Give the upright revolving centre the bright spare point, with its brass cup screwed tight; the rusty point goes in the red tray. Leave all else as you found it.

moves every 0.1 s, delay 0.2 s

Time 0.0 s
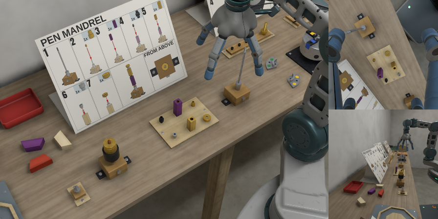C550 R546691458500600500437500422160t500407658i593500658m500593658r407500658e594635406

hold
B505500500
B517500500
B529500501
B531500501
B522500501
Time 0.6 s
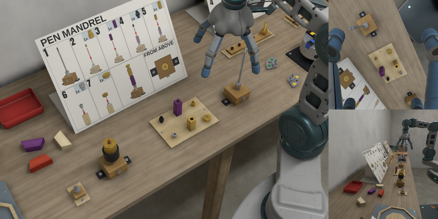C550 R541691462500600500437500422160t500407658i593500658m500593658r407500658e589635410

hold
hold
hold
hold
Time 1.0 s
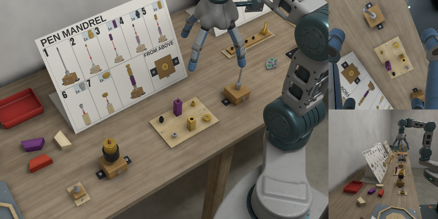C550 R537691465500600500437500422160t500407658i593500658m500593658r407500658e585635413

hold
hold
R492502493500512500500t500509500i491500500m500491500r509500500
R482504486500523500500t500512500i488500500m500488500r512500500
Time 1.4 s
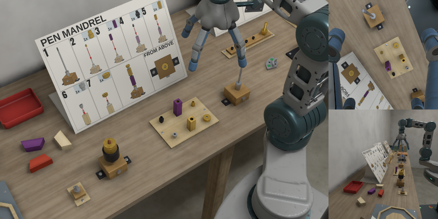C550 R536691465500600500437500422160t500407658i593500658m500593658r407500658e585635413

R470505476500528500500t500511500i489500500m500489500r511500500e490501492
R463507470500528500500t500511499i490500499m500490499r510500499
R459507467500528500500t500511500i489500500m500490500r511500500
R458506466500528500500t500511500i489500500m500489500r511500500
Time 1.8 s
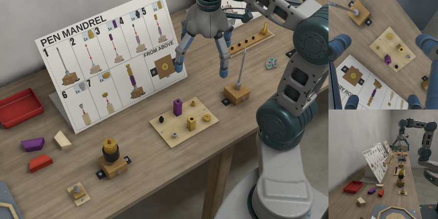C550 R525693456500600500413500451139t500422658i580500658m500580658r420500658e581635411

R458506466500528500500t500512500i489500500m500489500r511500500
R457506466500528500500t500511500i489500500m500489500r511500500
R458506466500528500500t500511500i489500500m500489500r511500500
R458506466500528500500t500512500i489500500m500489500r511500500
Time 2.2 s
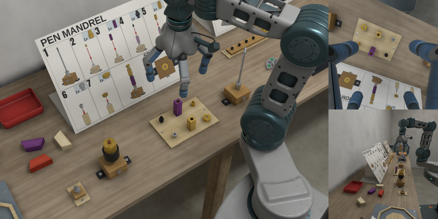C550 R507696442500600500400500491110t500437658i566500658m500566658r434500658e572635411

R458507466499528501500t500512500i489500500m500489500r511500500
R458507467499528501500t500512500i488500500m500488500r512500500
R459508467500528501500t500512500i488500500m500488500r512500500
R458510467500528501500t500511500i488500500m500488500r512500500
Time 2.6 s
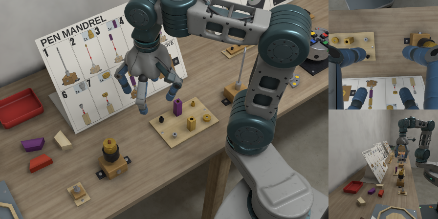C550 R490699427501600500405501532082t500452658i553500658m500553658r447500658e559635409

R459513467500528501500t500506500i488500500m500488500r512500500
R463515470499528501500t500503500i494500500m500494500r506500500
R472517478500528501500t500502499i498500499m500498499r502500499
R483517487500527501500t500501500i498500500m500498500r502500500
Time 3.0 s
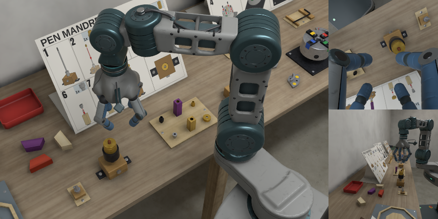C550 R472704413501600500426500568059t500462658i540500658m500540658r461500658e544635405

R493511494500517501500i498500500m500498500r502500500
Rm500498500
hold
hold
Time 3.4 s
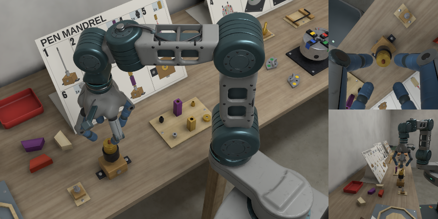C550 R468709410500600501446500584056t500463658i538500658m500538658r462500658e539635403

R500510500499523500500t500505500i495500500m500495500r505500500
R500520499499547500500t500506498i490500497m500490497r510500497
R500525499500557500500t500504500i496500500m500495500r504500500e495500497
R500526499500557500500t500507497i489500496m500489496r511500496
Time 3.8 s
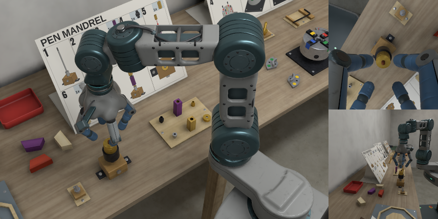C550 R468713410500600500476500597047t500467657i533500657m500533657r467500657e538635403

R501524500500557500500t500499501i501500501m500502501r499500501
R500521500500557500500t500498501m500503501
R500515500500557500500r495500502
R501510500500554501500t500505500i496500501m500496501r504500501
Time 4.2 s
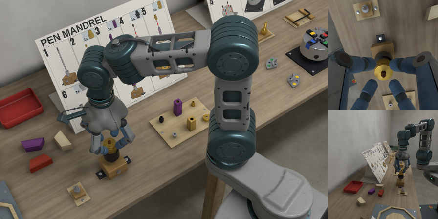C550 R468723409501600500556500583043t500469657i530500657m500530656r470500657e535635401

R500505500501534501500t500502499i498500499m500498499r502500499
R500501500501512500500t500510496i485500494m500486494r515500494
R500499500500502500500t500504500i496500500m500496500r504500500
Rt500501502i504500502m500500502
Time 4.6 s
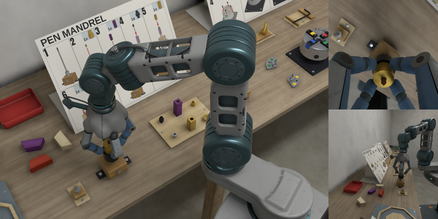C550 R468726409500600500590500544034t500473656i526500656m500526655r474500656e534635398

Rt500501500i494500498m500496499r505500499
Rt500511494i478500489m500482491r519500490
Rt500519488i467500480m500470481r530500481
Rt500518490i468500481m500471482r530500481
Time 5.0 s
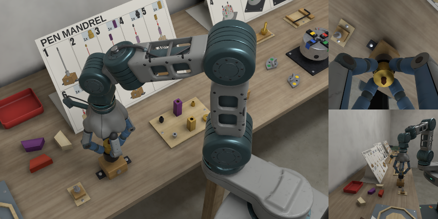C550 R468726409500600500590500544029t500476656i525500656m500524656r477500656e534635398

R500499500
Rm500472483
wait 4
R500498500
hold
hold
R500498500500492500500
R500498500500483500500
R500498500500473500500
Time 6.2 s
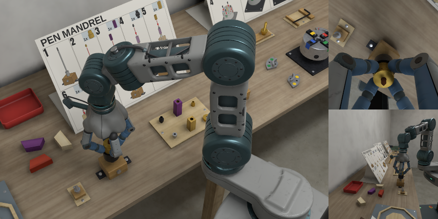C550 R468726409500600500589500545027t500477655i524500656m500523655r478500655e534635398

R500498500500465500500
R500498500500455500500
R500498500500447500500
R500498500499443500500e502501511
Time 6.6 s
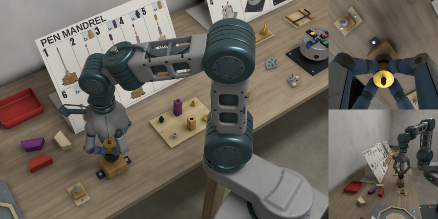C550 R468726409500600500562499578027t500477655i524500656m500523655r478500655e535635400

R500498500499442500500
R500498499500443500500
R500498499500443500500
R500498499500443500500
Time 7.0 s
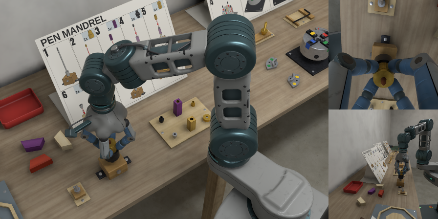C550 R468726410500600500484500599027t500477655i524500656m500523655r478500655e535635404

R500498499500443500500
R500498499500443500500
R500498499500443499500t500516492i469500481
R500498499500443499500
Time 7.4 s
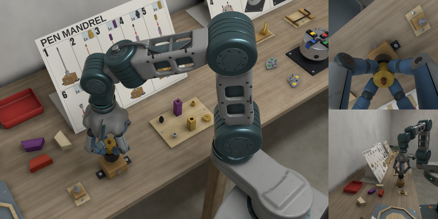C550 R468726410500600501416499555027t500477655i524500656m500523655r478500655e536636406

R500498498500443500500
R501498498500443500500
R501498499500443500500
R501498499500443499500
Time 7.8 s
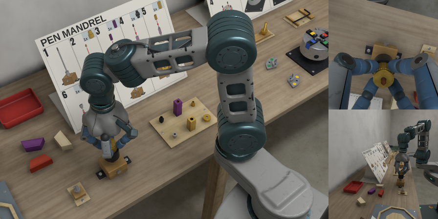C550 R468726410499600500403499475027t500477655i524500656m500523655r478500655e536636408

R501498499500443499500
R501498499500444500500
R502498499500444500500
R502498499500443500500
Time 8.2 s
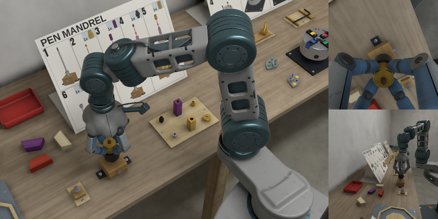C550 R467726410500600500454500411027t500477655i524500656m500523655r478500655e536637409

R501498499500443500500
R501498499500443500500
R501498500501445500500t500512494i475500486m499478488r523500486
R501498500500457501500t500504498i491500496m500492496r508500496
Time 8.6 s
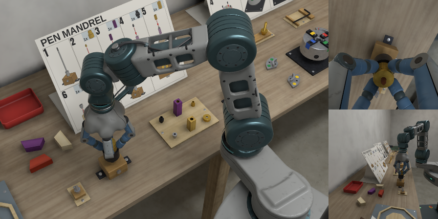C550 R467726409500600500534499406027t500477655i524500656m500523655r478500655e536637410

R501498500500471500500t500499500i501500500m500501500r499500500
R501498500500485500500t500497500i503500500m500503500r497500500
Rt500496500i504500500m500504500r497500500
hold
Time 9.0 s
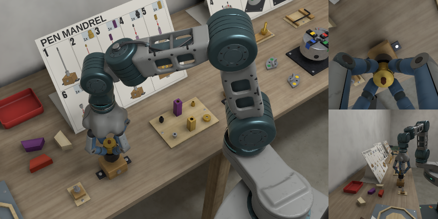C550 R468726409500600500579500439031t500475655i526500656m500524655r476500656e536637410

Rt500499500i502500500r497500500
Rt500498501i503500501m500504501r495500501
R500500500500500500500t500497502i503500501m500504502r494500502
R500500500500512500500t500496502i503500501m500504502
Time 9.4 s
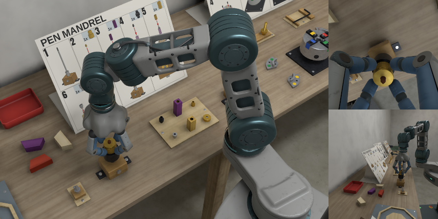C550 R468725409500600500580500440037t500471655i529500656m500528655r473500656e536637410

R500500500500534500500m500503501r497500501
R500500500500551500500i502500500r498500500
R500500500500556500500t500499500m500502500
R500500500500557500500i501500500e500501501
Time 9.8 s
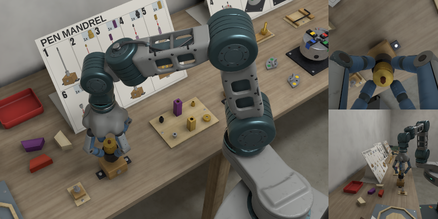C550 R468725409500600500557500418045t500468657i532500657m500532657r468500657e536637410

R500500500500557500500
R501500501500556500500
R500500500500556500500
R500500500499556500500
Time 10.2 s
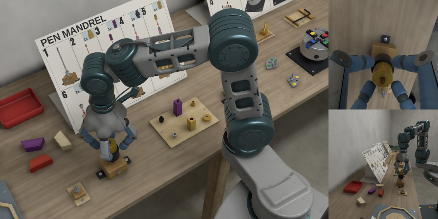C550 R468725409500600500477500403048t500467657i533500657m500533657r467500657e537637409

R500499500499557500500
R500499500500557500500
R500500500500556500500
R499500500500556500500
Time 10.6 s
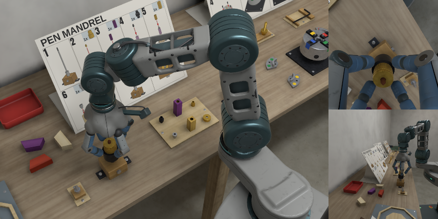C550 R468725409500600500413500451048t500467657i533500657m500534657r467500657e536636408

R500500500500557500500
R500500500500557500500
R500500500499556500500
R500500500499556500500
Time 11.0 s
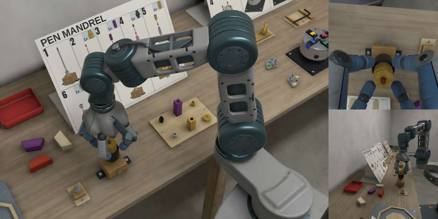C550 R468725409500600501405500532048t500467657i533500657m500534657r467500657e536636406

R500500500500556500500
R500500500500556500500
R501500500500557500500e500500497
R501500500500557500500
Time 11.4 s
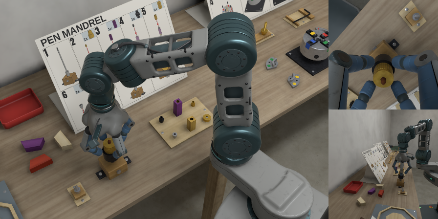C550 R468725409500600500459500591048t500467657i533500657m500534657r467500657e535635403

R500500500500556500500
R499500500500556500500
R500500500500557500500
R501499500500549500500t500511500i489500500m500489500r511500500
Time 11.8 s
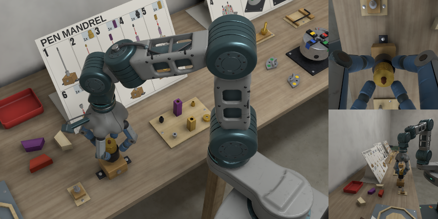C550 R468725409500600500540500592048t500467657i533500657m500534657r467500657e535635401

R500499500500536500500
R500500500500522500500t500502500i498500500m500498500r502500500
Rt500504498i493500497m500493497r507500497
R501500500500502500500t500509495i485500493m500485493r515500493
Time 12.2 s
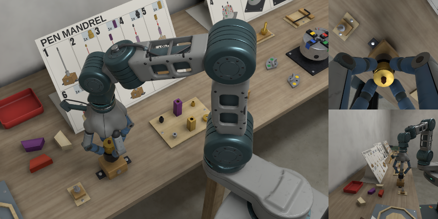C550 R468725409500600500587500550031t500475658i526500658m500526657r475500657e535635399

R500500500t500514494i479500490m500479490r521500490
Rt500510496i484500493m500485494r514500494
R500499500500487500500
R500499500500465500500i484500493r514500494
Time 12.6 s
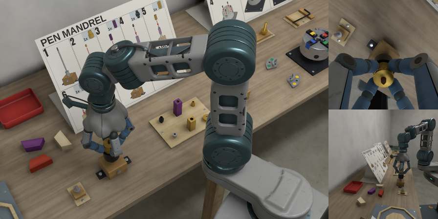C550 R468725409500600500589500545028t500477656i524500656m500524656r477500656e535635398

R500499500500449500500t500510496i483500492m500484493r515500493
R500499500500444500500t500512495i481500491m500482491r518500491
R500499500500443500500t500513494i478500489m500479489r520500490
R500499500500443500500t500514494i477500489m500478489r521500490
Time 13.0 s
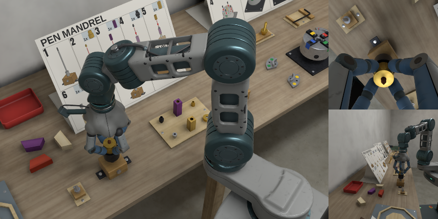C550 R468725409500600500553500585028t500477656i524500656m500524656r477500656e535635401

R500499500500444500500r521500489e502501510
R500499500500444500500
R500499499499443500500
R500499499499443500500
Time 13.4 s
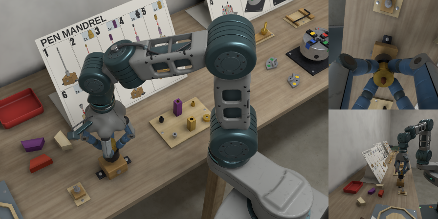C550 R468725410500600501474500596027t500477656i524500657m500523656r477500656e535636404

R500499499500443500500
R500500499500443500500
R500500499500443500500
R500499499500444500500
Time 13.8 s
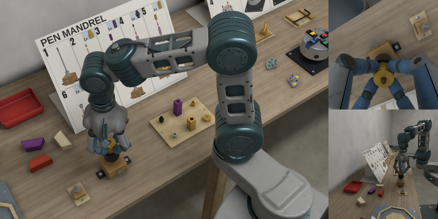C550 R468725410500600500411500545027t500477656i524500657m500523656r477500656e536636406

R500499499500444500500
R500500499500443500500
R501499499500443500500
R501499499500443500500
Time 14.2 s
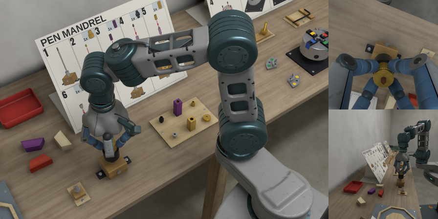C550 R468725410500600500406500465027t500477656i524500657m500523656r477500656e536636408

R501500499500443500500
R501499499500444500500
R501499499500444500500
R501500499501443500500
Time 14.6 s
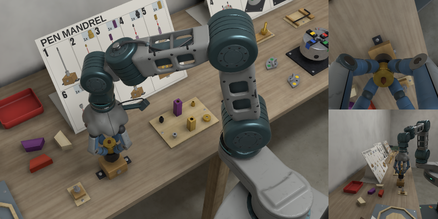C550 R468725410500600500463500407027t500477656i524500657m500523656r477500656e536637409

R501500499501443500500
R501499499500443500500
R501499500500451500500t500507497i488500495m500489495r511500495
R501500500500464500500t500501500i499500500m500501500r499500500
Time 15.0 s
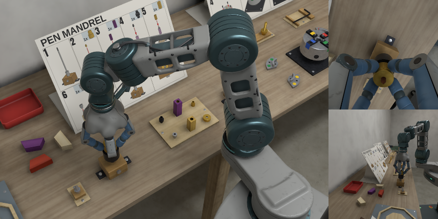C550 R468725409500600500544500410027t500477656i524500657m500523656r477500656e536637410

R501500500500478500500t500498500i502500500m500502500r498500500
Rt500496500i504500500m500504500r496500500
R501500500500498500500t500493500i507500500m500507500r493500500
Rt500492500i507500500m500507500r492500500
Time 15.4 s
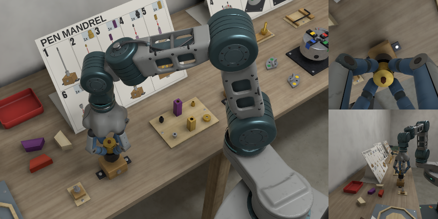C550 R468725409500600500580500440032t500474657i526500657m500525657r475500657e537638410

R500500500t500495500
hold
Rm500501501r499500501
R499501500m500501501
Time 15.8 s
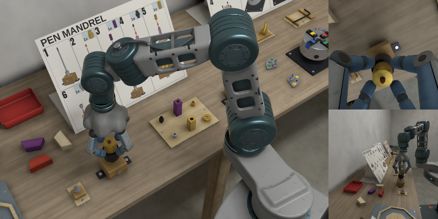C550 R468725409500600500580500440046t500467657i533500657m500532657r467500657e537638410

hold
hold
hold
R501500500500523500500
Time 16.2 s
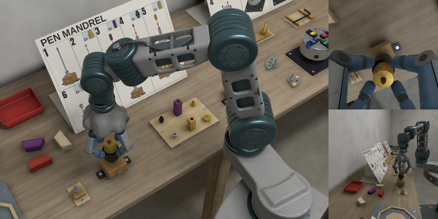C550 R468725409500600500580500440048t500467657i533500657m500533658r466500658e536638410

R501500500500546500500
R500500500500556500500
R500500500500556500500
R500500500500557500500
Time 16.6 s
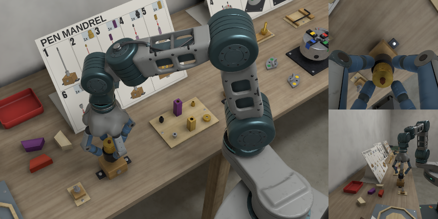C550 R468725409500600500539500408048t500467657i533500657m500533658r466500658e537637410

R500500500500557500500e499500501
R499499500500557500500
R500500501499556500500
R500500499499556500500
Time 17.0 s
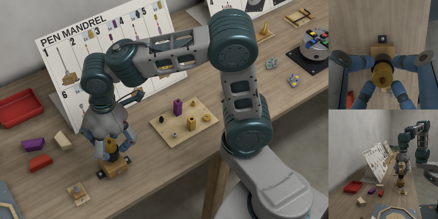C550 R468725409500600501457500410048t500467657i533500657m500533658r466500658e536637409

R500500500500556500500
R500500501500557500500
R500500500500557500500
R500500500499556500500
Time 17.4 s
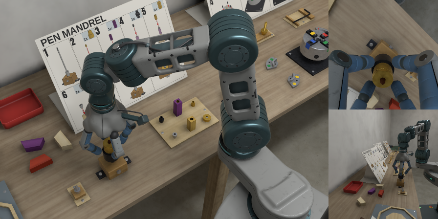C550 R468725409500600500404500470048t500467657i533500657m500533658r466500658e536636408

R500500500499556500500
R500500500500556500500
R500500500500556500500
R501500500500557500500
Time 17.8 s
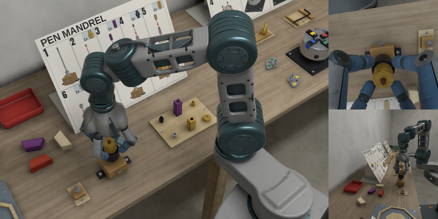C550 R468725409500600500414500550048t500467657i533500657m500533658r466500658e536636406

R501500500500557500500
R500500500500556500500
R500499500500556500500
R500499500500557500500e499500497
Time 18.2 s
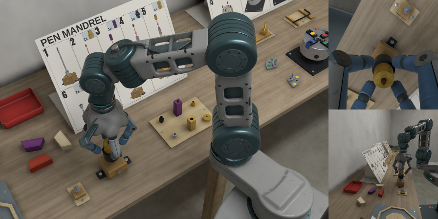C550 R468725409500600500479500598048t500467657i533500657m500533658r466500658e535635403

R500500500500557500500
R500500501500556500500
R500500500500554500500t500505501i495500501m500494500r506500500
R500500499500543500500t500511501i489500501m500488500r512500500
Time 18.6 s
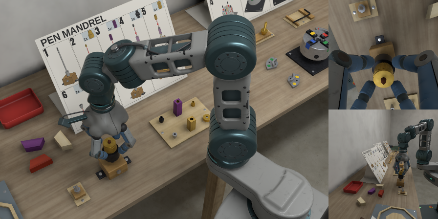C550 R468725409500600500558500581048t500467657i533500657m500533658r466500658e535635401

R500500500500529500500t500508500i492500500m500492500r508500500
R500500500500515500500t500505498i492500497m500491497r509500497
Rt500509495i485500493m500484493r515500493
Rt500515493i477500488m500476488r523500488
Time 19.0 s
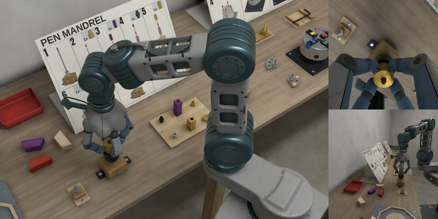C550 R468725409500600500589500546031t500475657i525500658m500525658r476500658e534635399

Ri477500488m500476488r523500488
Rr522500489
hold
hold
R500498500
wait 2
R500498500500477500500
R500498500500454500500
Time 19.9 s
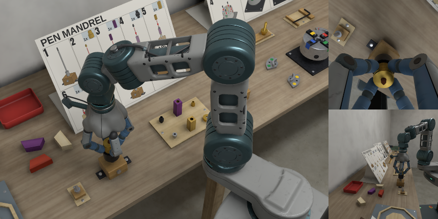C550 R468725409500600500589500546028t500476656i524500657m500523657r478500657e534635399

R500498500500444501500
R500498500500444501500
R500498500500443500500
R500498500500443500500
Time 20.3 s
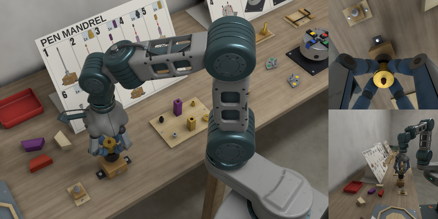C550 R468725409500600500535500594028t500477656i524500657m500523657r478500657e535635402

R500498500500443500500
R500498499500443500500
R500498499500444500500
R500498499500444500500
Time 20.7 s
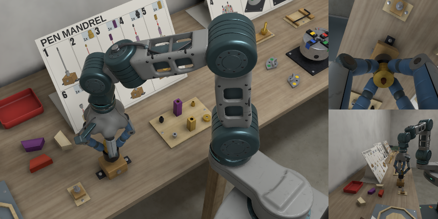C550 R468725410500600501454500589028t500477656i524500657m500523657r477500657e536635404

R500498499500443500500
R500498499500443499500
R500498499500443499500
R500498499500443500500
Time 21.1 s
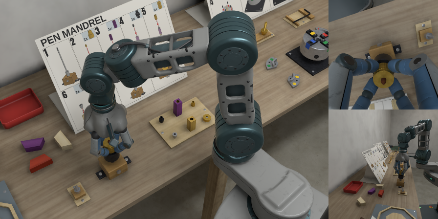C550 R468725410500600500403500526028t500477656i524500657m500523657r477500657e536636406

R500498499499443500500
R501498499500443500500
R501498499500443500500
R501498499500444500500
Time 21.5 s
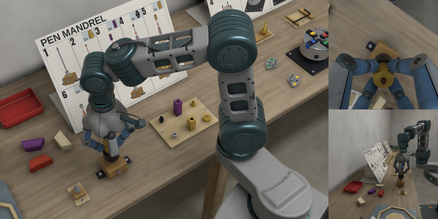C550 R468725410500600500416500446028t500476656i524500657m500523657r477500657e536636408

R501498499500444500500
R501498499500443500500
R501498499500443500500
R501498499500443500500
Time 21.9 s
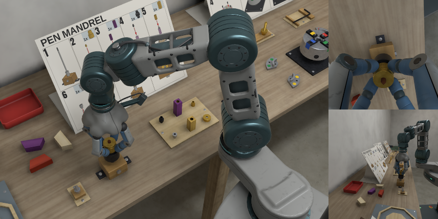C550 R468725409500600500483500401028t500476656i524500657m500523657r477500657e536637409

R501498499501444500500
R501498499501446500500t500510495i483499492m500482491r517499491
R501498500500457500500t500503499i494500498m500494498r506500498
R501498500500470500500t500499500i501500500m500501500r499500500
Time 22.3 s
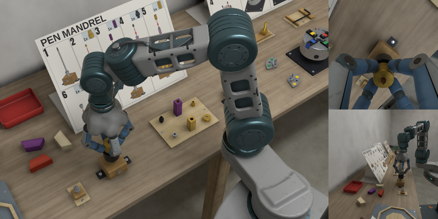C550 R468725409500600500561500420028t500476657i524500657m500523657r477500657e536637410

R501498500500485500500t500497500i503500500m500503500r497500500
R501499500500495500500t500495500i505500500m500505500r495500500
Rt500492500i508500500m500509500r490500500
Ri506500500m500507500r492500500
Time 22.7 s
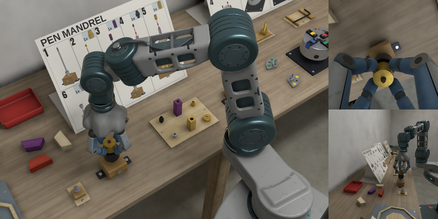C550 R468725409500600500581500441035t500472657i527500657m500527657r474500657e537637410

Rt500497500
R500500500
hold
R500501500
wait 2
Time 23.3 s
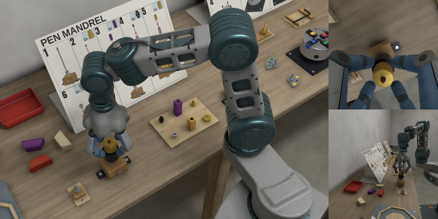C550 R468725409500600500580500440048t500466657i533500657m500533657r466500657e537637410

hold
R500500500500523500500e501502502
R500500500500546500500
R500500500500556500500
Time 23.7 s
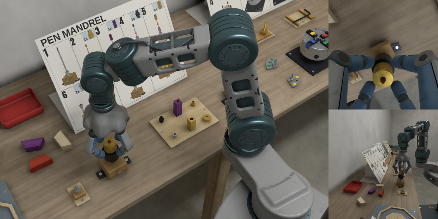C550 R468725409500600500572500431048t500467657i533500657m500533657r466500657e537638410

R500500500500557500500
R500500500500557500500
R500499501500556500500
R500499500499556500500
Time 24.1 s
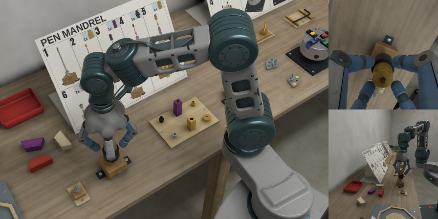C550 R468725409500600500498500400048t500467657i533500657m500533657r466500657e537637410

R500500499499557500500
R500500500500557500500
R500500500500556500500
R500500500500556500500
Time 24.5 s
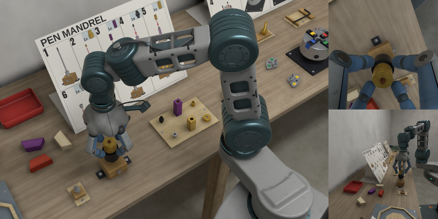C550 R468725409500600500425500434048t500467657i533500657m500533657r466500657e536637408

R500500500500556500500
R500500500500557500500
R500500500499557500500
R500500500499556500500e499500499
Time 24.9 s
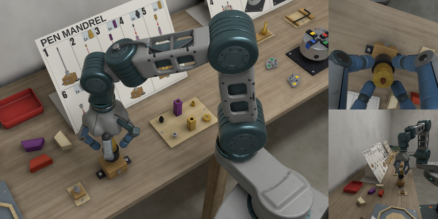C550 R468725409500600501401500511048t500467657i533500657m500533657r466500657e536636406

R500500500500556500500
R500500501500556500500
R500500500500556500500
R500500500500557500500
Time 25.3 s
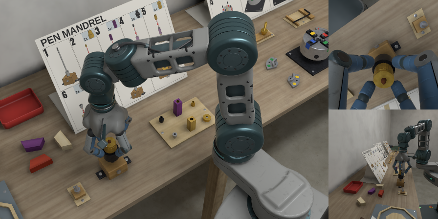C550 R468725409500600500441500581048t500467657i533500657m500533657r466500657e536636405

R500499500500557500500
R500500500500556500500
R500500500500556500500e500499496
R500500500500557500500
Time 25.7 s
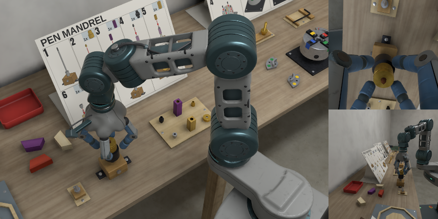C550 R468725409500600500520500598048t500467657i533500657m500533657r466500657e535635402

R501500500500554500500t500505500i494500500m500494500r505500500
R500500500500543500500t500511500i488500500m500488500r511500500
R500500500500529500500t500510500r511500500
R500500500500515500500t500503499i494500498m500494498r506500498
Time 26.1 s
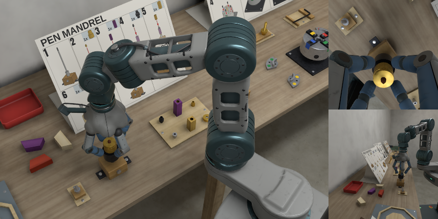C550 R468725409500600500582500557037t500472657i528500658m500528658r471500657e535635400

Rt500506496i487500493m500487493r512500494
Rt500509495i483500491m500484491r515500492
Rm500485493r513500494
Ri485500493
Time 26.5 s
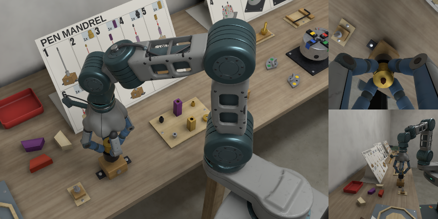C550 R468725409500600500589500546028t500476656i524500657m500523656r476500656e535635399

hold
R500499500500488500500
R500499500500466500500
R500499500500450500500i483500493m500485493r514500494
R500499500500444500500t500510496i481500491m500482491r516500492
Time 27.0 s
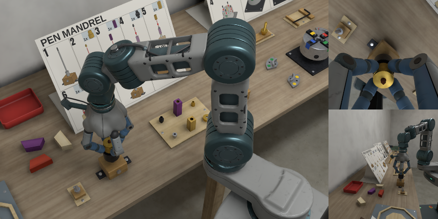C550 R468725409500600500576500564028t500476656i524500657m500523656r476500656e535635400

R500499500500443500500t500511495i479500489m500480490r519500491
R501499500500443500500t500512495i478500489m500479489r520500490
R501499500500443500500
R500499500500443500500
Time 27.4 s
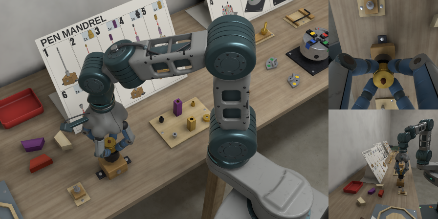C550 R468725409500600500504500600028t500477656i524500657m500523656r477500656e535635403

R500498500500444500500
R500498500500444500500
R500499499500443500500
R500499499500443500500
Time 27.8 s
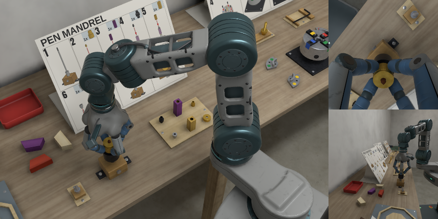C550 R468725409500600500429500571027t500477656i524500657m500523656r477500656e536636405

R500499499500443500500
R500499499500443499500
R500498500500444499500
R500499500500444500500
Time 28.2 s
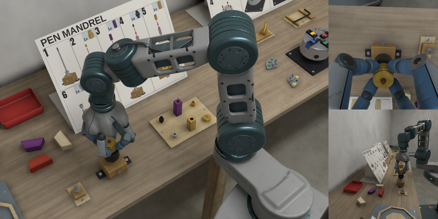C550 R468725409500600500400500495027t500477656i523500657m500523656r477500656e536636407

R501499499500443500500
R501498499500443500500
R501499499500444500500
R501499499500444500500
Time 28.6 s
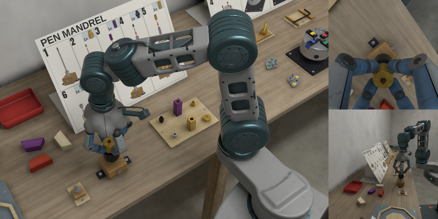C550 R468725409500600500437500423027t500477656i523500657m500523656r476500656e536637408

R501499500500443500500
R501499500500443500500
R501499499500443500500
R501499499500443500500
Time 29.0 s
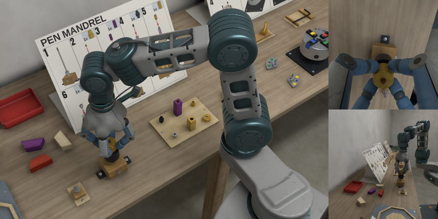C550 R468725409500600500514500401027t500477656i523500657m500523656r477500656e536637409

R501499500500451500500t500506498i489500495m500489496r510500496
R501499500500464500500t500501500i499500500m500501500r499500500
R501499499500478500500t500498500i502500500m500502500r498500500
R500499500500490500500t500496500i504500500m500504500r496500500
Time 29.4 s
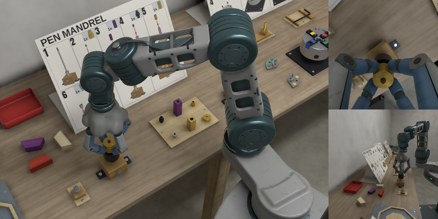C550 R468725409500600500575500434029t500476656i524500657m500524657r476500656e536637410

Rt500494500i507500500m500507500r494500500
R500500500t500493500i507500500m500507500r494500500
Rt500495501r495500501
Rm500503501
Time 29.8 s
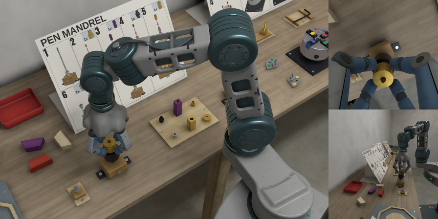C550 R468725409500600500581500441042t500469657i531500657m500530657r470500656e536637410

R500500500500513500500
R500500500500535500500
R500500500500551500500r499500500e501501501
R500500500500556500500
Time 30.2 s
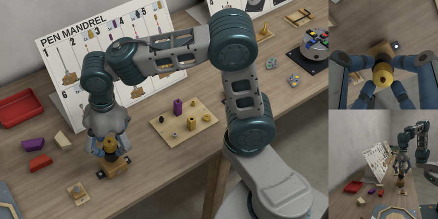C550 R468725409500600500565500424048t500467657i533500657m500533658r467500657e536637410

R501500501500556500500
R500500500500556500500
R500500499500557500500
R500500500500557500500
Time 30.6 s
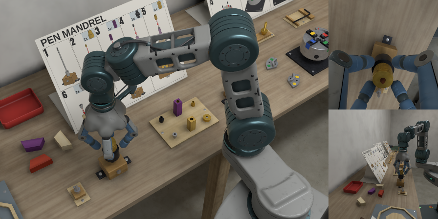C550 R468725409500600500488500401048t500467657i533500657m500533658r467500657e537637410

R500500500500556500500
R500500500500556500500
R500500500499557500500
R500500500499557500500
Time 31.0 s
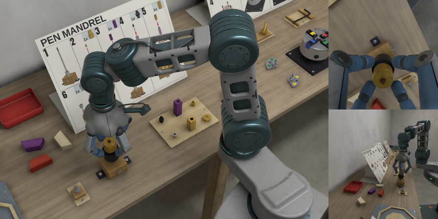C550 R468725409500600501418500442048t500467657i533500657m500533658r467500657e537637408

R500499500500556500500
R500499500500556500500
R500500500500557500500e499499499
R500500500500557500500
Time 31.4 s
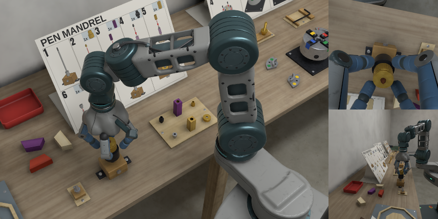C550 R468725409500600500402500521048t500467657i533500657m500533658r467500657e536636406

R500500501500556500500
R500500500499556500500
R500500500500556500500
R500500500500556500500
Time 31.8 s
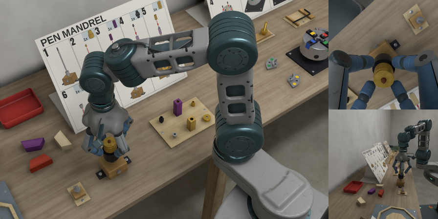C550 R468725409500600500450500587048t500467657i533500657m500533658r467500657e536636405

R500500499500557500500
R500500500500557500500
R500500501500556500500
R500500500500556500500e500500495
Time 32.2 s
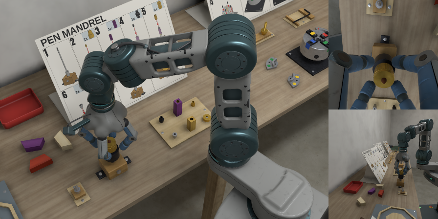C550 R468725409500600500531500595048t500467657i533500657m500533658r467500657e535635402

R500500500500549500500t500512500i489500500m500488500r512500500
R500499500500537500500
R500500500500522500500t500502499i497500499m500495498r504500499
R501500500501509500500t500506497i489500496m500489495r510500496
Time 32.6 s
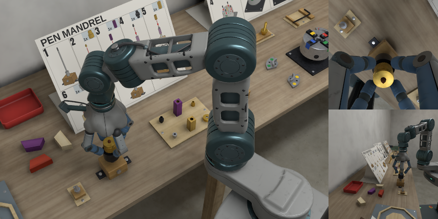C550 R468725409500600499585500553031t500475658i526500657m500526658r474500658e535635400

Rt500512494i481500491m500480490r518500491
Rt500516493i476500488m500476488r523500488
Ri478500489
R500499500m500478489
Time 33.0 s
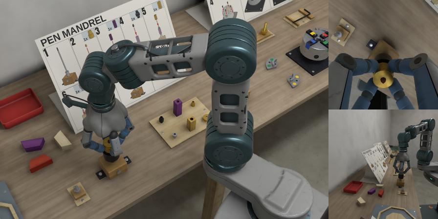C550 R468725409500600500589500546027t500476656i524500656m500523656r477500656e535635399

Rr521500489
R500498500
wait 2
R500498500500478500500
R500498500500456500500
R500498499499446500500
R500498499499446500500
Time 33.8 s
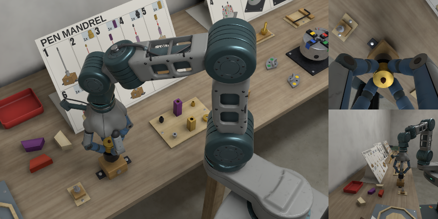C550 R468725409500600500571500571027t500476656i524500656m500523656r477500656e535635400

R500498499500446500500
R500498499500446500500
R500498499500446500500
R500498499500445500500
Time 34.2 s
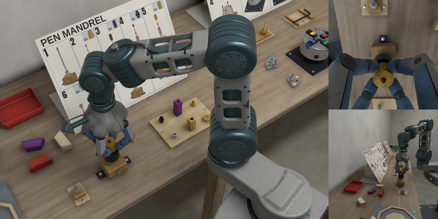C550 R468725410500600500499500600027t500477656i524500656m500523657r477500656e535635403

R500498499500445500500
R500498499500446500500
R500498499500446500500
R500498499500446500500
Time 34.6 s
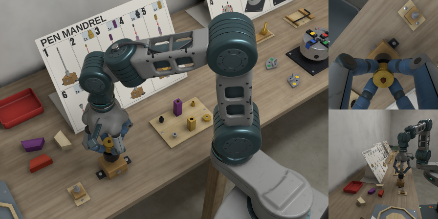C550 R468725410500600501428500569027t500477656i524500656m500523657r477500656e536636405

R501498499500446500500
R501498499500446499500
R501498499500446499500
R501498499500446500500
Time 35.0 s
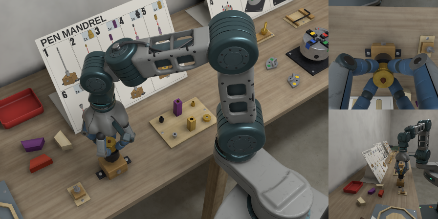C550 R468725410500600500400500497027t500477656i524500656m500523657r477500656e536636407

R501498499500446500500
R501498499500446500500
R501498499500446500500
R501497499500446500500
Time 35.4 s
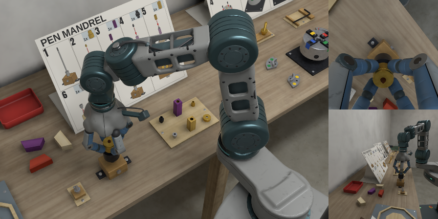C550 R468725409500600500432500427027t500476656i524500656m500523657r477500656e536637408

R501497499500446500500
R501497499501445500500
R501496500501445500500
R501496500500446500500
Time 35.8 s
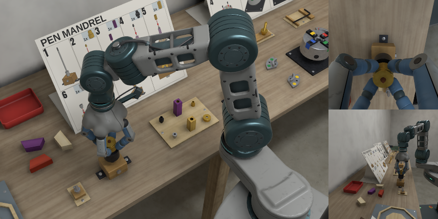C550 R468725409500600500505500400027t500476656i524500656m500523657r477500656e537637409

R501496500500447500500
R501496500500450500500
R500498499500468500500
R500500500500488500500
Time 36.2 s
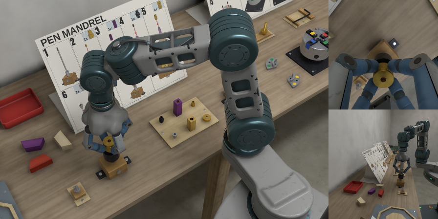C550 R468723409500600500573500432027t500476656i524500656m500523657r477500656e537637410

hold
hold
hold
hold
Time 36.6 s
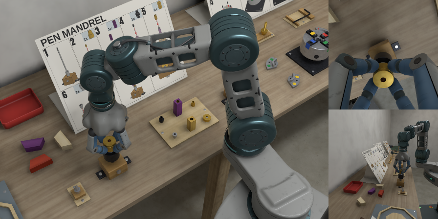C550 R468724409500600500580500440027t500476656i524500656m500523657r477500656e537637410

hold
R500500501
hold
R500500500
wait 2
R500493500
R500485500
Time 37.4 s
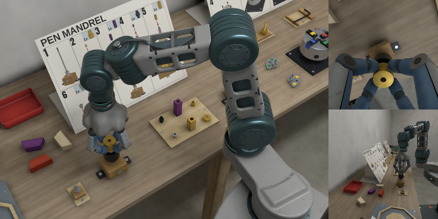C550 R468724409500600500580500440027t500476656i524500656m500523657r477500656e537637410

R500478500
R498475501
R483480502
R467489504
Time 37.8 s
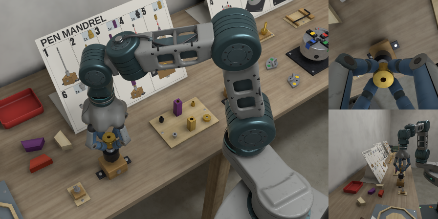C550 R468717409500600500580500440027t500476656i524500656m500523657r477500656e538637410

R458506506e460514501
R459520506
R465532505
R471539503
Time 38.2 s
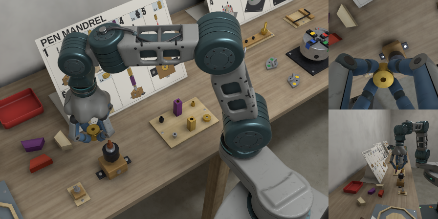C550 R454715411501600500580499440027t500476656i524500656m500523657r477500656e523642410

R479544503
R486546503
R492543502
R497537500
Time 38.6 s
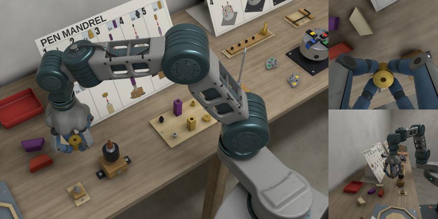C550 R443732413501600500580499440027t500477656i524500656m500523657r477500656e511649410

R500526500
R501518500
R500513500
R500511500t500510496i483500492m499483492r516500493
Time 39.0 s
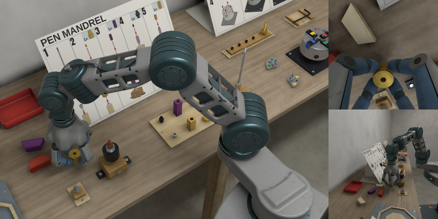C550 R442746413501600500580499440027t500477656i524500656m500523657r477500656e507652410

R500507500t500504499i494500498m500494498r505500498
Rt500499500i501500500m500501500r499500500
Rt500497500i503500500m500503500r497500500
Rt500496500i505500500m500505500r496500500
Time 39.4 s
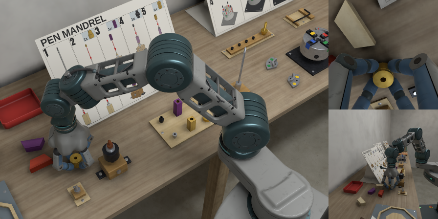C550 R441750413500600500580500440029t500476657i524500657m500524657r476500657e506653410

hold
Rt500498500m500504500r497500500
Rt500498500i502500500m500503500r497500500
Rt500498500
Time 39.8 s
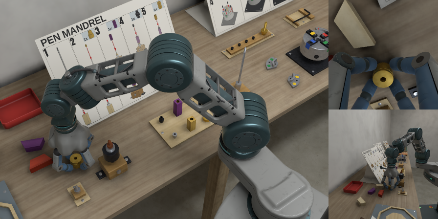C550 R441750413500600500580500440038t500472657i529500657m500528657r472500657e506653410

Rt500498500r498500500
Ri501500500m500501500
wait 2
R500485500t500498500i503500500m500502500r497500500
R501469500
R503455500m500502500
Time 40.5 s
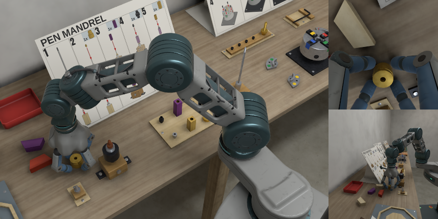C550 R442749413500600500580500440043t500469657i531500657m500531657r469500657e507652410

R507449499
R514447498
R524449496t500504500i496500500m500496500r504500500
R535457495
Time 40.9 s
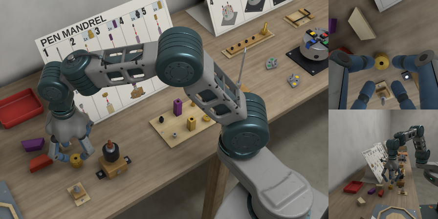C550 R444730413500600500580500440047t500467657i534500657m500533657r466500657e515646410

R544468494t500504500i496500500m500496500
R546485494t500504500i496500500m500496500r504500500
R542500494i496500500m500496500
R526511496t500500501i499500500m500500501r501500500
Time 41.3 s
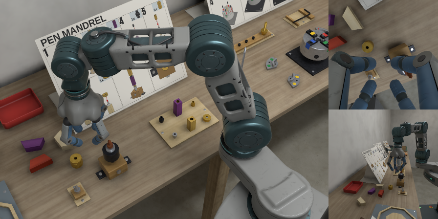C550 R459714411499600500580501440039t500471657i530500657m500529657r470500657e533638410

R509516498t500503499i495500498m500495498r504500498
R500517500t500501500i499500500m500499500r502500500
R500515500t500504498i494500498m500493497r505500498
R501509500t500507497i489500496m500488495r511500496
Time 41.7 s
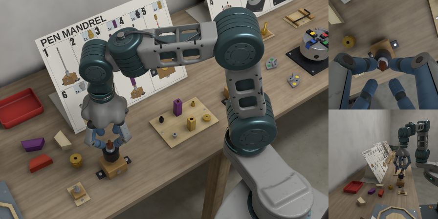C550 R468718409500600500580500440032t500474657i526500656m500526657r474500656e538637410

Rt500499501i501500501m500502501r499500501
Rt500500501i500500501m500500501r500500501
Rt500501502i501500503m500501503r499500503
Rt500510501i492500502m500492502r508500502
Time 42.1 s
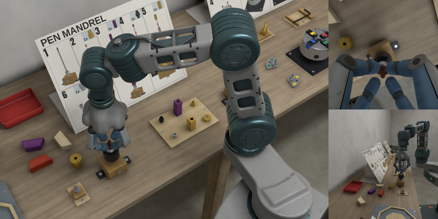C550 R468722409500600500580500440024t500477656i521500655m500521655r478500655e537637410

Rt500510500i491500501m500491501r509500501
Rt500501500i498500500m500499500r501500500
Rt500505497i491500496m500492496r508500496
Rt500502500i497500499m500497499r503500499
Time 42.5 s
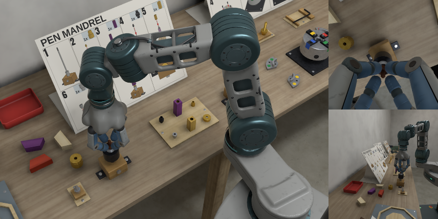C550 R468722409500600500580500440010t500486657i515500658m500515657r484500657e537637410

Rt500507498i490500496m500490496r510500496
Rt500509495i486500492m500485492r514500493
Rt500511494i483500490m500483490r516500491
hold
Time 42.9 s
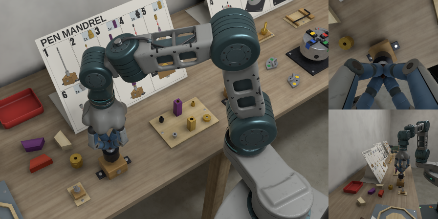C550 R468721409500600500580500440004t500488656i511500656m500511656r488500656e537637410

Ri485500491
Rm500485491
hold
R500498500
R500488500
R497478500
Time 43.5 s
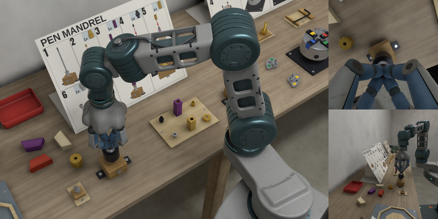C550 R468721409500600500580500440002t500489656i510500655m500510655r489500655e537637410

R482479502
R464487504500500501500
R451496509503501503500
R448501515506503507500
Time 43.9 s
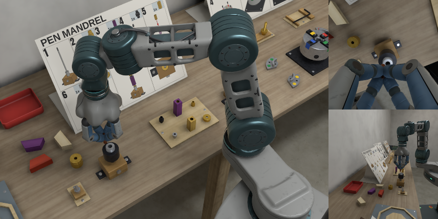C550 R460714410500600500580500440002t500489656i510500655m500510655r489500655e532638410

R449504519507504509500
R450507522507504510500
R450510525507504510500
R451511526508503510500
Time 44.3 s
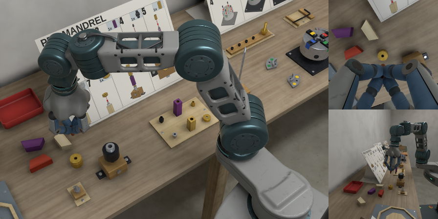C550 R439715418489599508576513437002t500489656i510500655m500510655r489500655e517643407

R452512528508503510500
R454513529507504510500e471522502
R455514531507504511500e473524505
R456515533507504511500
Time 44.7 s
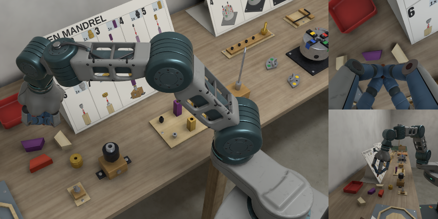C550 R418720429478596518570529435002t500489656i510500655m500510655r489500655e503652407

R458515534507503511500
R460517535507503510500
R463517539504502507500
R467517541
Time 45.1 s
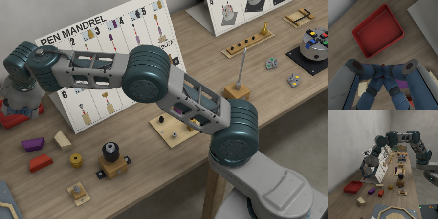C550 R400726444466590528562544435002t500489656i510500655m500510655r489500655e491663409

R477515537
R487511528
R494505516
hold
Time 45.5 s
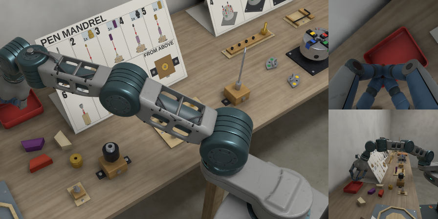C550 R390732458464589528561545435002t500489656i510500655m500510655r489500655e480679413

R499500501501500501500
hold
hold
R499507501
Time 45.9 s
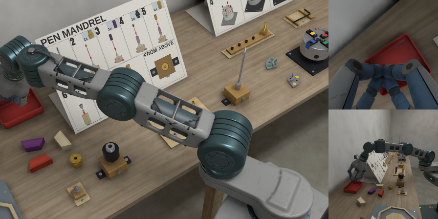C550 R390733460463588529561546435002t500489656i510500655m500510655r489500655e479680413

R498515502
R497520503
R497520503
R498516502
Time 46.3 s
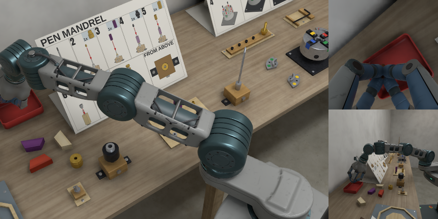C550 R389738460463588529560546435002t500489656i510500655m500510655r489500655e479683414

R499511501t500507496i489500494m500488494r512500494
R500505500t500503499i496500498m500496498r504500498
Rt500499500i501500500m500501500r499500500
R500500500t500497500i503500500m500503500r497500500
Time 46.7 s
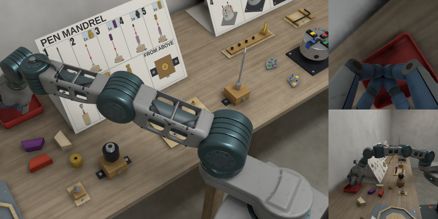C550 R388743461463588529560546435003t500488656i511500656m500511656r488500656e478685415

hold
hold
Ri501500500
Rt500498501i502500501m500502501r499500501
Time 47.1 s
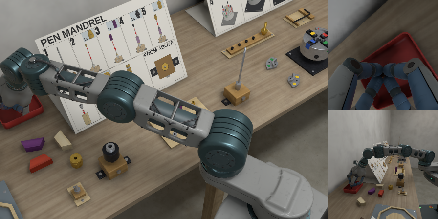C550 R388743461463588529560547435009t500486656i513500656m500514656r486500656e478685415

Ri503500501m500503501r498500501
Rt500498501i503500501m500503501r498500501
Rt500498501r498500501
Ri502500501m500502501
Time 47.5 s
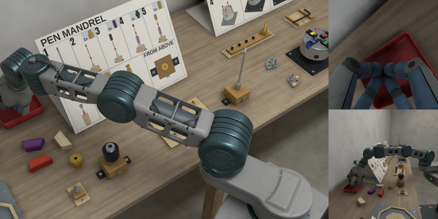C550 R388743461463588529560547435013t500484657i516500657m500516657r484500657e478685415

hold
hold
hold
R500496500r499500500
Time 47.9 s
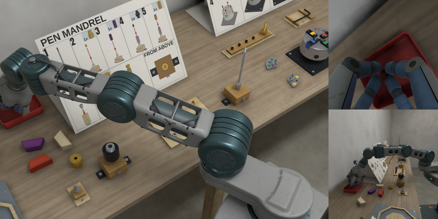C550 R388743461463588529560547435016t500483658i517500657m500518658r483500657e478685415

R500492500t500497500i503500500m500503500r497500500
R502484499r497500500
R504477496t500495500i505500500m500505500r494500500
R508476486t500494500i507500500m500506500r493500500e511477497
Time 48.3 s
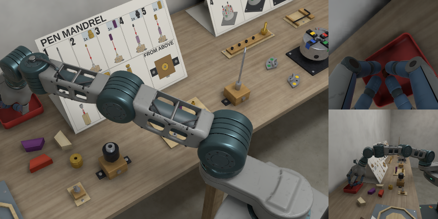C550 R388740461463588529560547435020t500480658i519500657m500520658r481500657e479683414

R513479474500500499500
R521482465498500497500i503500500
R526483459495500494500
R528487458494500493500m500501500
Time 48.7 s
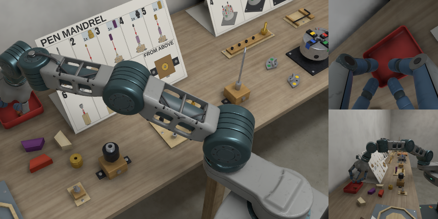C550 R394731451464589529561545435031t500475658i526500658m500525658r475500657e485671412

R530490458494500492500
R531493458494500492500
R531495458494500492500
R532497458494500492500
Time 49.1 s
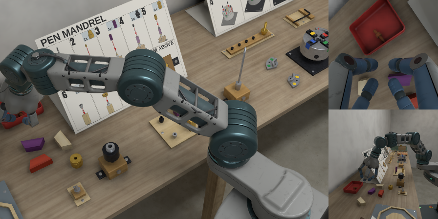C550 R406726433473594522565534432032t500474658i526500658m500526658r474500657e494659406

R533498458494500492500e518488493
R533499458493500492500
R533501460493500492500
R533504460494500492500
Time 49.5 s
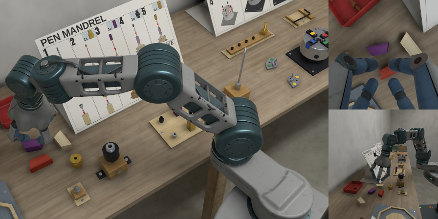C550 R420725415483597514568522430032t500474658i526500658m500526658r474500657e502653403

R534507460494500492500
R535510461493500492500
R535513465493500492500
R531516470495500493500
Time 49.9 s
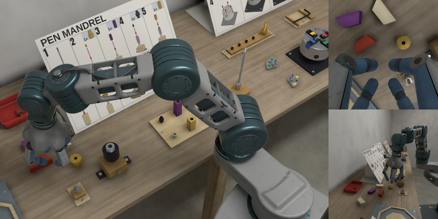C550 R435728398493600506569509428032t500474658i526500658m500526658r474500657e510648401

R526518477496500495500
R515513487497500497500
hold
hold
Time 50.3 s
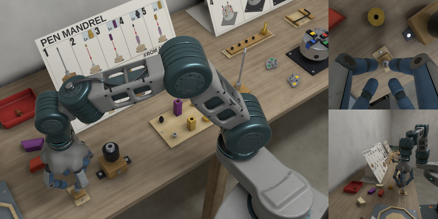C550 R446734388499600501569501428032t500474658i526500658m500526658r474500657e514646400

R500500500
R501501500
R500509501
R499517501
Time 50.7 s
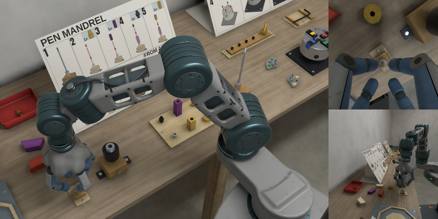C550 R446734388500600500569500428032t500474658i526500658m500526658r474500657e514647401

R499521501
R500519500
R500512500
R500504500
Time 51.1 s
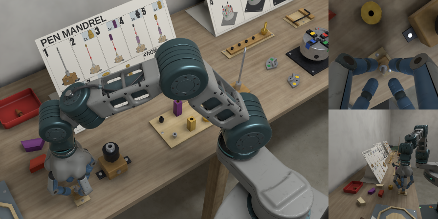C550 R446742389500600500569500428032t500474658i526500658m500526658r474500657e511649400

hold
Rt500506500i494500500m500494500r505500500
Rt500512500i488500500m500487500r511500500
Rt500512500i488500500m500487500r511500500
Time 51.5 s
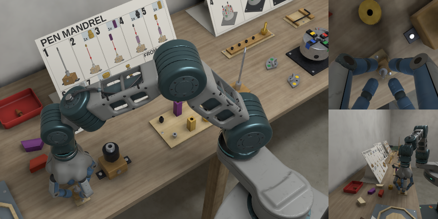C550 R446743389500600500569500428030t500476658i525500658m500525658r475500657e511649400

Rt500506500i494500500m500494500
Rt500504500i495500500m500496500r505500500
Rt500503499i496500498m500496498r503500499
Rt500507497i491500495m500490495r508500496
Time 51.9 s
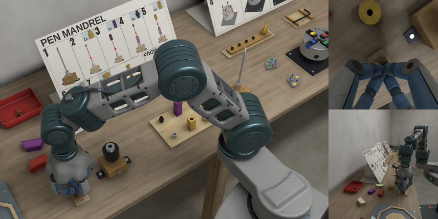C550 R446743389500600500569500428008t500487658i514500658m500514658r486500657e511649400

Rt500501500i499500500m500499500r502500500
Rm500499500
Rr501500501
Rt500500499r502500500
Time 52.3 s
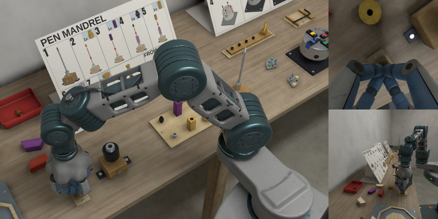C550 R446743389500600500569500428006t500488658i512500658m500513658r487500658e511649400

Rt500502499i494500500r501500500
Rm500499499
Rt500503498i496500497m500495497r506500497
Rt500507496i490500493m500488494r513500493
Rt500509495i486500491m500485492r517500491
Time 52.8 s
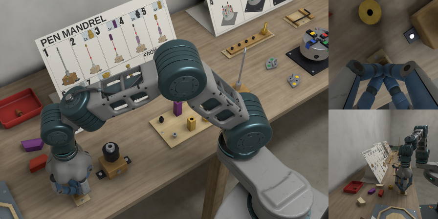C550 R446743389500600500569500428006t500488658i511500659m500513658r487500658e511649400

Rr515500492
Rr515500492
Ri486500492
Rt500509495i486500491m500486492r516500491
R500498500i485500491m500485492
R500488500
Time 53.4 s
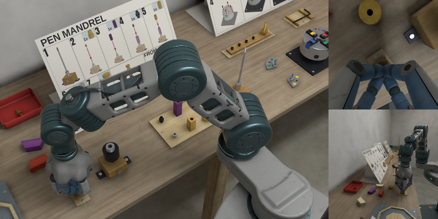C550 R446743389500600500569500428003t500489657i510500657m500511657r489500657e511649400

R501476501t500509495r517500490
R507467507i484500491m500484491
R514462514t500510495i484500490r518500490
R522461521i483500489m499483490r519500489
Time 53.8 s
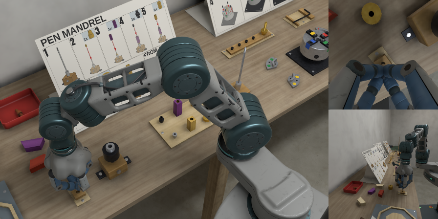C550 R447735389500600500569500428002t500490657i510500657m500511657r489500657e515646401

R528462526t500511494i481500488m499481489r520500488
R532466530m499481489
R533471532
R530483528i482500489m499482489
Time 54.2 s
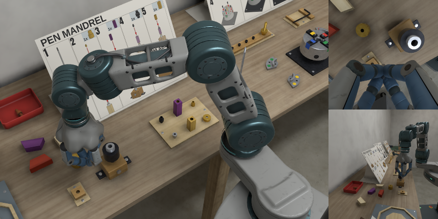C550 R458719400499600500569501428002t500490657i510500657m500511657r489500657e529640407

R524495522
R513504512
R504507504
R500505500
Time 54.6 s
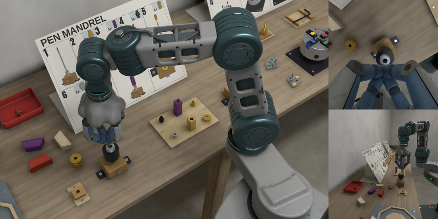C550 R468715409499600500569500428002t500490657i510500657m500511657r489500657e539637411

hold
hold
R500500500
hold
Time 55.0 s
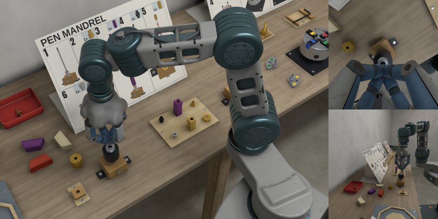C550 R468716409500600500569500428002t500490657i510500657m500511657r489500657e539637411

R500501501
R500503501
R500504501
R500504500
R500505500
R500505500m499482489
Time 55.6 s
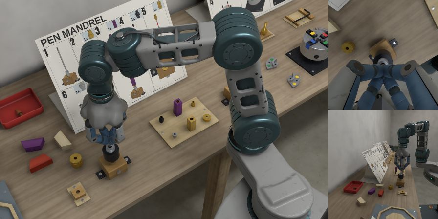C550 R468718410500600500569500428002t500490657i510500657m500511657r489500657e538638411

R500505500m499482489
R500505500m499482489
R500505500m499482489
R500504500m499482489
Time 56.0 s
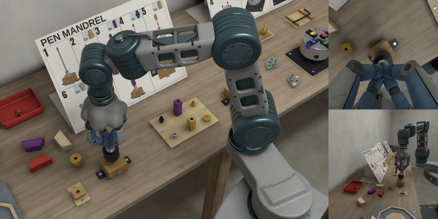C550 R468720410500600500569500428002t500490657i510500657m500511657r489500657e538638411

R500504500m499482489
R500505500m499482489
Rm498482489r521500487
R500500500m498482489
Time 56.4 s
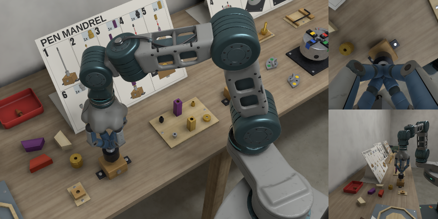C550 R468722410500600500569500428002t500490657i510500657m500511657r489500657e537638411

Rm498482489
R500500500m498482489
Rm498482489
Rm498482489
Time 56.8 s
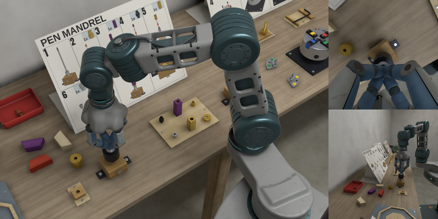C550 R468722410500600500569500428002t500490657i510500657m500511657r489500657e538638411

Rm498482489
Rt500509496i485500491m499485492r516500491
Rt500503498i494500497m499494497r506500497
Rt500499500i501500500m500501500r499500500
Rt500497500i503500500m500503500r497500500
Rt500495500i505500500m500505500r495500500
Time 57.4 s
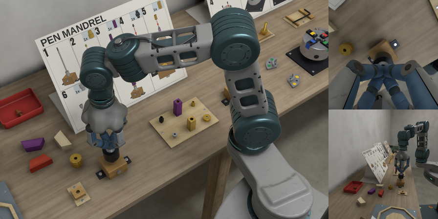C550 R468722410500600500569500428004t500489657i511500657m500512657r488500658e538638411

Rt500494500i506500500m500506500r494500500
Rm500504500r496500500
hold
R500498500t500495500i506500500m500505500r495500500
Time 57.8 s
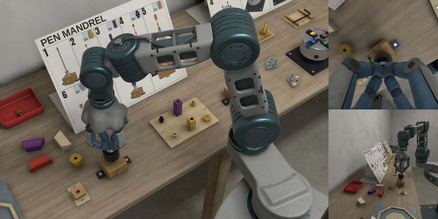C550 R468722410500600500569500428016t500482657i517500657m500518657r482500658e537638411

R500488500t500484500i516500500m500516500r484500500
R498476500i515500500
R482478502
R463489505
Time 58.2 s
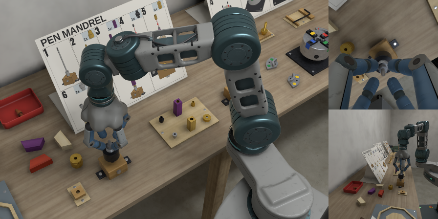C550 R467717410500600500569500428042t500469657i530500658m500530657r470500658e538637411

R452508507
R451524507
R460538505
R470547504
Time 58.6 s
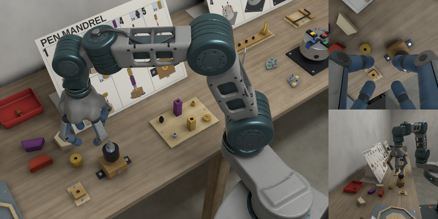C550 R450718412501600500569499428049t500466657i534500657m500534657r466500658e521643410

R483544502
R493535501
R498520501
hold
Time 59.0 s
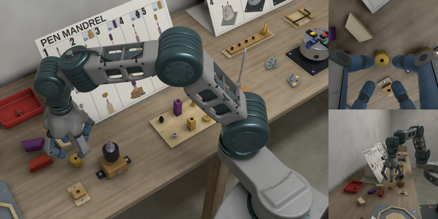C550 R442735413501600500569499428049t500466657i534500657m500534657r466500658e510649410

R500501500
hold
hold
hold
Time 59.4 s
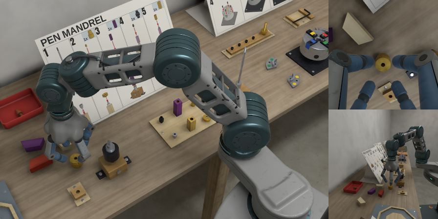C550 R441737413500600500569500428049t500466657i534500657m500534657r466500658e510650410

R500510501t500501500i497500499m500498499r503500499
R500522501t500506499i490500497m500490497r511500497
R500530501t500502500i496500499m500496499r505500499
R500529500t500507498i489500496m500489497r511500496
R500518500t500498501i504500502m500504502r495500502
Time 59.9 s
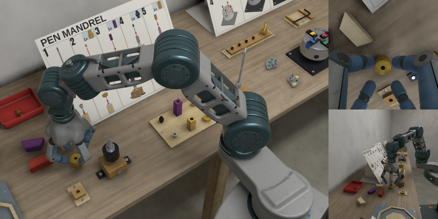C550 R441743413500600500569500428040t500469657i529500656m500529656r472500656e508652411

R500506500
Ri508500503m500508503r492500503
Rt500505501i497500501m500497501r503500501
Rt500510500
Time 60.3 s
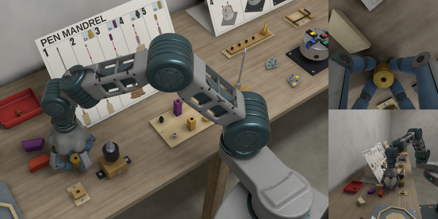C550 R441750413500600500569500428043t500468657i530500657m500530657r470500657e506653411

Rt500506500i494500500m500494500r506500500
Rt500505500i494500500m500494500r506500500
Rt500503498i496500498m500496498r505500498
Rt500509496i488500494m500487494r512500494
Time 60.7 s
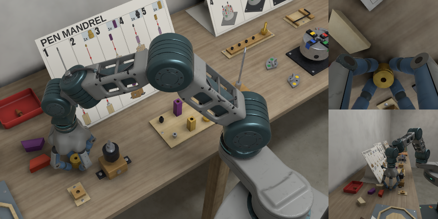C550 R441750413500600500569500428032t500475658i526500658m500527658r474500658e507653411

Rt500514493i480500490m500479490r520500490
Rt500515493i479500489m500477488r521500489
Rt500515493i479500489m500477488r521500489
R500500500i479500489
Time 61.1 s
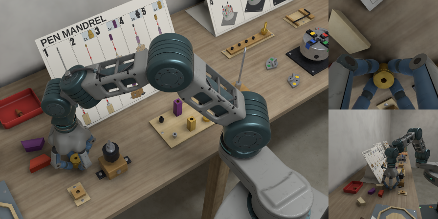C550 R441750413500600500569500428028t500477657i523500657m500525657r477500657e507653411

Rr521500489
R500498500
R500489500500498500500
R500478500500495500500
R501466499500495500500
R504459499500495500500
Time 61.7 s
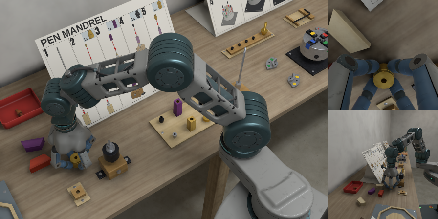C550 R441747413500600500571500430028t500478657i523500657m500525657r477500657e508652411

R508455499500495500500
R513454499500495500500
R520456497500495499500
R527460496500494499500
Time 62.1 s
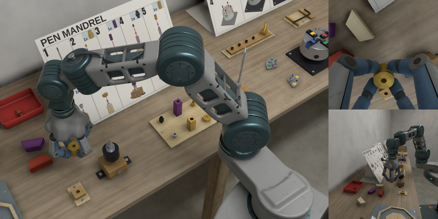C550 R444730413499600500576500435028t500478657i523500657m500525657r477500657e515646410

R535468495500494499500
R541477494500495499500
R540491495500495499500
R534504495500495499500
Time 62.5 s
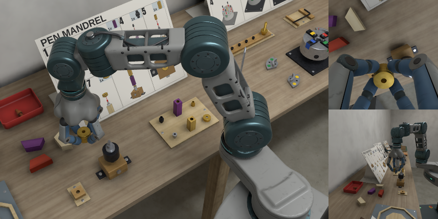C550 R456714411500600500581501442028t500478657i523500657m500525657r477500657e530639410

R521517497500495499500
R508524499500495499500
R501521500
R500513500499499500500
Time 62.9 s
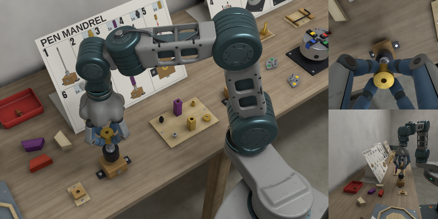C550 R468717410500600501585500448028t500478657i523500657m500525657r477500657e538637411

R500507500
R500506500
R500506500
R500505500
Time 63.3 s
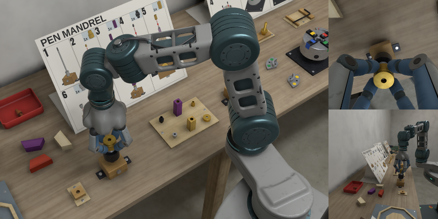C550 R468723409500600500586500449028t500478657i523500657m500525657r477500657e537638411

hold
hold
R501500500
hold
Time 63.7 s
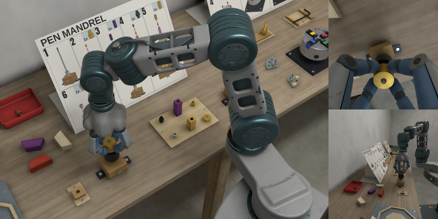C550 R468725410500600500586500449028t500478657i523500656m500524657r477500657e536638411

R501500500500502500500
R501500499500511500500
R501500499500524500500
R501499499500538500500e500501501
R501499499500549500500
R501500499500554500500
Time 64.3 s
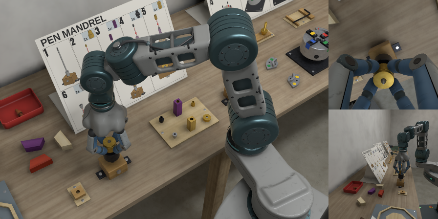C550 R468725410500600500572500430028t500478657i523500657m500524657r477500657e537638411

R501500499500555499500
R501499499500555499500
R501500499500555500500
R501500499500555500500
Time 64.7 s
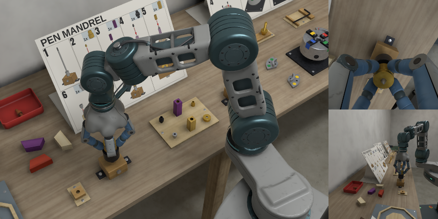C550 R468725410500600500502500400028t500478657i523500656m500524657r477500657e536638411

R500499499500554500500
R500500499500554500500
R500500499500554500500
R500499499499555500500
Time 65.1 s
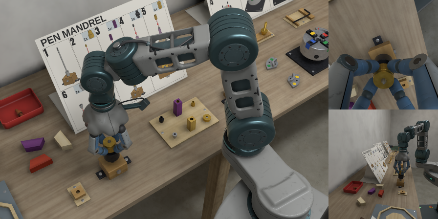C550 R468725410500600500430500429028t500478657i523500656m500524657r477500657e537637409

R500499499499555500500e500500501
R500500500500554500500
R500500500500554500500
R500500500500554500500i480499490m500477488
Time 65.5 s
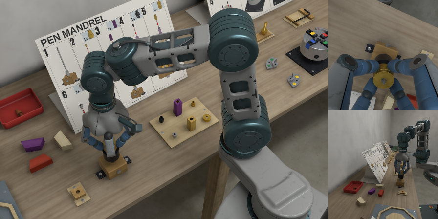C550 R468725409500600500400500501028t500478657i523500656m500524657r477500657e536637409

R500500500499554500500
R500500500499554500500
R500499500500554500500
R500500500500555500500
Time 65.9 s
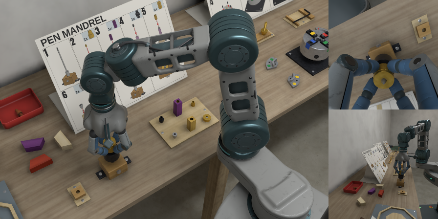C550 R468725409500600500431500572028t500478657i523500657m500524657r477500657e536636408

R500500500500555500500
R500499500500554500500
R500500501500554500500
R501500501500554500500e500500498
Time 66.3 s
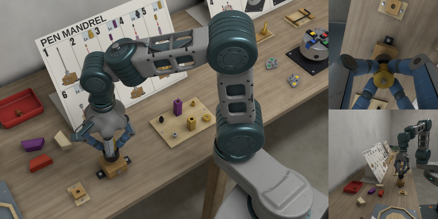C550 R468725409500600500503500600028t500478657i523500657m500524657r477500657e536635405

R501500500500553500500t500511495i484499493m500482491r516499493
R501500500500543500500t500504499i495500498m500494498r505500498
R501500500500529500500t500499500i501500500m500501500r499500500
R501500500500515500500t500497500i503500500m500503500r497500500
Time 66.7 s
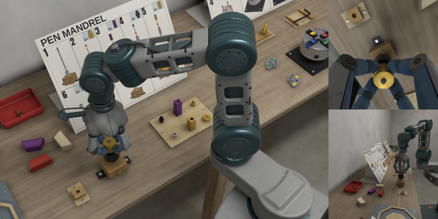C550 R468725409500600500572500570028t500477657i524500657m500524657r477500657e536635404

Rt500495500i504500500m500505500r495500500
Rt500491500i508500500m500508500r491500500
Rt500492500m500506500r493500500
Rt500496500
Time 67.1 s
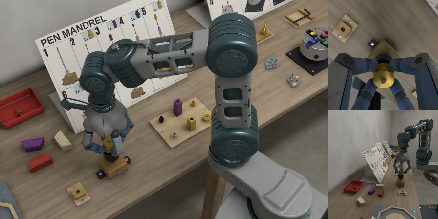C550 R468725409500600500584500554037t500472657i528500657m500529657r473500657e536635403

R500500500500496500500
R500500500500478500500
R500500500500459500500
R500499501500449500500
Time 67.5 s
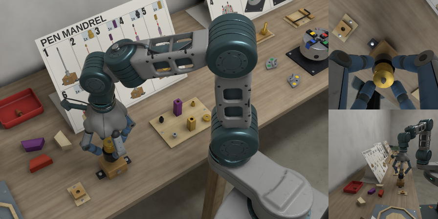C550 R468725409500600500581500559048t500467657i534500657m500533657r467500657e536635404

R500499500500447500500
R500500500500447500500
R500500500500447500500
R500500500500447500500
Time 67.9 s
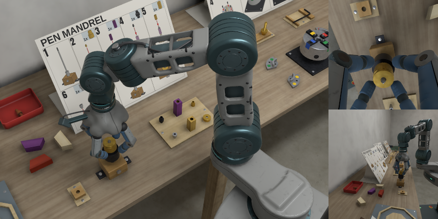C550 R468725409500600500520500598048t500467657i534500657m500533657r467500657e536636405

R500500500500448500500
R500500500500448500500
R500500500500447500500
R500500500500447500500
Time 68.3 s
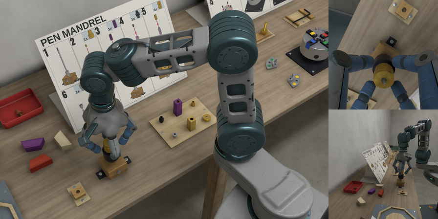C550 R468725409500600500446500584048t500467657i534500657m500533657r467500657e536636407

R500500500500447500500
R500500500500447500500
R500500501500447500500
R500500500500447500500
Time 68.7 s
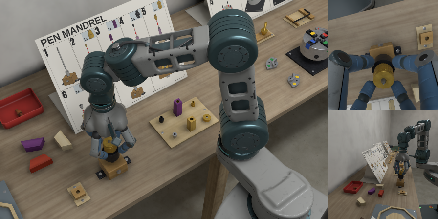C550 R468725409500600500402500521048t500467657i534500657m500533657r467500657e536636408

R500500500500448500500
R500499499500447500500
R500499500500447500500
R500500500500447500500
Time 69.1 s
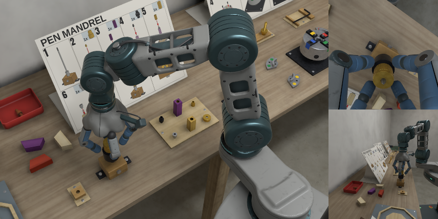C550 R468725409500600500415500447048t500467657i534500657m500533657r467500657e536637409

R500500500500447500500
R500500500501447500500
R500500500501448500500
R500500500500448500500
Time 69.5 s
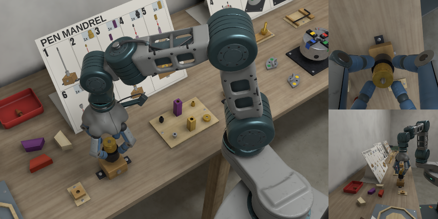C550 R468725409500600500478500403048t500467657i534500657m500533657r467500657e536637410

R500500500500447500500
R500500500500447501500
R500500500500449500500t500505500i495500500m500495500r505500500
R501500500500459500500t500512500i489500500m500489500r511500500
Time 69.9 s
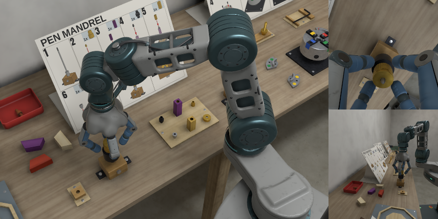C550 R468725409500600500552500415048t500467657i534500657m500533657r467500657e536638411

R500500500500472500500t500508500i491500500m500492500r508500500
R500499500500485500500t500504498i493500498m500493498r506500498
Rt500508496i488500494m500488494r512500494
Rt500513493i480500489m500480489r521500489
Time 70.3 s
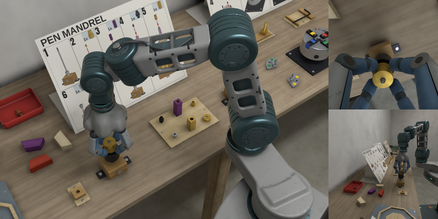C550 R468725409500600500588500453031t500475658i525500657m500525657r474500657e536638411

Rt500513494i480500490
Rt500508496i488500494m500489495r513500494
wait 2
R500497500t500508497
hold
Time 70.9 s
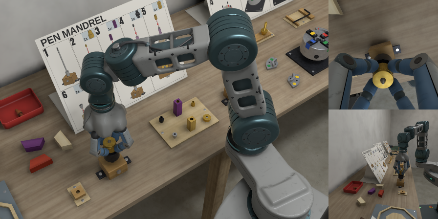C550 R468725409501600500589500455028t500476656i524500656m500523656r476500656e536638411

Ri486500493m500487494r514500493
Rt500510495i484500492m500485493r517500492
Rt500512495i482500491m500483492r519500491
R500498499500512501500t500512494i481499490m500482491r520499490e502502502
R500498499500532501500
R500498500500547500500i480499490r519499490
R500498500500552500500
R500498500500553500500
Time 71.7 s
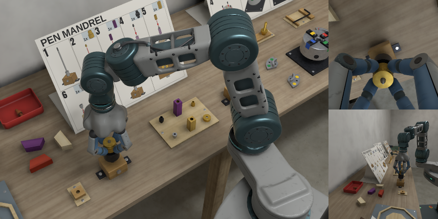C550 R468725409500600500571500430028t500476656i524500656m500523656r476500656e537638411

R501498500500553500500
R500498500500553500500
R501498500500553500500
R501498500500553500500
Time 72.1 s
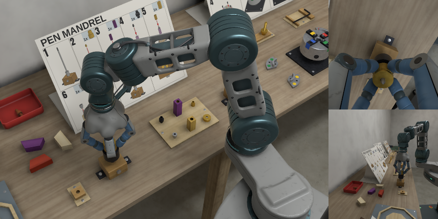C550 R468725409500600500502500400028t500476656i524500656m500523656r476500656e537638410

R501498500500553500500
R501498500500553500500
R501498500500553500500t500512495i481499490r520499490
R501498500499553500500
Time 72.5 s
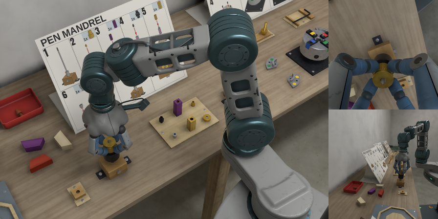C550 R468725409500600500431500428027t500476656i523500656m500523656r476500656e536637409

R501498500499553500500e500500501
R501498499500553499500
R501498499500553500500i481499491r520499490
R501498499500553500500i481499490r520499490
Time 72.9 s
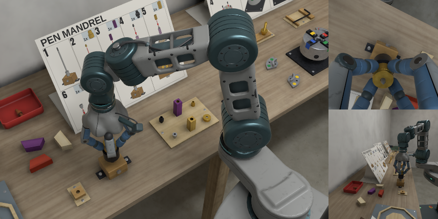C550 R468725409500600500400500497027t500476656i523500656m500523656r476500656e536637409

R501498499500553500500i481499491r520499490
R501498499500553500500i481499490r520499490
R501498499500553500500i481499490r520499489
R501498499499553500500i481499490r520499490
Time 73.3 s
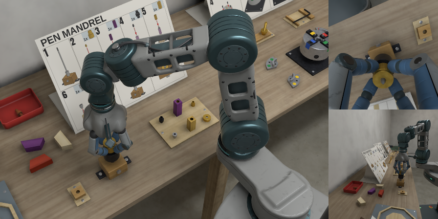C550 R468725410500600500427500568027t500476656i523500656m500523656r476500656e536636407

R501498499499553500500i481499490r520499490
R501498499500552500500t500511495i481499490r520499490e501499499
R501498499500552500500i481498490r520498490
R501498499500553500500i481498490r520498490
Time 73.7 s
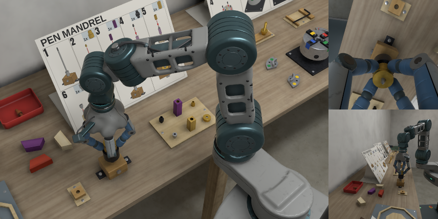C550 R468725410500600500496500600027t500476656i524500656m500523656r476500656e536636406

R501498499500553500500i481498490r520498490
R500498499500546500500t500506498i490499496m500491496r510499496
R500498499500535500500t500499500i499500500m500499500r499500500
R500498499500522500500t500498500i502500500m500502500r498500500
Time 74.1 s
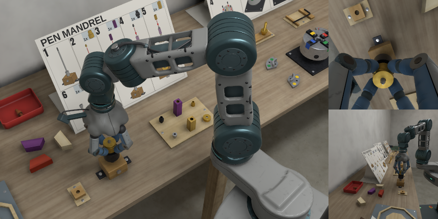C550 R468725410500600500566500575028t500476656i524500656m500523656r476500656e535635404

Rt500496500i504500500m500504500r496500500
R501499499500502500500t500494500i506500500m500506500r494500500
Rt500494501i507500501m500507501r494500501
R500500500t500496501r495500501
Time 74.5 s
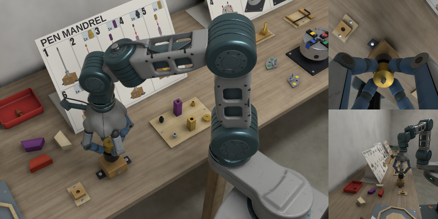C550 R468725409500600500584500554035t500473656i527500657m500527656r473500656e536635403

Rt500498501
hold
R500501501t500499500
Rm500501500
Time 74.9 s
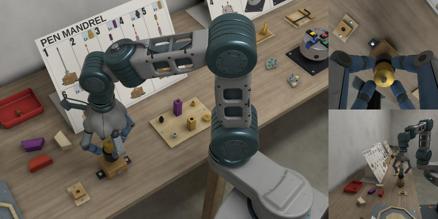C550 R468725409500600500584500554046t500467657i533500657m500532657r467500657e535635403

R500501501r499500500
hold
hold
R500500500500478500500
R500500500500457500500
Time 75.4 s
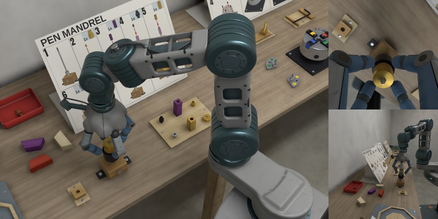C550 R468725409500600500584500554047t500467657i533500657m500533657r467500657e535635403

R500500500500448500500
R500500500500447500500
R500500500500447500500
R500500500500447500500
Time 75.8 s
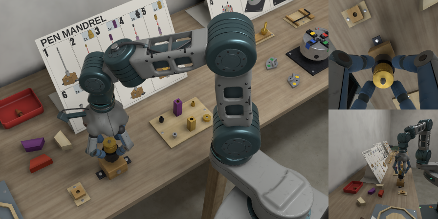C550 R468725409500600500539500592048t500467657i533500657m500533657r466500657e535635405

R500499500500447500500
R500499500500447500500
R500500500500447500500
R500500500500447500500
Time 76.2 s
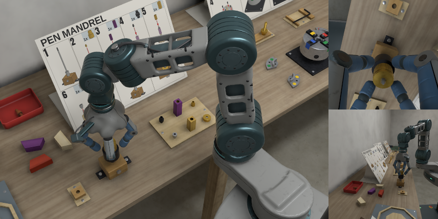C550 R468725409500600500463500593048t500467657i533500657m500533657r466500657e536636407

R500500500500448500500
R500500500500448500500
R500500500500447500500
R500500500500447500500
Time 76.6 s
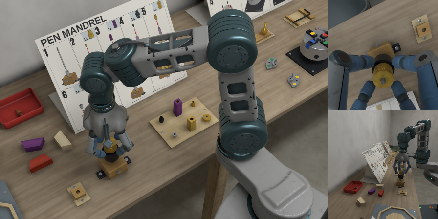C550 R468725409500600500408500540048t500467657i533500657m500533657r466500657e536636408

R500500500500447500500e501503506
R500500500500447500500
R501500500500447500500
R500500500500447500500
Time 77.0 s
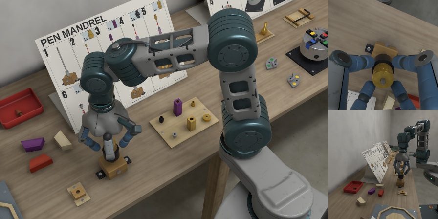C550 R468725409500600500407500464048t500467657i533500657m500533657r466500657e536637410

R500500500500448500500
R500500501500448500500
R500500500500447500500
R500500499501447500500
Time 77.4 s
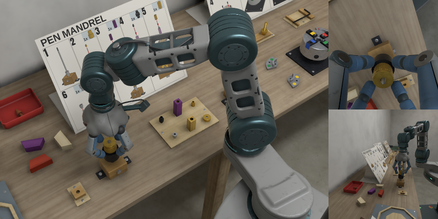C550 R468725410500600500458500409048t500467657i533500657m500533657r466500657e536638411

R500500500501447500500
R500499500500447500500
R500499500500447500500
R500500500500449500500t500506500i494500500m500495500r505500500
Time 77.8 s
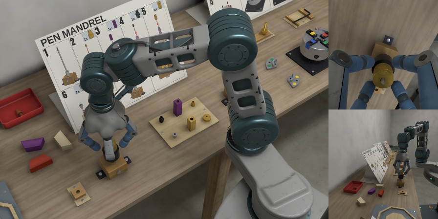C550 R468725409500600500535500406048t500467657i533500657m500533657r466500657e536638411

R500500500500459500500t500512500i488500500m500489500r512500500
R500500500500472500500t500503500i497500500m500497500r503500500
R500500500500486501500t500505498i492500497m500492497r508500497
R500500500500495501500t500510495i484500492m500484493r515500493
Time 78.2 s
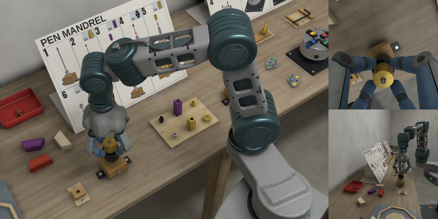C550 R468725409501600500585500448033t500475658i526500658m500527657r473500657e536638411

Rt500516493i475500488m500476489r524500489
Rt500512495i480500491m500481492r518500492
Rt500509496i485500493m500485493r514500494
hold
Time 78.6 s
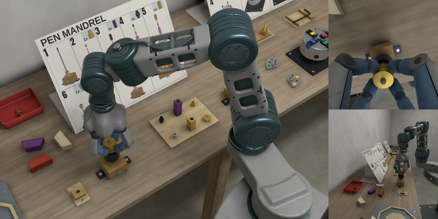C550 R468725410500600500589500455028t500476656i523500656m500524656r477500656e537638411

Rm500485493
R501499499
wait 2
R500499500500521499500t500512495i481500491m500481491r518500492
R500499500500543499500t500513494i479500490m500479490r520500490
R500499500500553500500t500514494i478500489m500478489r521500489
R501499500500553501500
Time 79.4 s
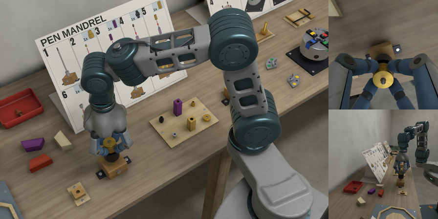C550 R468725409501600500578500437028t500476656i523500656m500524656r477500656e536638411

R501499500500553500500
R500499499500553500500e500501501
R500499499500553500500
R501499500500553500500
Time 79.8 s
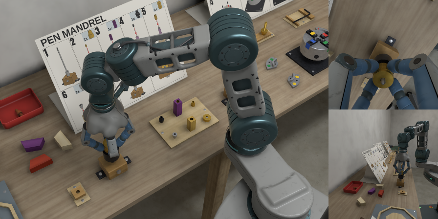C550 R468725409500600500512500401028t500476656i523500656m500524656r477500656e536638411

R500499500500553499500
R500499500500553500500
R501499500500553500500
R501499500500553500500
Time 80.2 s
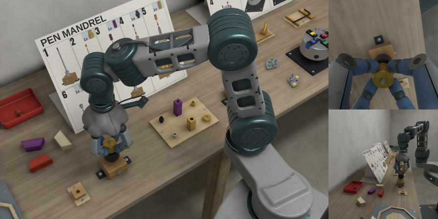C550 R468725409500600500438500421028t500476656i523500656m500524656r477500656e536637410

R500499500499553500500
R500499500500553500500
R500499499500553500500
R500499499500553500500
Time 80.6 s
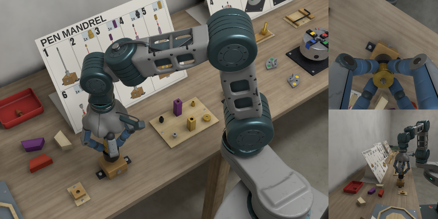C550 R468725409500600500401500487028t500477656i523500656m500524656r477500656e536637409

R501499500500553500500
R501499500500553500500
R500499500500553500500
R500499500500553500500
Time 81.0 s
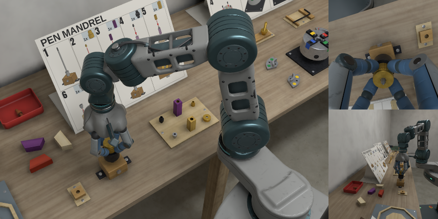C550 R468725409500600500421500561028t500477656i523500656m500524656r477500656e536636408

R501499500500553500500e501500499
R501499500500553500500
R501499500500553501500
R500499500500553500500
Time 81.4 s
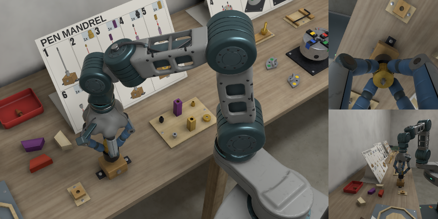C550 R468725409500600500486500599028t500477656i523500657m500524656r477500656e536636407

R500499500500553500500
R500499500500551500500t500510496i483500492m500483492r516500493
R501499499500541500500t500504499i494500498m500494498r506500498
R501499500500529500500t500499500i501500500m500501500r499500500
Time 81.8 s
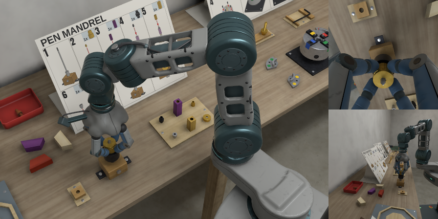C550 R468725409500600500559500580028t500477656i523500657m500524656r477500656e535635404

R500500500500515500500t500497500i503500500m500503500r497500500
R500500500t500495500i504500500m500505500r495500500
Rt500492500i508500500m500508500r492500500
Rt500494500
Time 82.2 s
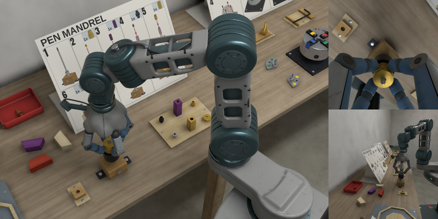C550 R468725409500600500584500554033t500474657i526500657m500526657r474500657e535635403

hold
R500500500500496500500
R500500500500479500500t500500501r499500501
R500500500500459500500m500500501
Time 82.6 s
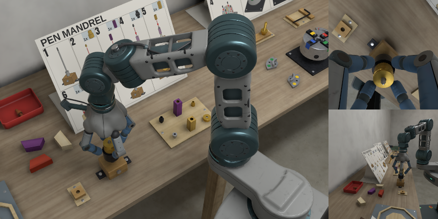C550 R468725409500600500584500555047t500467657i533500657m500533657r467500657e535635403

R501500500500449500500
R501500500500447500500
R500500500500447500500
R500500500500447500500e501502508
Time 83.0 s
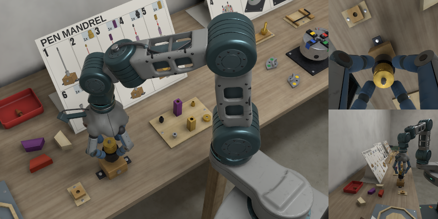C550 R468725409500600500539500592048t500467658i534500657m500534658r466500658e536635405

R500499500500447500500
R500499501500447500500
R499500500500447500500
R500501500500448500500
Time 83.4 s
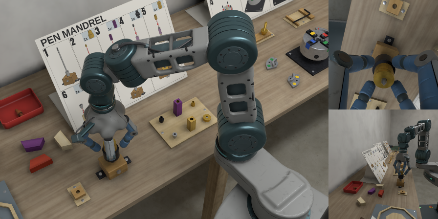C550 R468725409500600500463500593047t500467658i534500657m500534658r466500658e536636407

R500500500500447500500
R500500500500447500500
R500500500500447500500
R500500500500448500500
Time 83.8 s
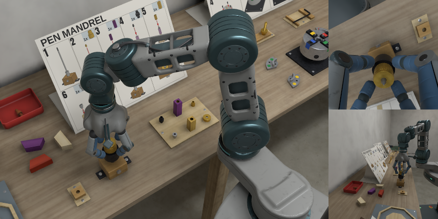C550 R468725409500600500408500540047t500467658i534500657m500533658r466500658e536637409

R500499500500447500500
R500500500500447500500
R500500500500447500500
R500500500500447500500
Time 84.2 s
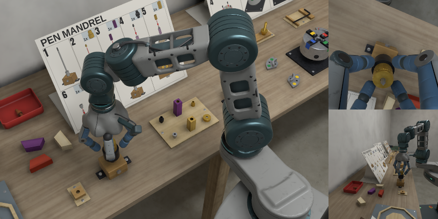C550 R468725409500600500407500464047t500467658i534500657m500534658r466500658e536637410

R500500500500447500500
R501500500501448500500
R501500500501448500500
R500500500500447500500
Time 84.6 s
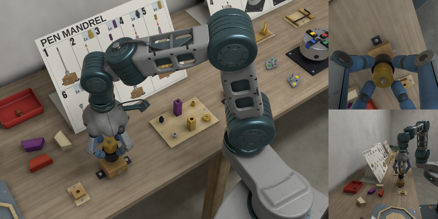C550 R468725409500600499459500409047t500467658i534500657m500533658r466500658e536637410

R500500500500447500500
R500500500500447500500
R500499500500447500500
R500500500500449500500t500507500i495500500m500493500r506500500
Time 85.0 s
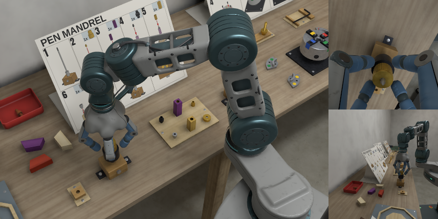C550 R468725409500600500535500406047t500467658i534500657m500533658r466500658e536638411

R500500500500459501500t500511500i489500500m500488500r512500500
R500500500500472501500t500506500i489500501m500494500
R500500500500485500500t500505499i495500500m500494499r506500499
Rt500503499i499500499m500497499r502500499
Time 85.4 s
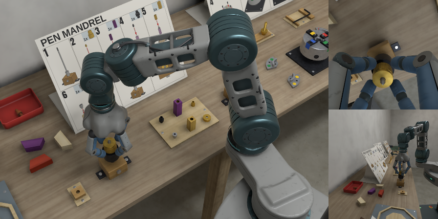C550 R468725409500600500585500447032t500474658i527500657m500526658r474500658e537638411

Rt500508496i491500495m500489495r511500495
Rt500513494i482500491m500481491r519500491
Rt500516492i478500488m500477488r524500488
Rt500516492i477500488m500477488
R500499500500512500500m500477488r524500488
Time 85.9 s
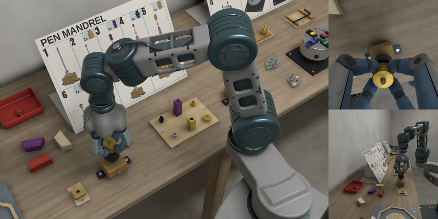C550 R468726409500600500589500455027t500476657i524500657m500523657r477500657e536638411

R500499500500532500500
R500499500500547500500
R501499500500553500500e501501501
R501499500500553500500
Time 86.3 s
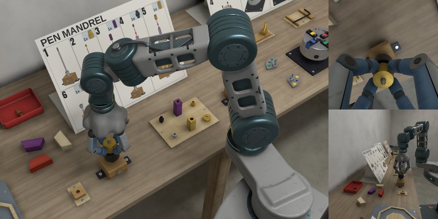C550 R468726409500600500565500424027t500477657i524500657m500523657r477500657e536638411

R501499500500553500500
R500499500500553499500
R501499500500553499500
R501499500500553500500
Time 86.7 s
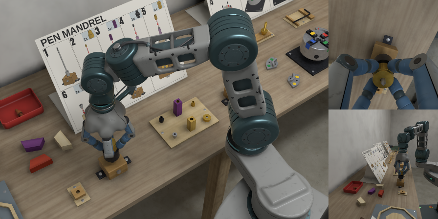C550 R468726409500600500492500400027t500477657i524500657m500523657r477500657e536638411

R501499500500553500500
R501499500500553500500
R501499499500553499500
R501499500500553499500
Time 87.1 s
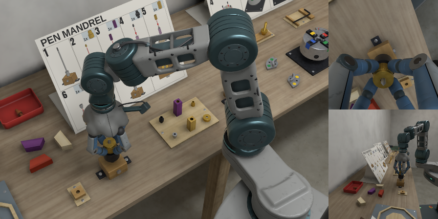C550 R468726409500600500424500435027t500477657i524500657m500523657r477500657e536637410

R501499500500553500500
R501499499500553500500e501500501
R501499499499553500500
R501499500499553500500
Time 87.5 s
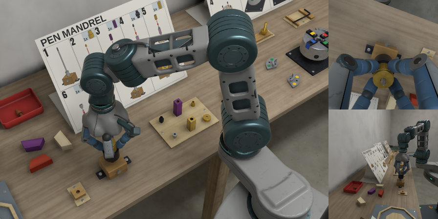C550 R468726409500600500400500507027t500477657i524500657m500523657r477500657e536637409

R500499499500553500500
R500499499500553500500
R501499500500553500500r524499487
R501499499499553500500
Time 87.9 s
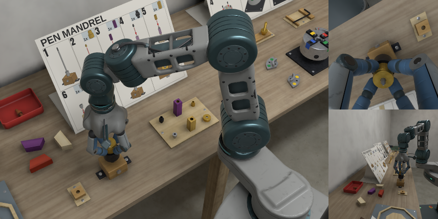C550 R468726410500600500434500575027t500477657i524500657m500523657r477500657e536636408

R500499499499553500500
R500499500500553500500
R500499499500553500500
R500499499500553500500
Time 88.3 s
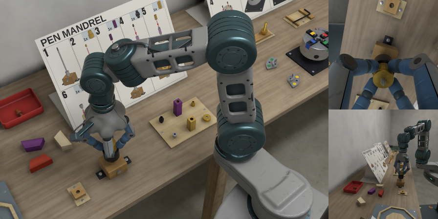C550 R468726410500600500506500600027t500477657i524500657m500523657r477500657e535636406

R500499500500552500500
R500499500500546500500t500508497i488500495m500488495r513500494e501499498
R500499500500535501500t500501500i501500500m500501500r501500500
R500499500500522501500t500498500i502500500m500502500r498500500
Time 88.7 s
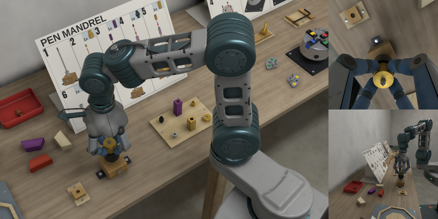C550 R468726409500600500572500570027t500477657i524500657m500523657r477500657e535635404

R500499499500510500500t500496500i504500500m500504500r496500500
Rt500492500i508500500m500508500r491500500
R500500500t500492500i508500500m500508500r492500500
Rt500495500i504500500
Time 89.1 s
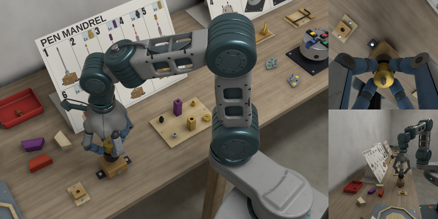C550 R468726409500600500584500554038t500472657i529500657m500528658r472500658e535635404

Rm500502500
R501500500500496500500
R501500500500478500500
R500500500500459500500
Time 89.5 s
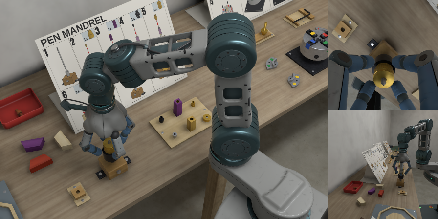C550 R468726409500600500583500556048t500467657i533500657m500533658r466500658e535635404

R500500501500449500500
R500500500500447500500
R500500500500447500500
R500500500500447500500
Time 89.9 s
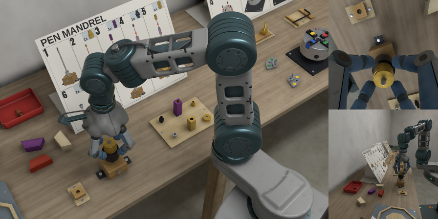C550 R468726409500600500530500595048t500467657i533500657m500533658r466500658e536636406

R500500501500447500500
R500499500500447500500
R500500500500448500500
R500500500500448500500
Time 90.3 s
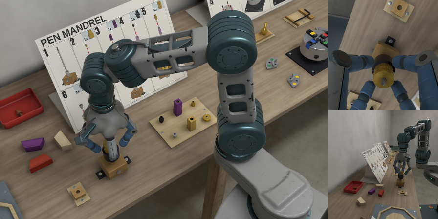C550 R468726409500600500454500589048t500467657i533500657m500533658r466500658e536636407

R500500500500447500500
R500500500500447500500
R500500500500447500500
R500500500500447500500
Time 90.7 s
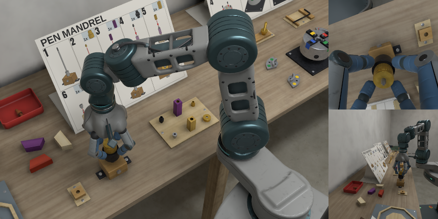C550 R468726409500600500405500531048t500467657i533500657m500533658r466500658e536636408

R500500500500447500500
R500500500500447500500
R500500500500447500500
R500500500500448500500
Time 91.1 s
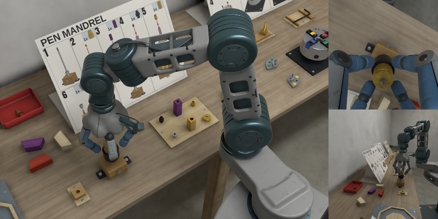C550 R468726409500600500411500455048t500467657i533500657m500533658r466500658e536637409

R500500500500448500500
R500499500500447500500
R500499500500447500500
R500500500500447500500
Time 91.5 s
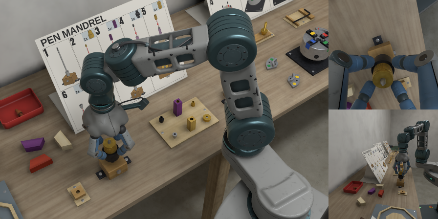C550 R468726409500600500468500405048t500467657i533500657m500533658r466500658e536637410

R500501500500447500500
R500500500500447501500
R500499500500447501500
R501499500501449500500t500506500i495500500m500494500r506500500
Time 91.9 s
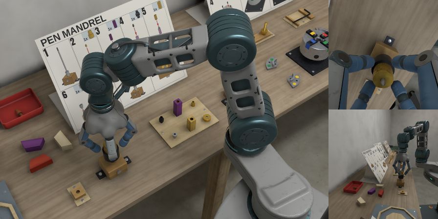C550 R468726409500600500544499410048t500467657i533500657m500533658r466500658e536638411

R501500500501459500500t500512500i489500500m500488500r512500500
R500500500500472500500t500502500i497500500m500496499r504500499
R500500500500485500500t500509496i485500494m500484493r516500493
Rt500517491i474500486m500474486r526500486
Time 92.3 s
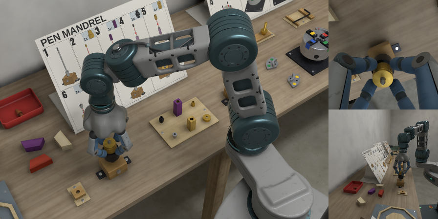C550 R468726409500600500587500451033t500474658i526500657m500526658r474500658e536638411

Rt500521490i470500484m500470483r530500483
Rt500516493i477500488m500476488r524500488
R500499500500504500500i477500488r524500487
R500499500500523500500t500516493i476500488m500475487r525500487e501503503
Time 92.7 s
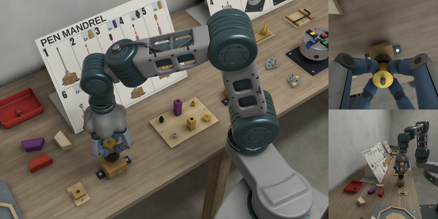C550 R468726409500600501589500455028t500476656i523500656m500523656r477500656e536638411

R500500500500544500500t500517492i475500487m500474486r526500486
R500500500500554501500t500518491i473500485m500472484r528500485
R500500500500556500500t500521489i470500482m500469481r531500481
R500500500500557500500t500522488i468500480m500467479r533500479
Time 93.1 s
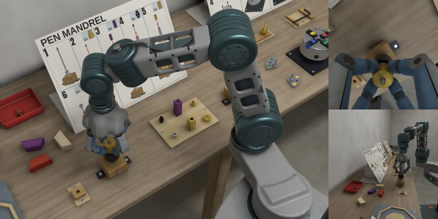C550 R468726409500600500554500416028t500476656i523500656m500523656r477500656e536639411

R500500500500557500500
R500500500500556500500t500522489
R500500500500556500500
R501500500500556500500
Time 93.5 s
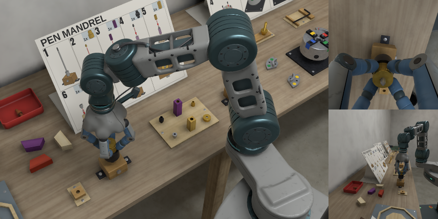C550 R468726409500600500475500403027t500476656i523500656m500522656r477500656e536638411

R501500500500556500500
R501500500500556500500
R501500500500557500500
R501500500500557500500
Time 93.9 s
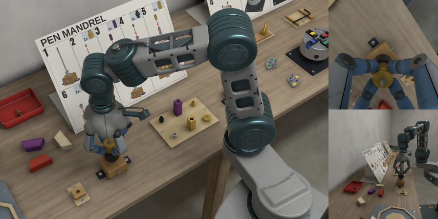C550 R468726409500600500412500453027t500476656i522500656m500523656r477500656e536637410

R501500500500556500500
R501500500499556500500
R501500500499556500500
R501500500500556499500
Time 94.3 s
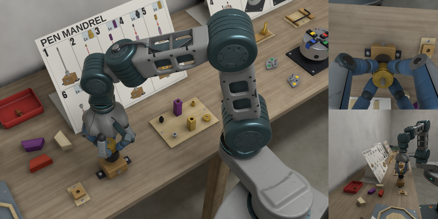C550 R468726409499600500406499533027t500476656i523500656m500523656r477500656e536636409

R501500499500556499500
R501500499500556500500e501500499
R501500499500554500500
R501500499500542500500
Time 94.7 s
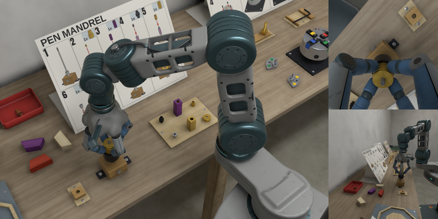C550 R468726410500600500460500592027t500476656i523500656m500523656r477500656e536636407

R501500499500529500500
R501499499500522500500
R501500499500521500500
R501500499500521500500
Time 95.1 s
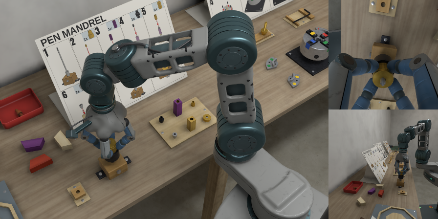C550 R468726410500600500509500600027t500476656i523500656m500523656r477500656e536636406

R501499499500521500500
R500499499499522500500
R500500499499521500500
R500500499500516500500
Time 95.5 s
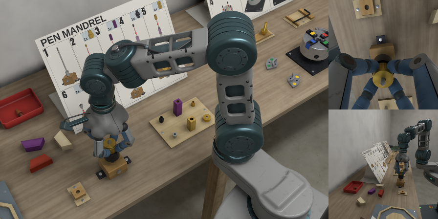C550 R468726410500600500539500592027t500477656i523500656m500523656r477500656e536636406

R500500500500498500500
hold
Rt500519490m499466479r534501479
hold
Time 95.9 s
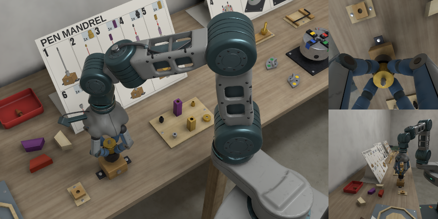C550 R468726409500600500543500590026t500477656i523500656m500523656r477500656e535636405

hold
Rt500516492i473501485m499472484r528501484
Rt500506497i489500495m500489495r511500495
Rt500499500i501500500m500501500r499500500
Rt500497500i503500500m500503500r497500500
Rt500496500i504500500m500504500r496500500
hold
Ri502500500m500503500r498500500
Rt500498501i503500501m500503501r497500501
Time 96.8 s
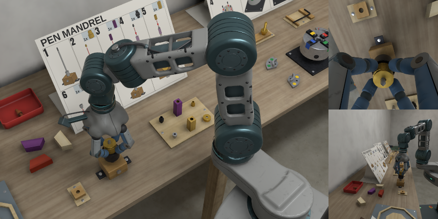C550 R468726409500600500543500590035t500473656i527500656m500527656r473500656e535636405

R500499500t500493501i507500501m500507501r493500501
R500494500t500485501i515500501m500515501r485500501
R500488500
R500479500t500492500i509500500r491500500
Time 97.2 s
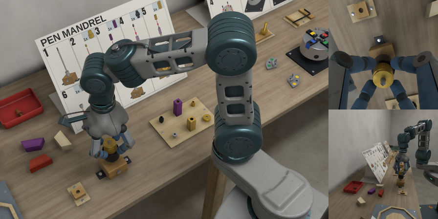C550 R468725410500600500543500590051t500464657i535500657m500535658r465500657e536636405

R500470500t500497500
R500461500
R500455500
R500460500
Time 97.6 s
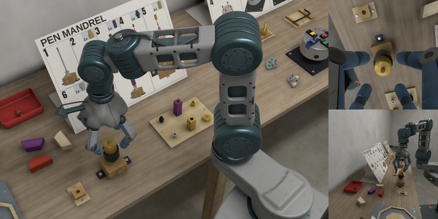C550 R468713410499600500543501590068t500456657i544500657m500544658r456500658e539635405

R500470499
R500484500
hold
R500500500
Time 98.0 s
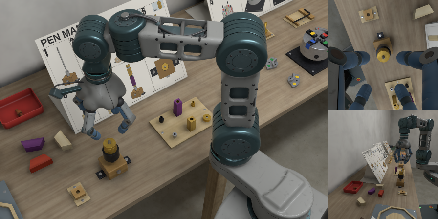C550 R468700409499600500543501590068t500456657i544500657m500544658r456500657e540635404

hold
hold
hold
hold
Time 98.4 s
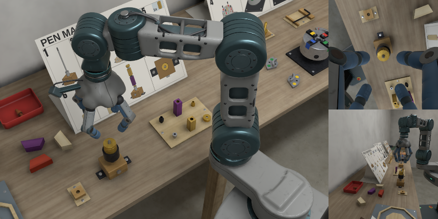C550 R468700409500600500543500590068t500456657i544500657m500544658r456500657e540635404

hold
hold
hold
hold
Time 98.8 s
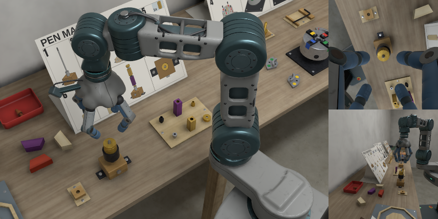C550 R468700409500600500543500590068t500456657i544500657m500544658r456500657e540635404

hold
hold
hold
hold
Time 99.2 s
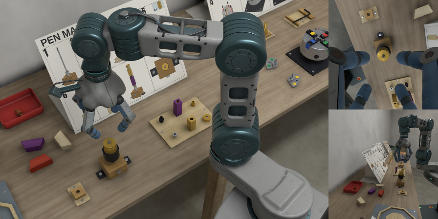C550 R468700409500600500543500590068t500456657i544500657m500544658r456500657e540635404

done
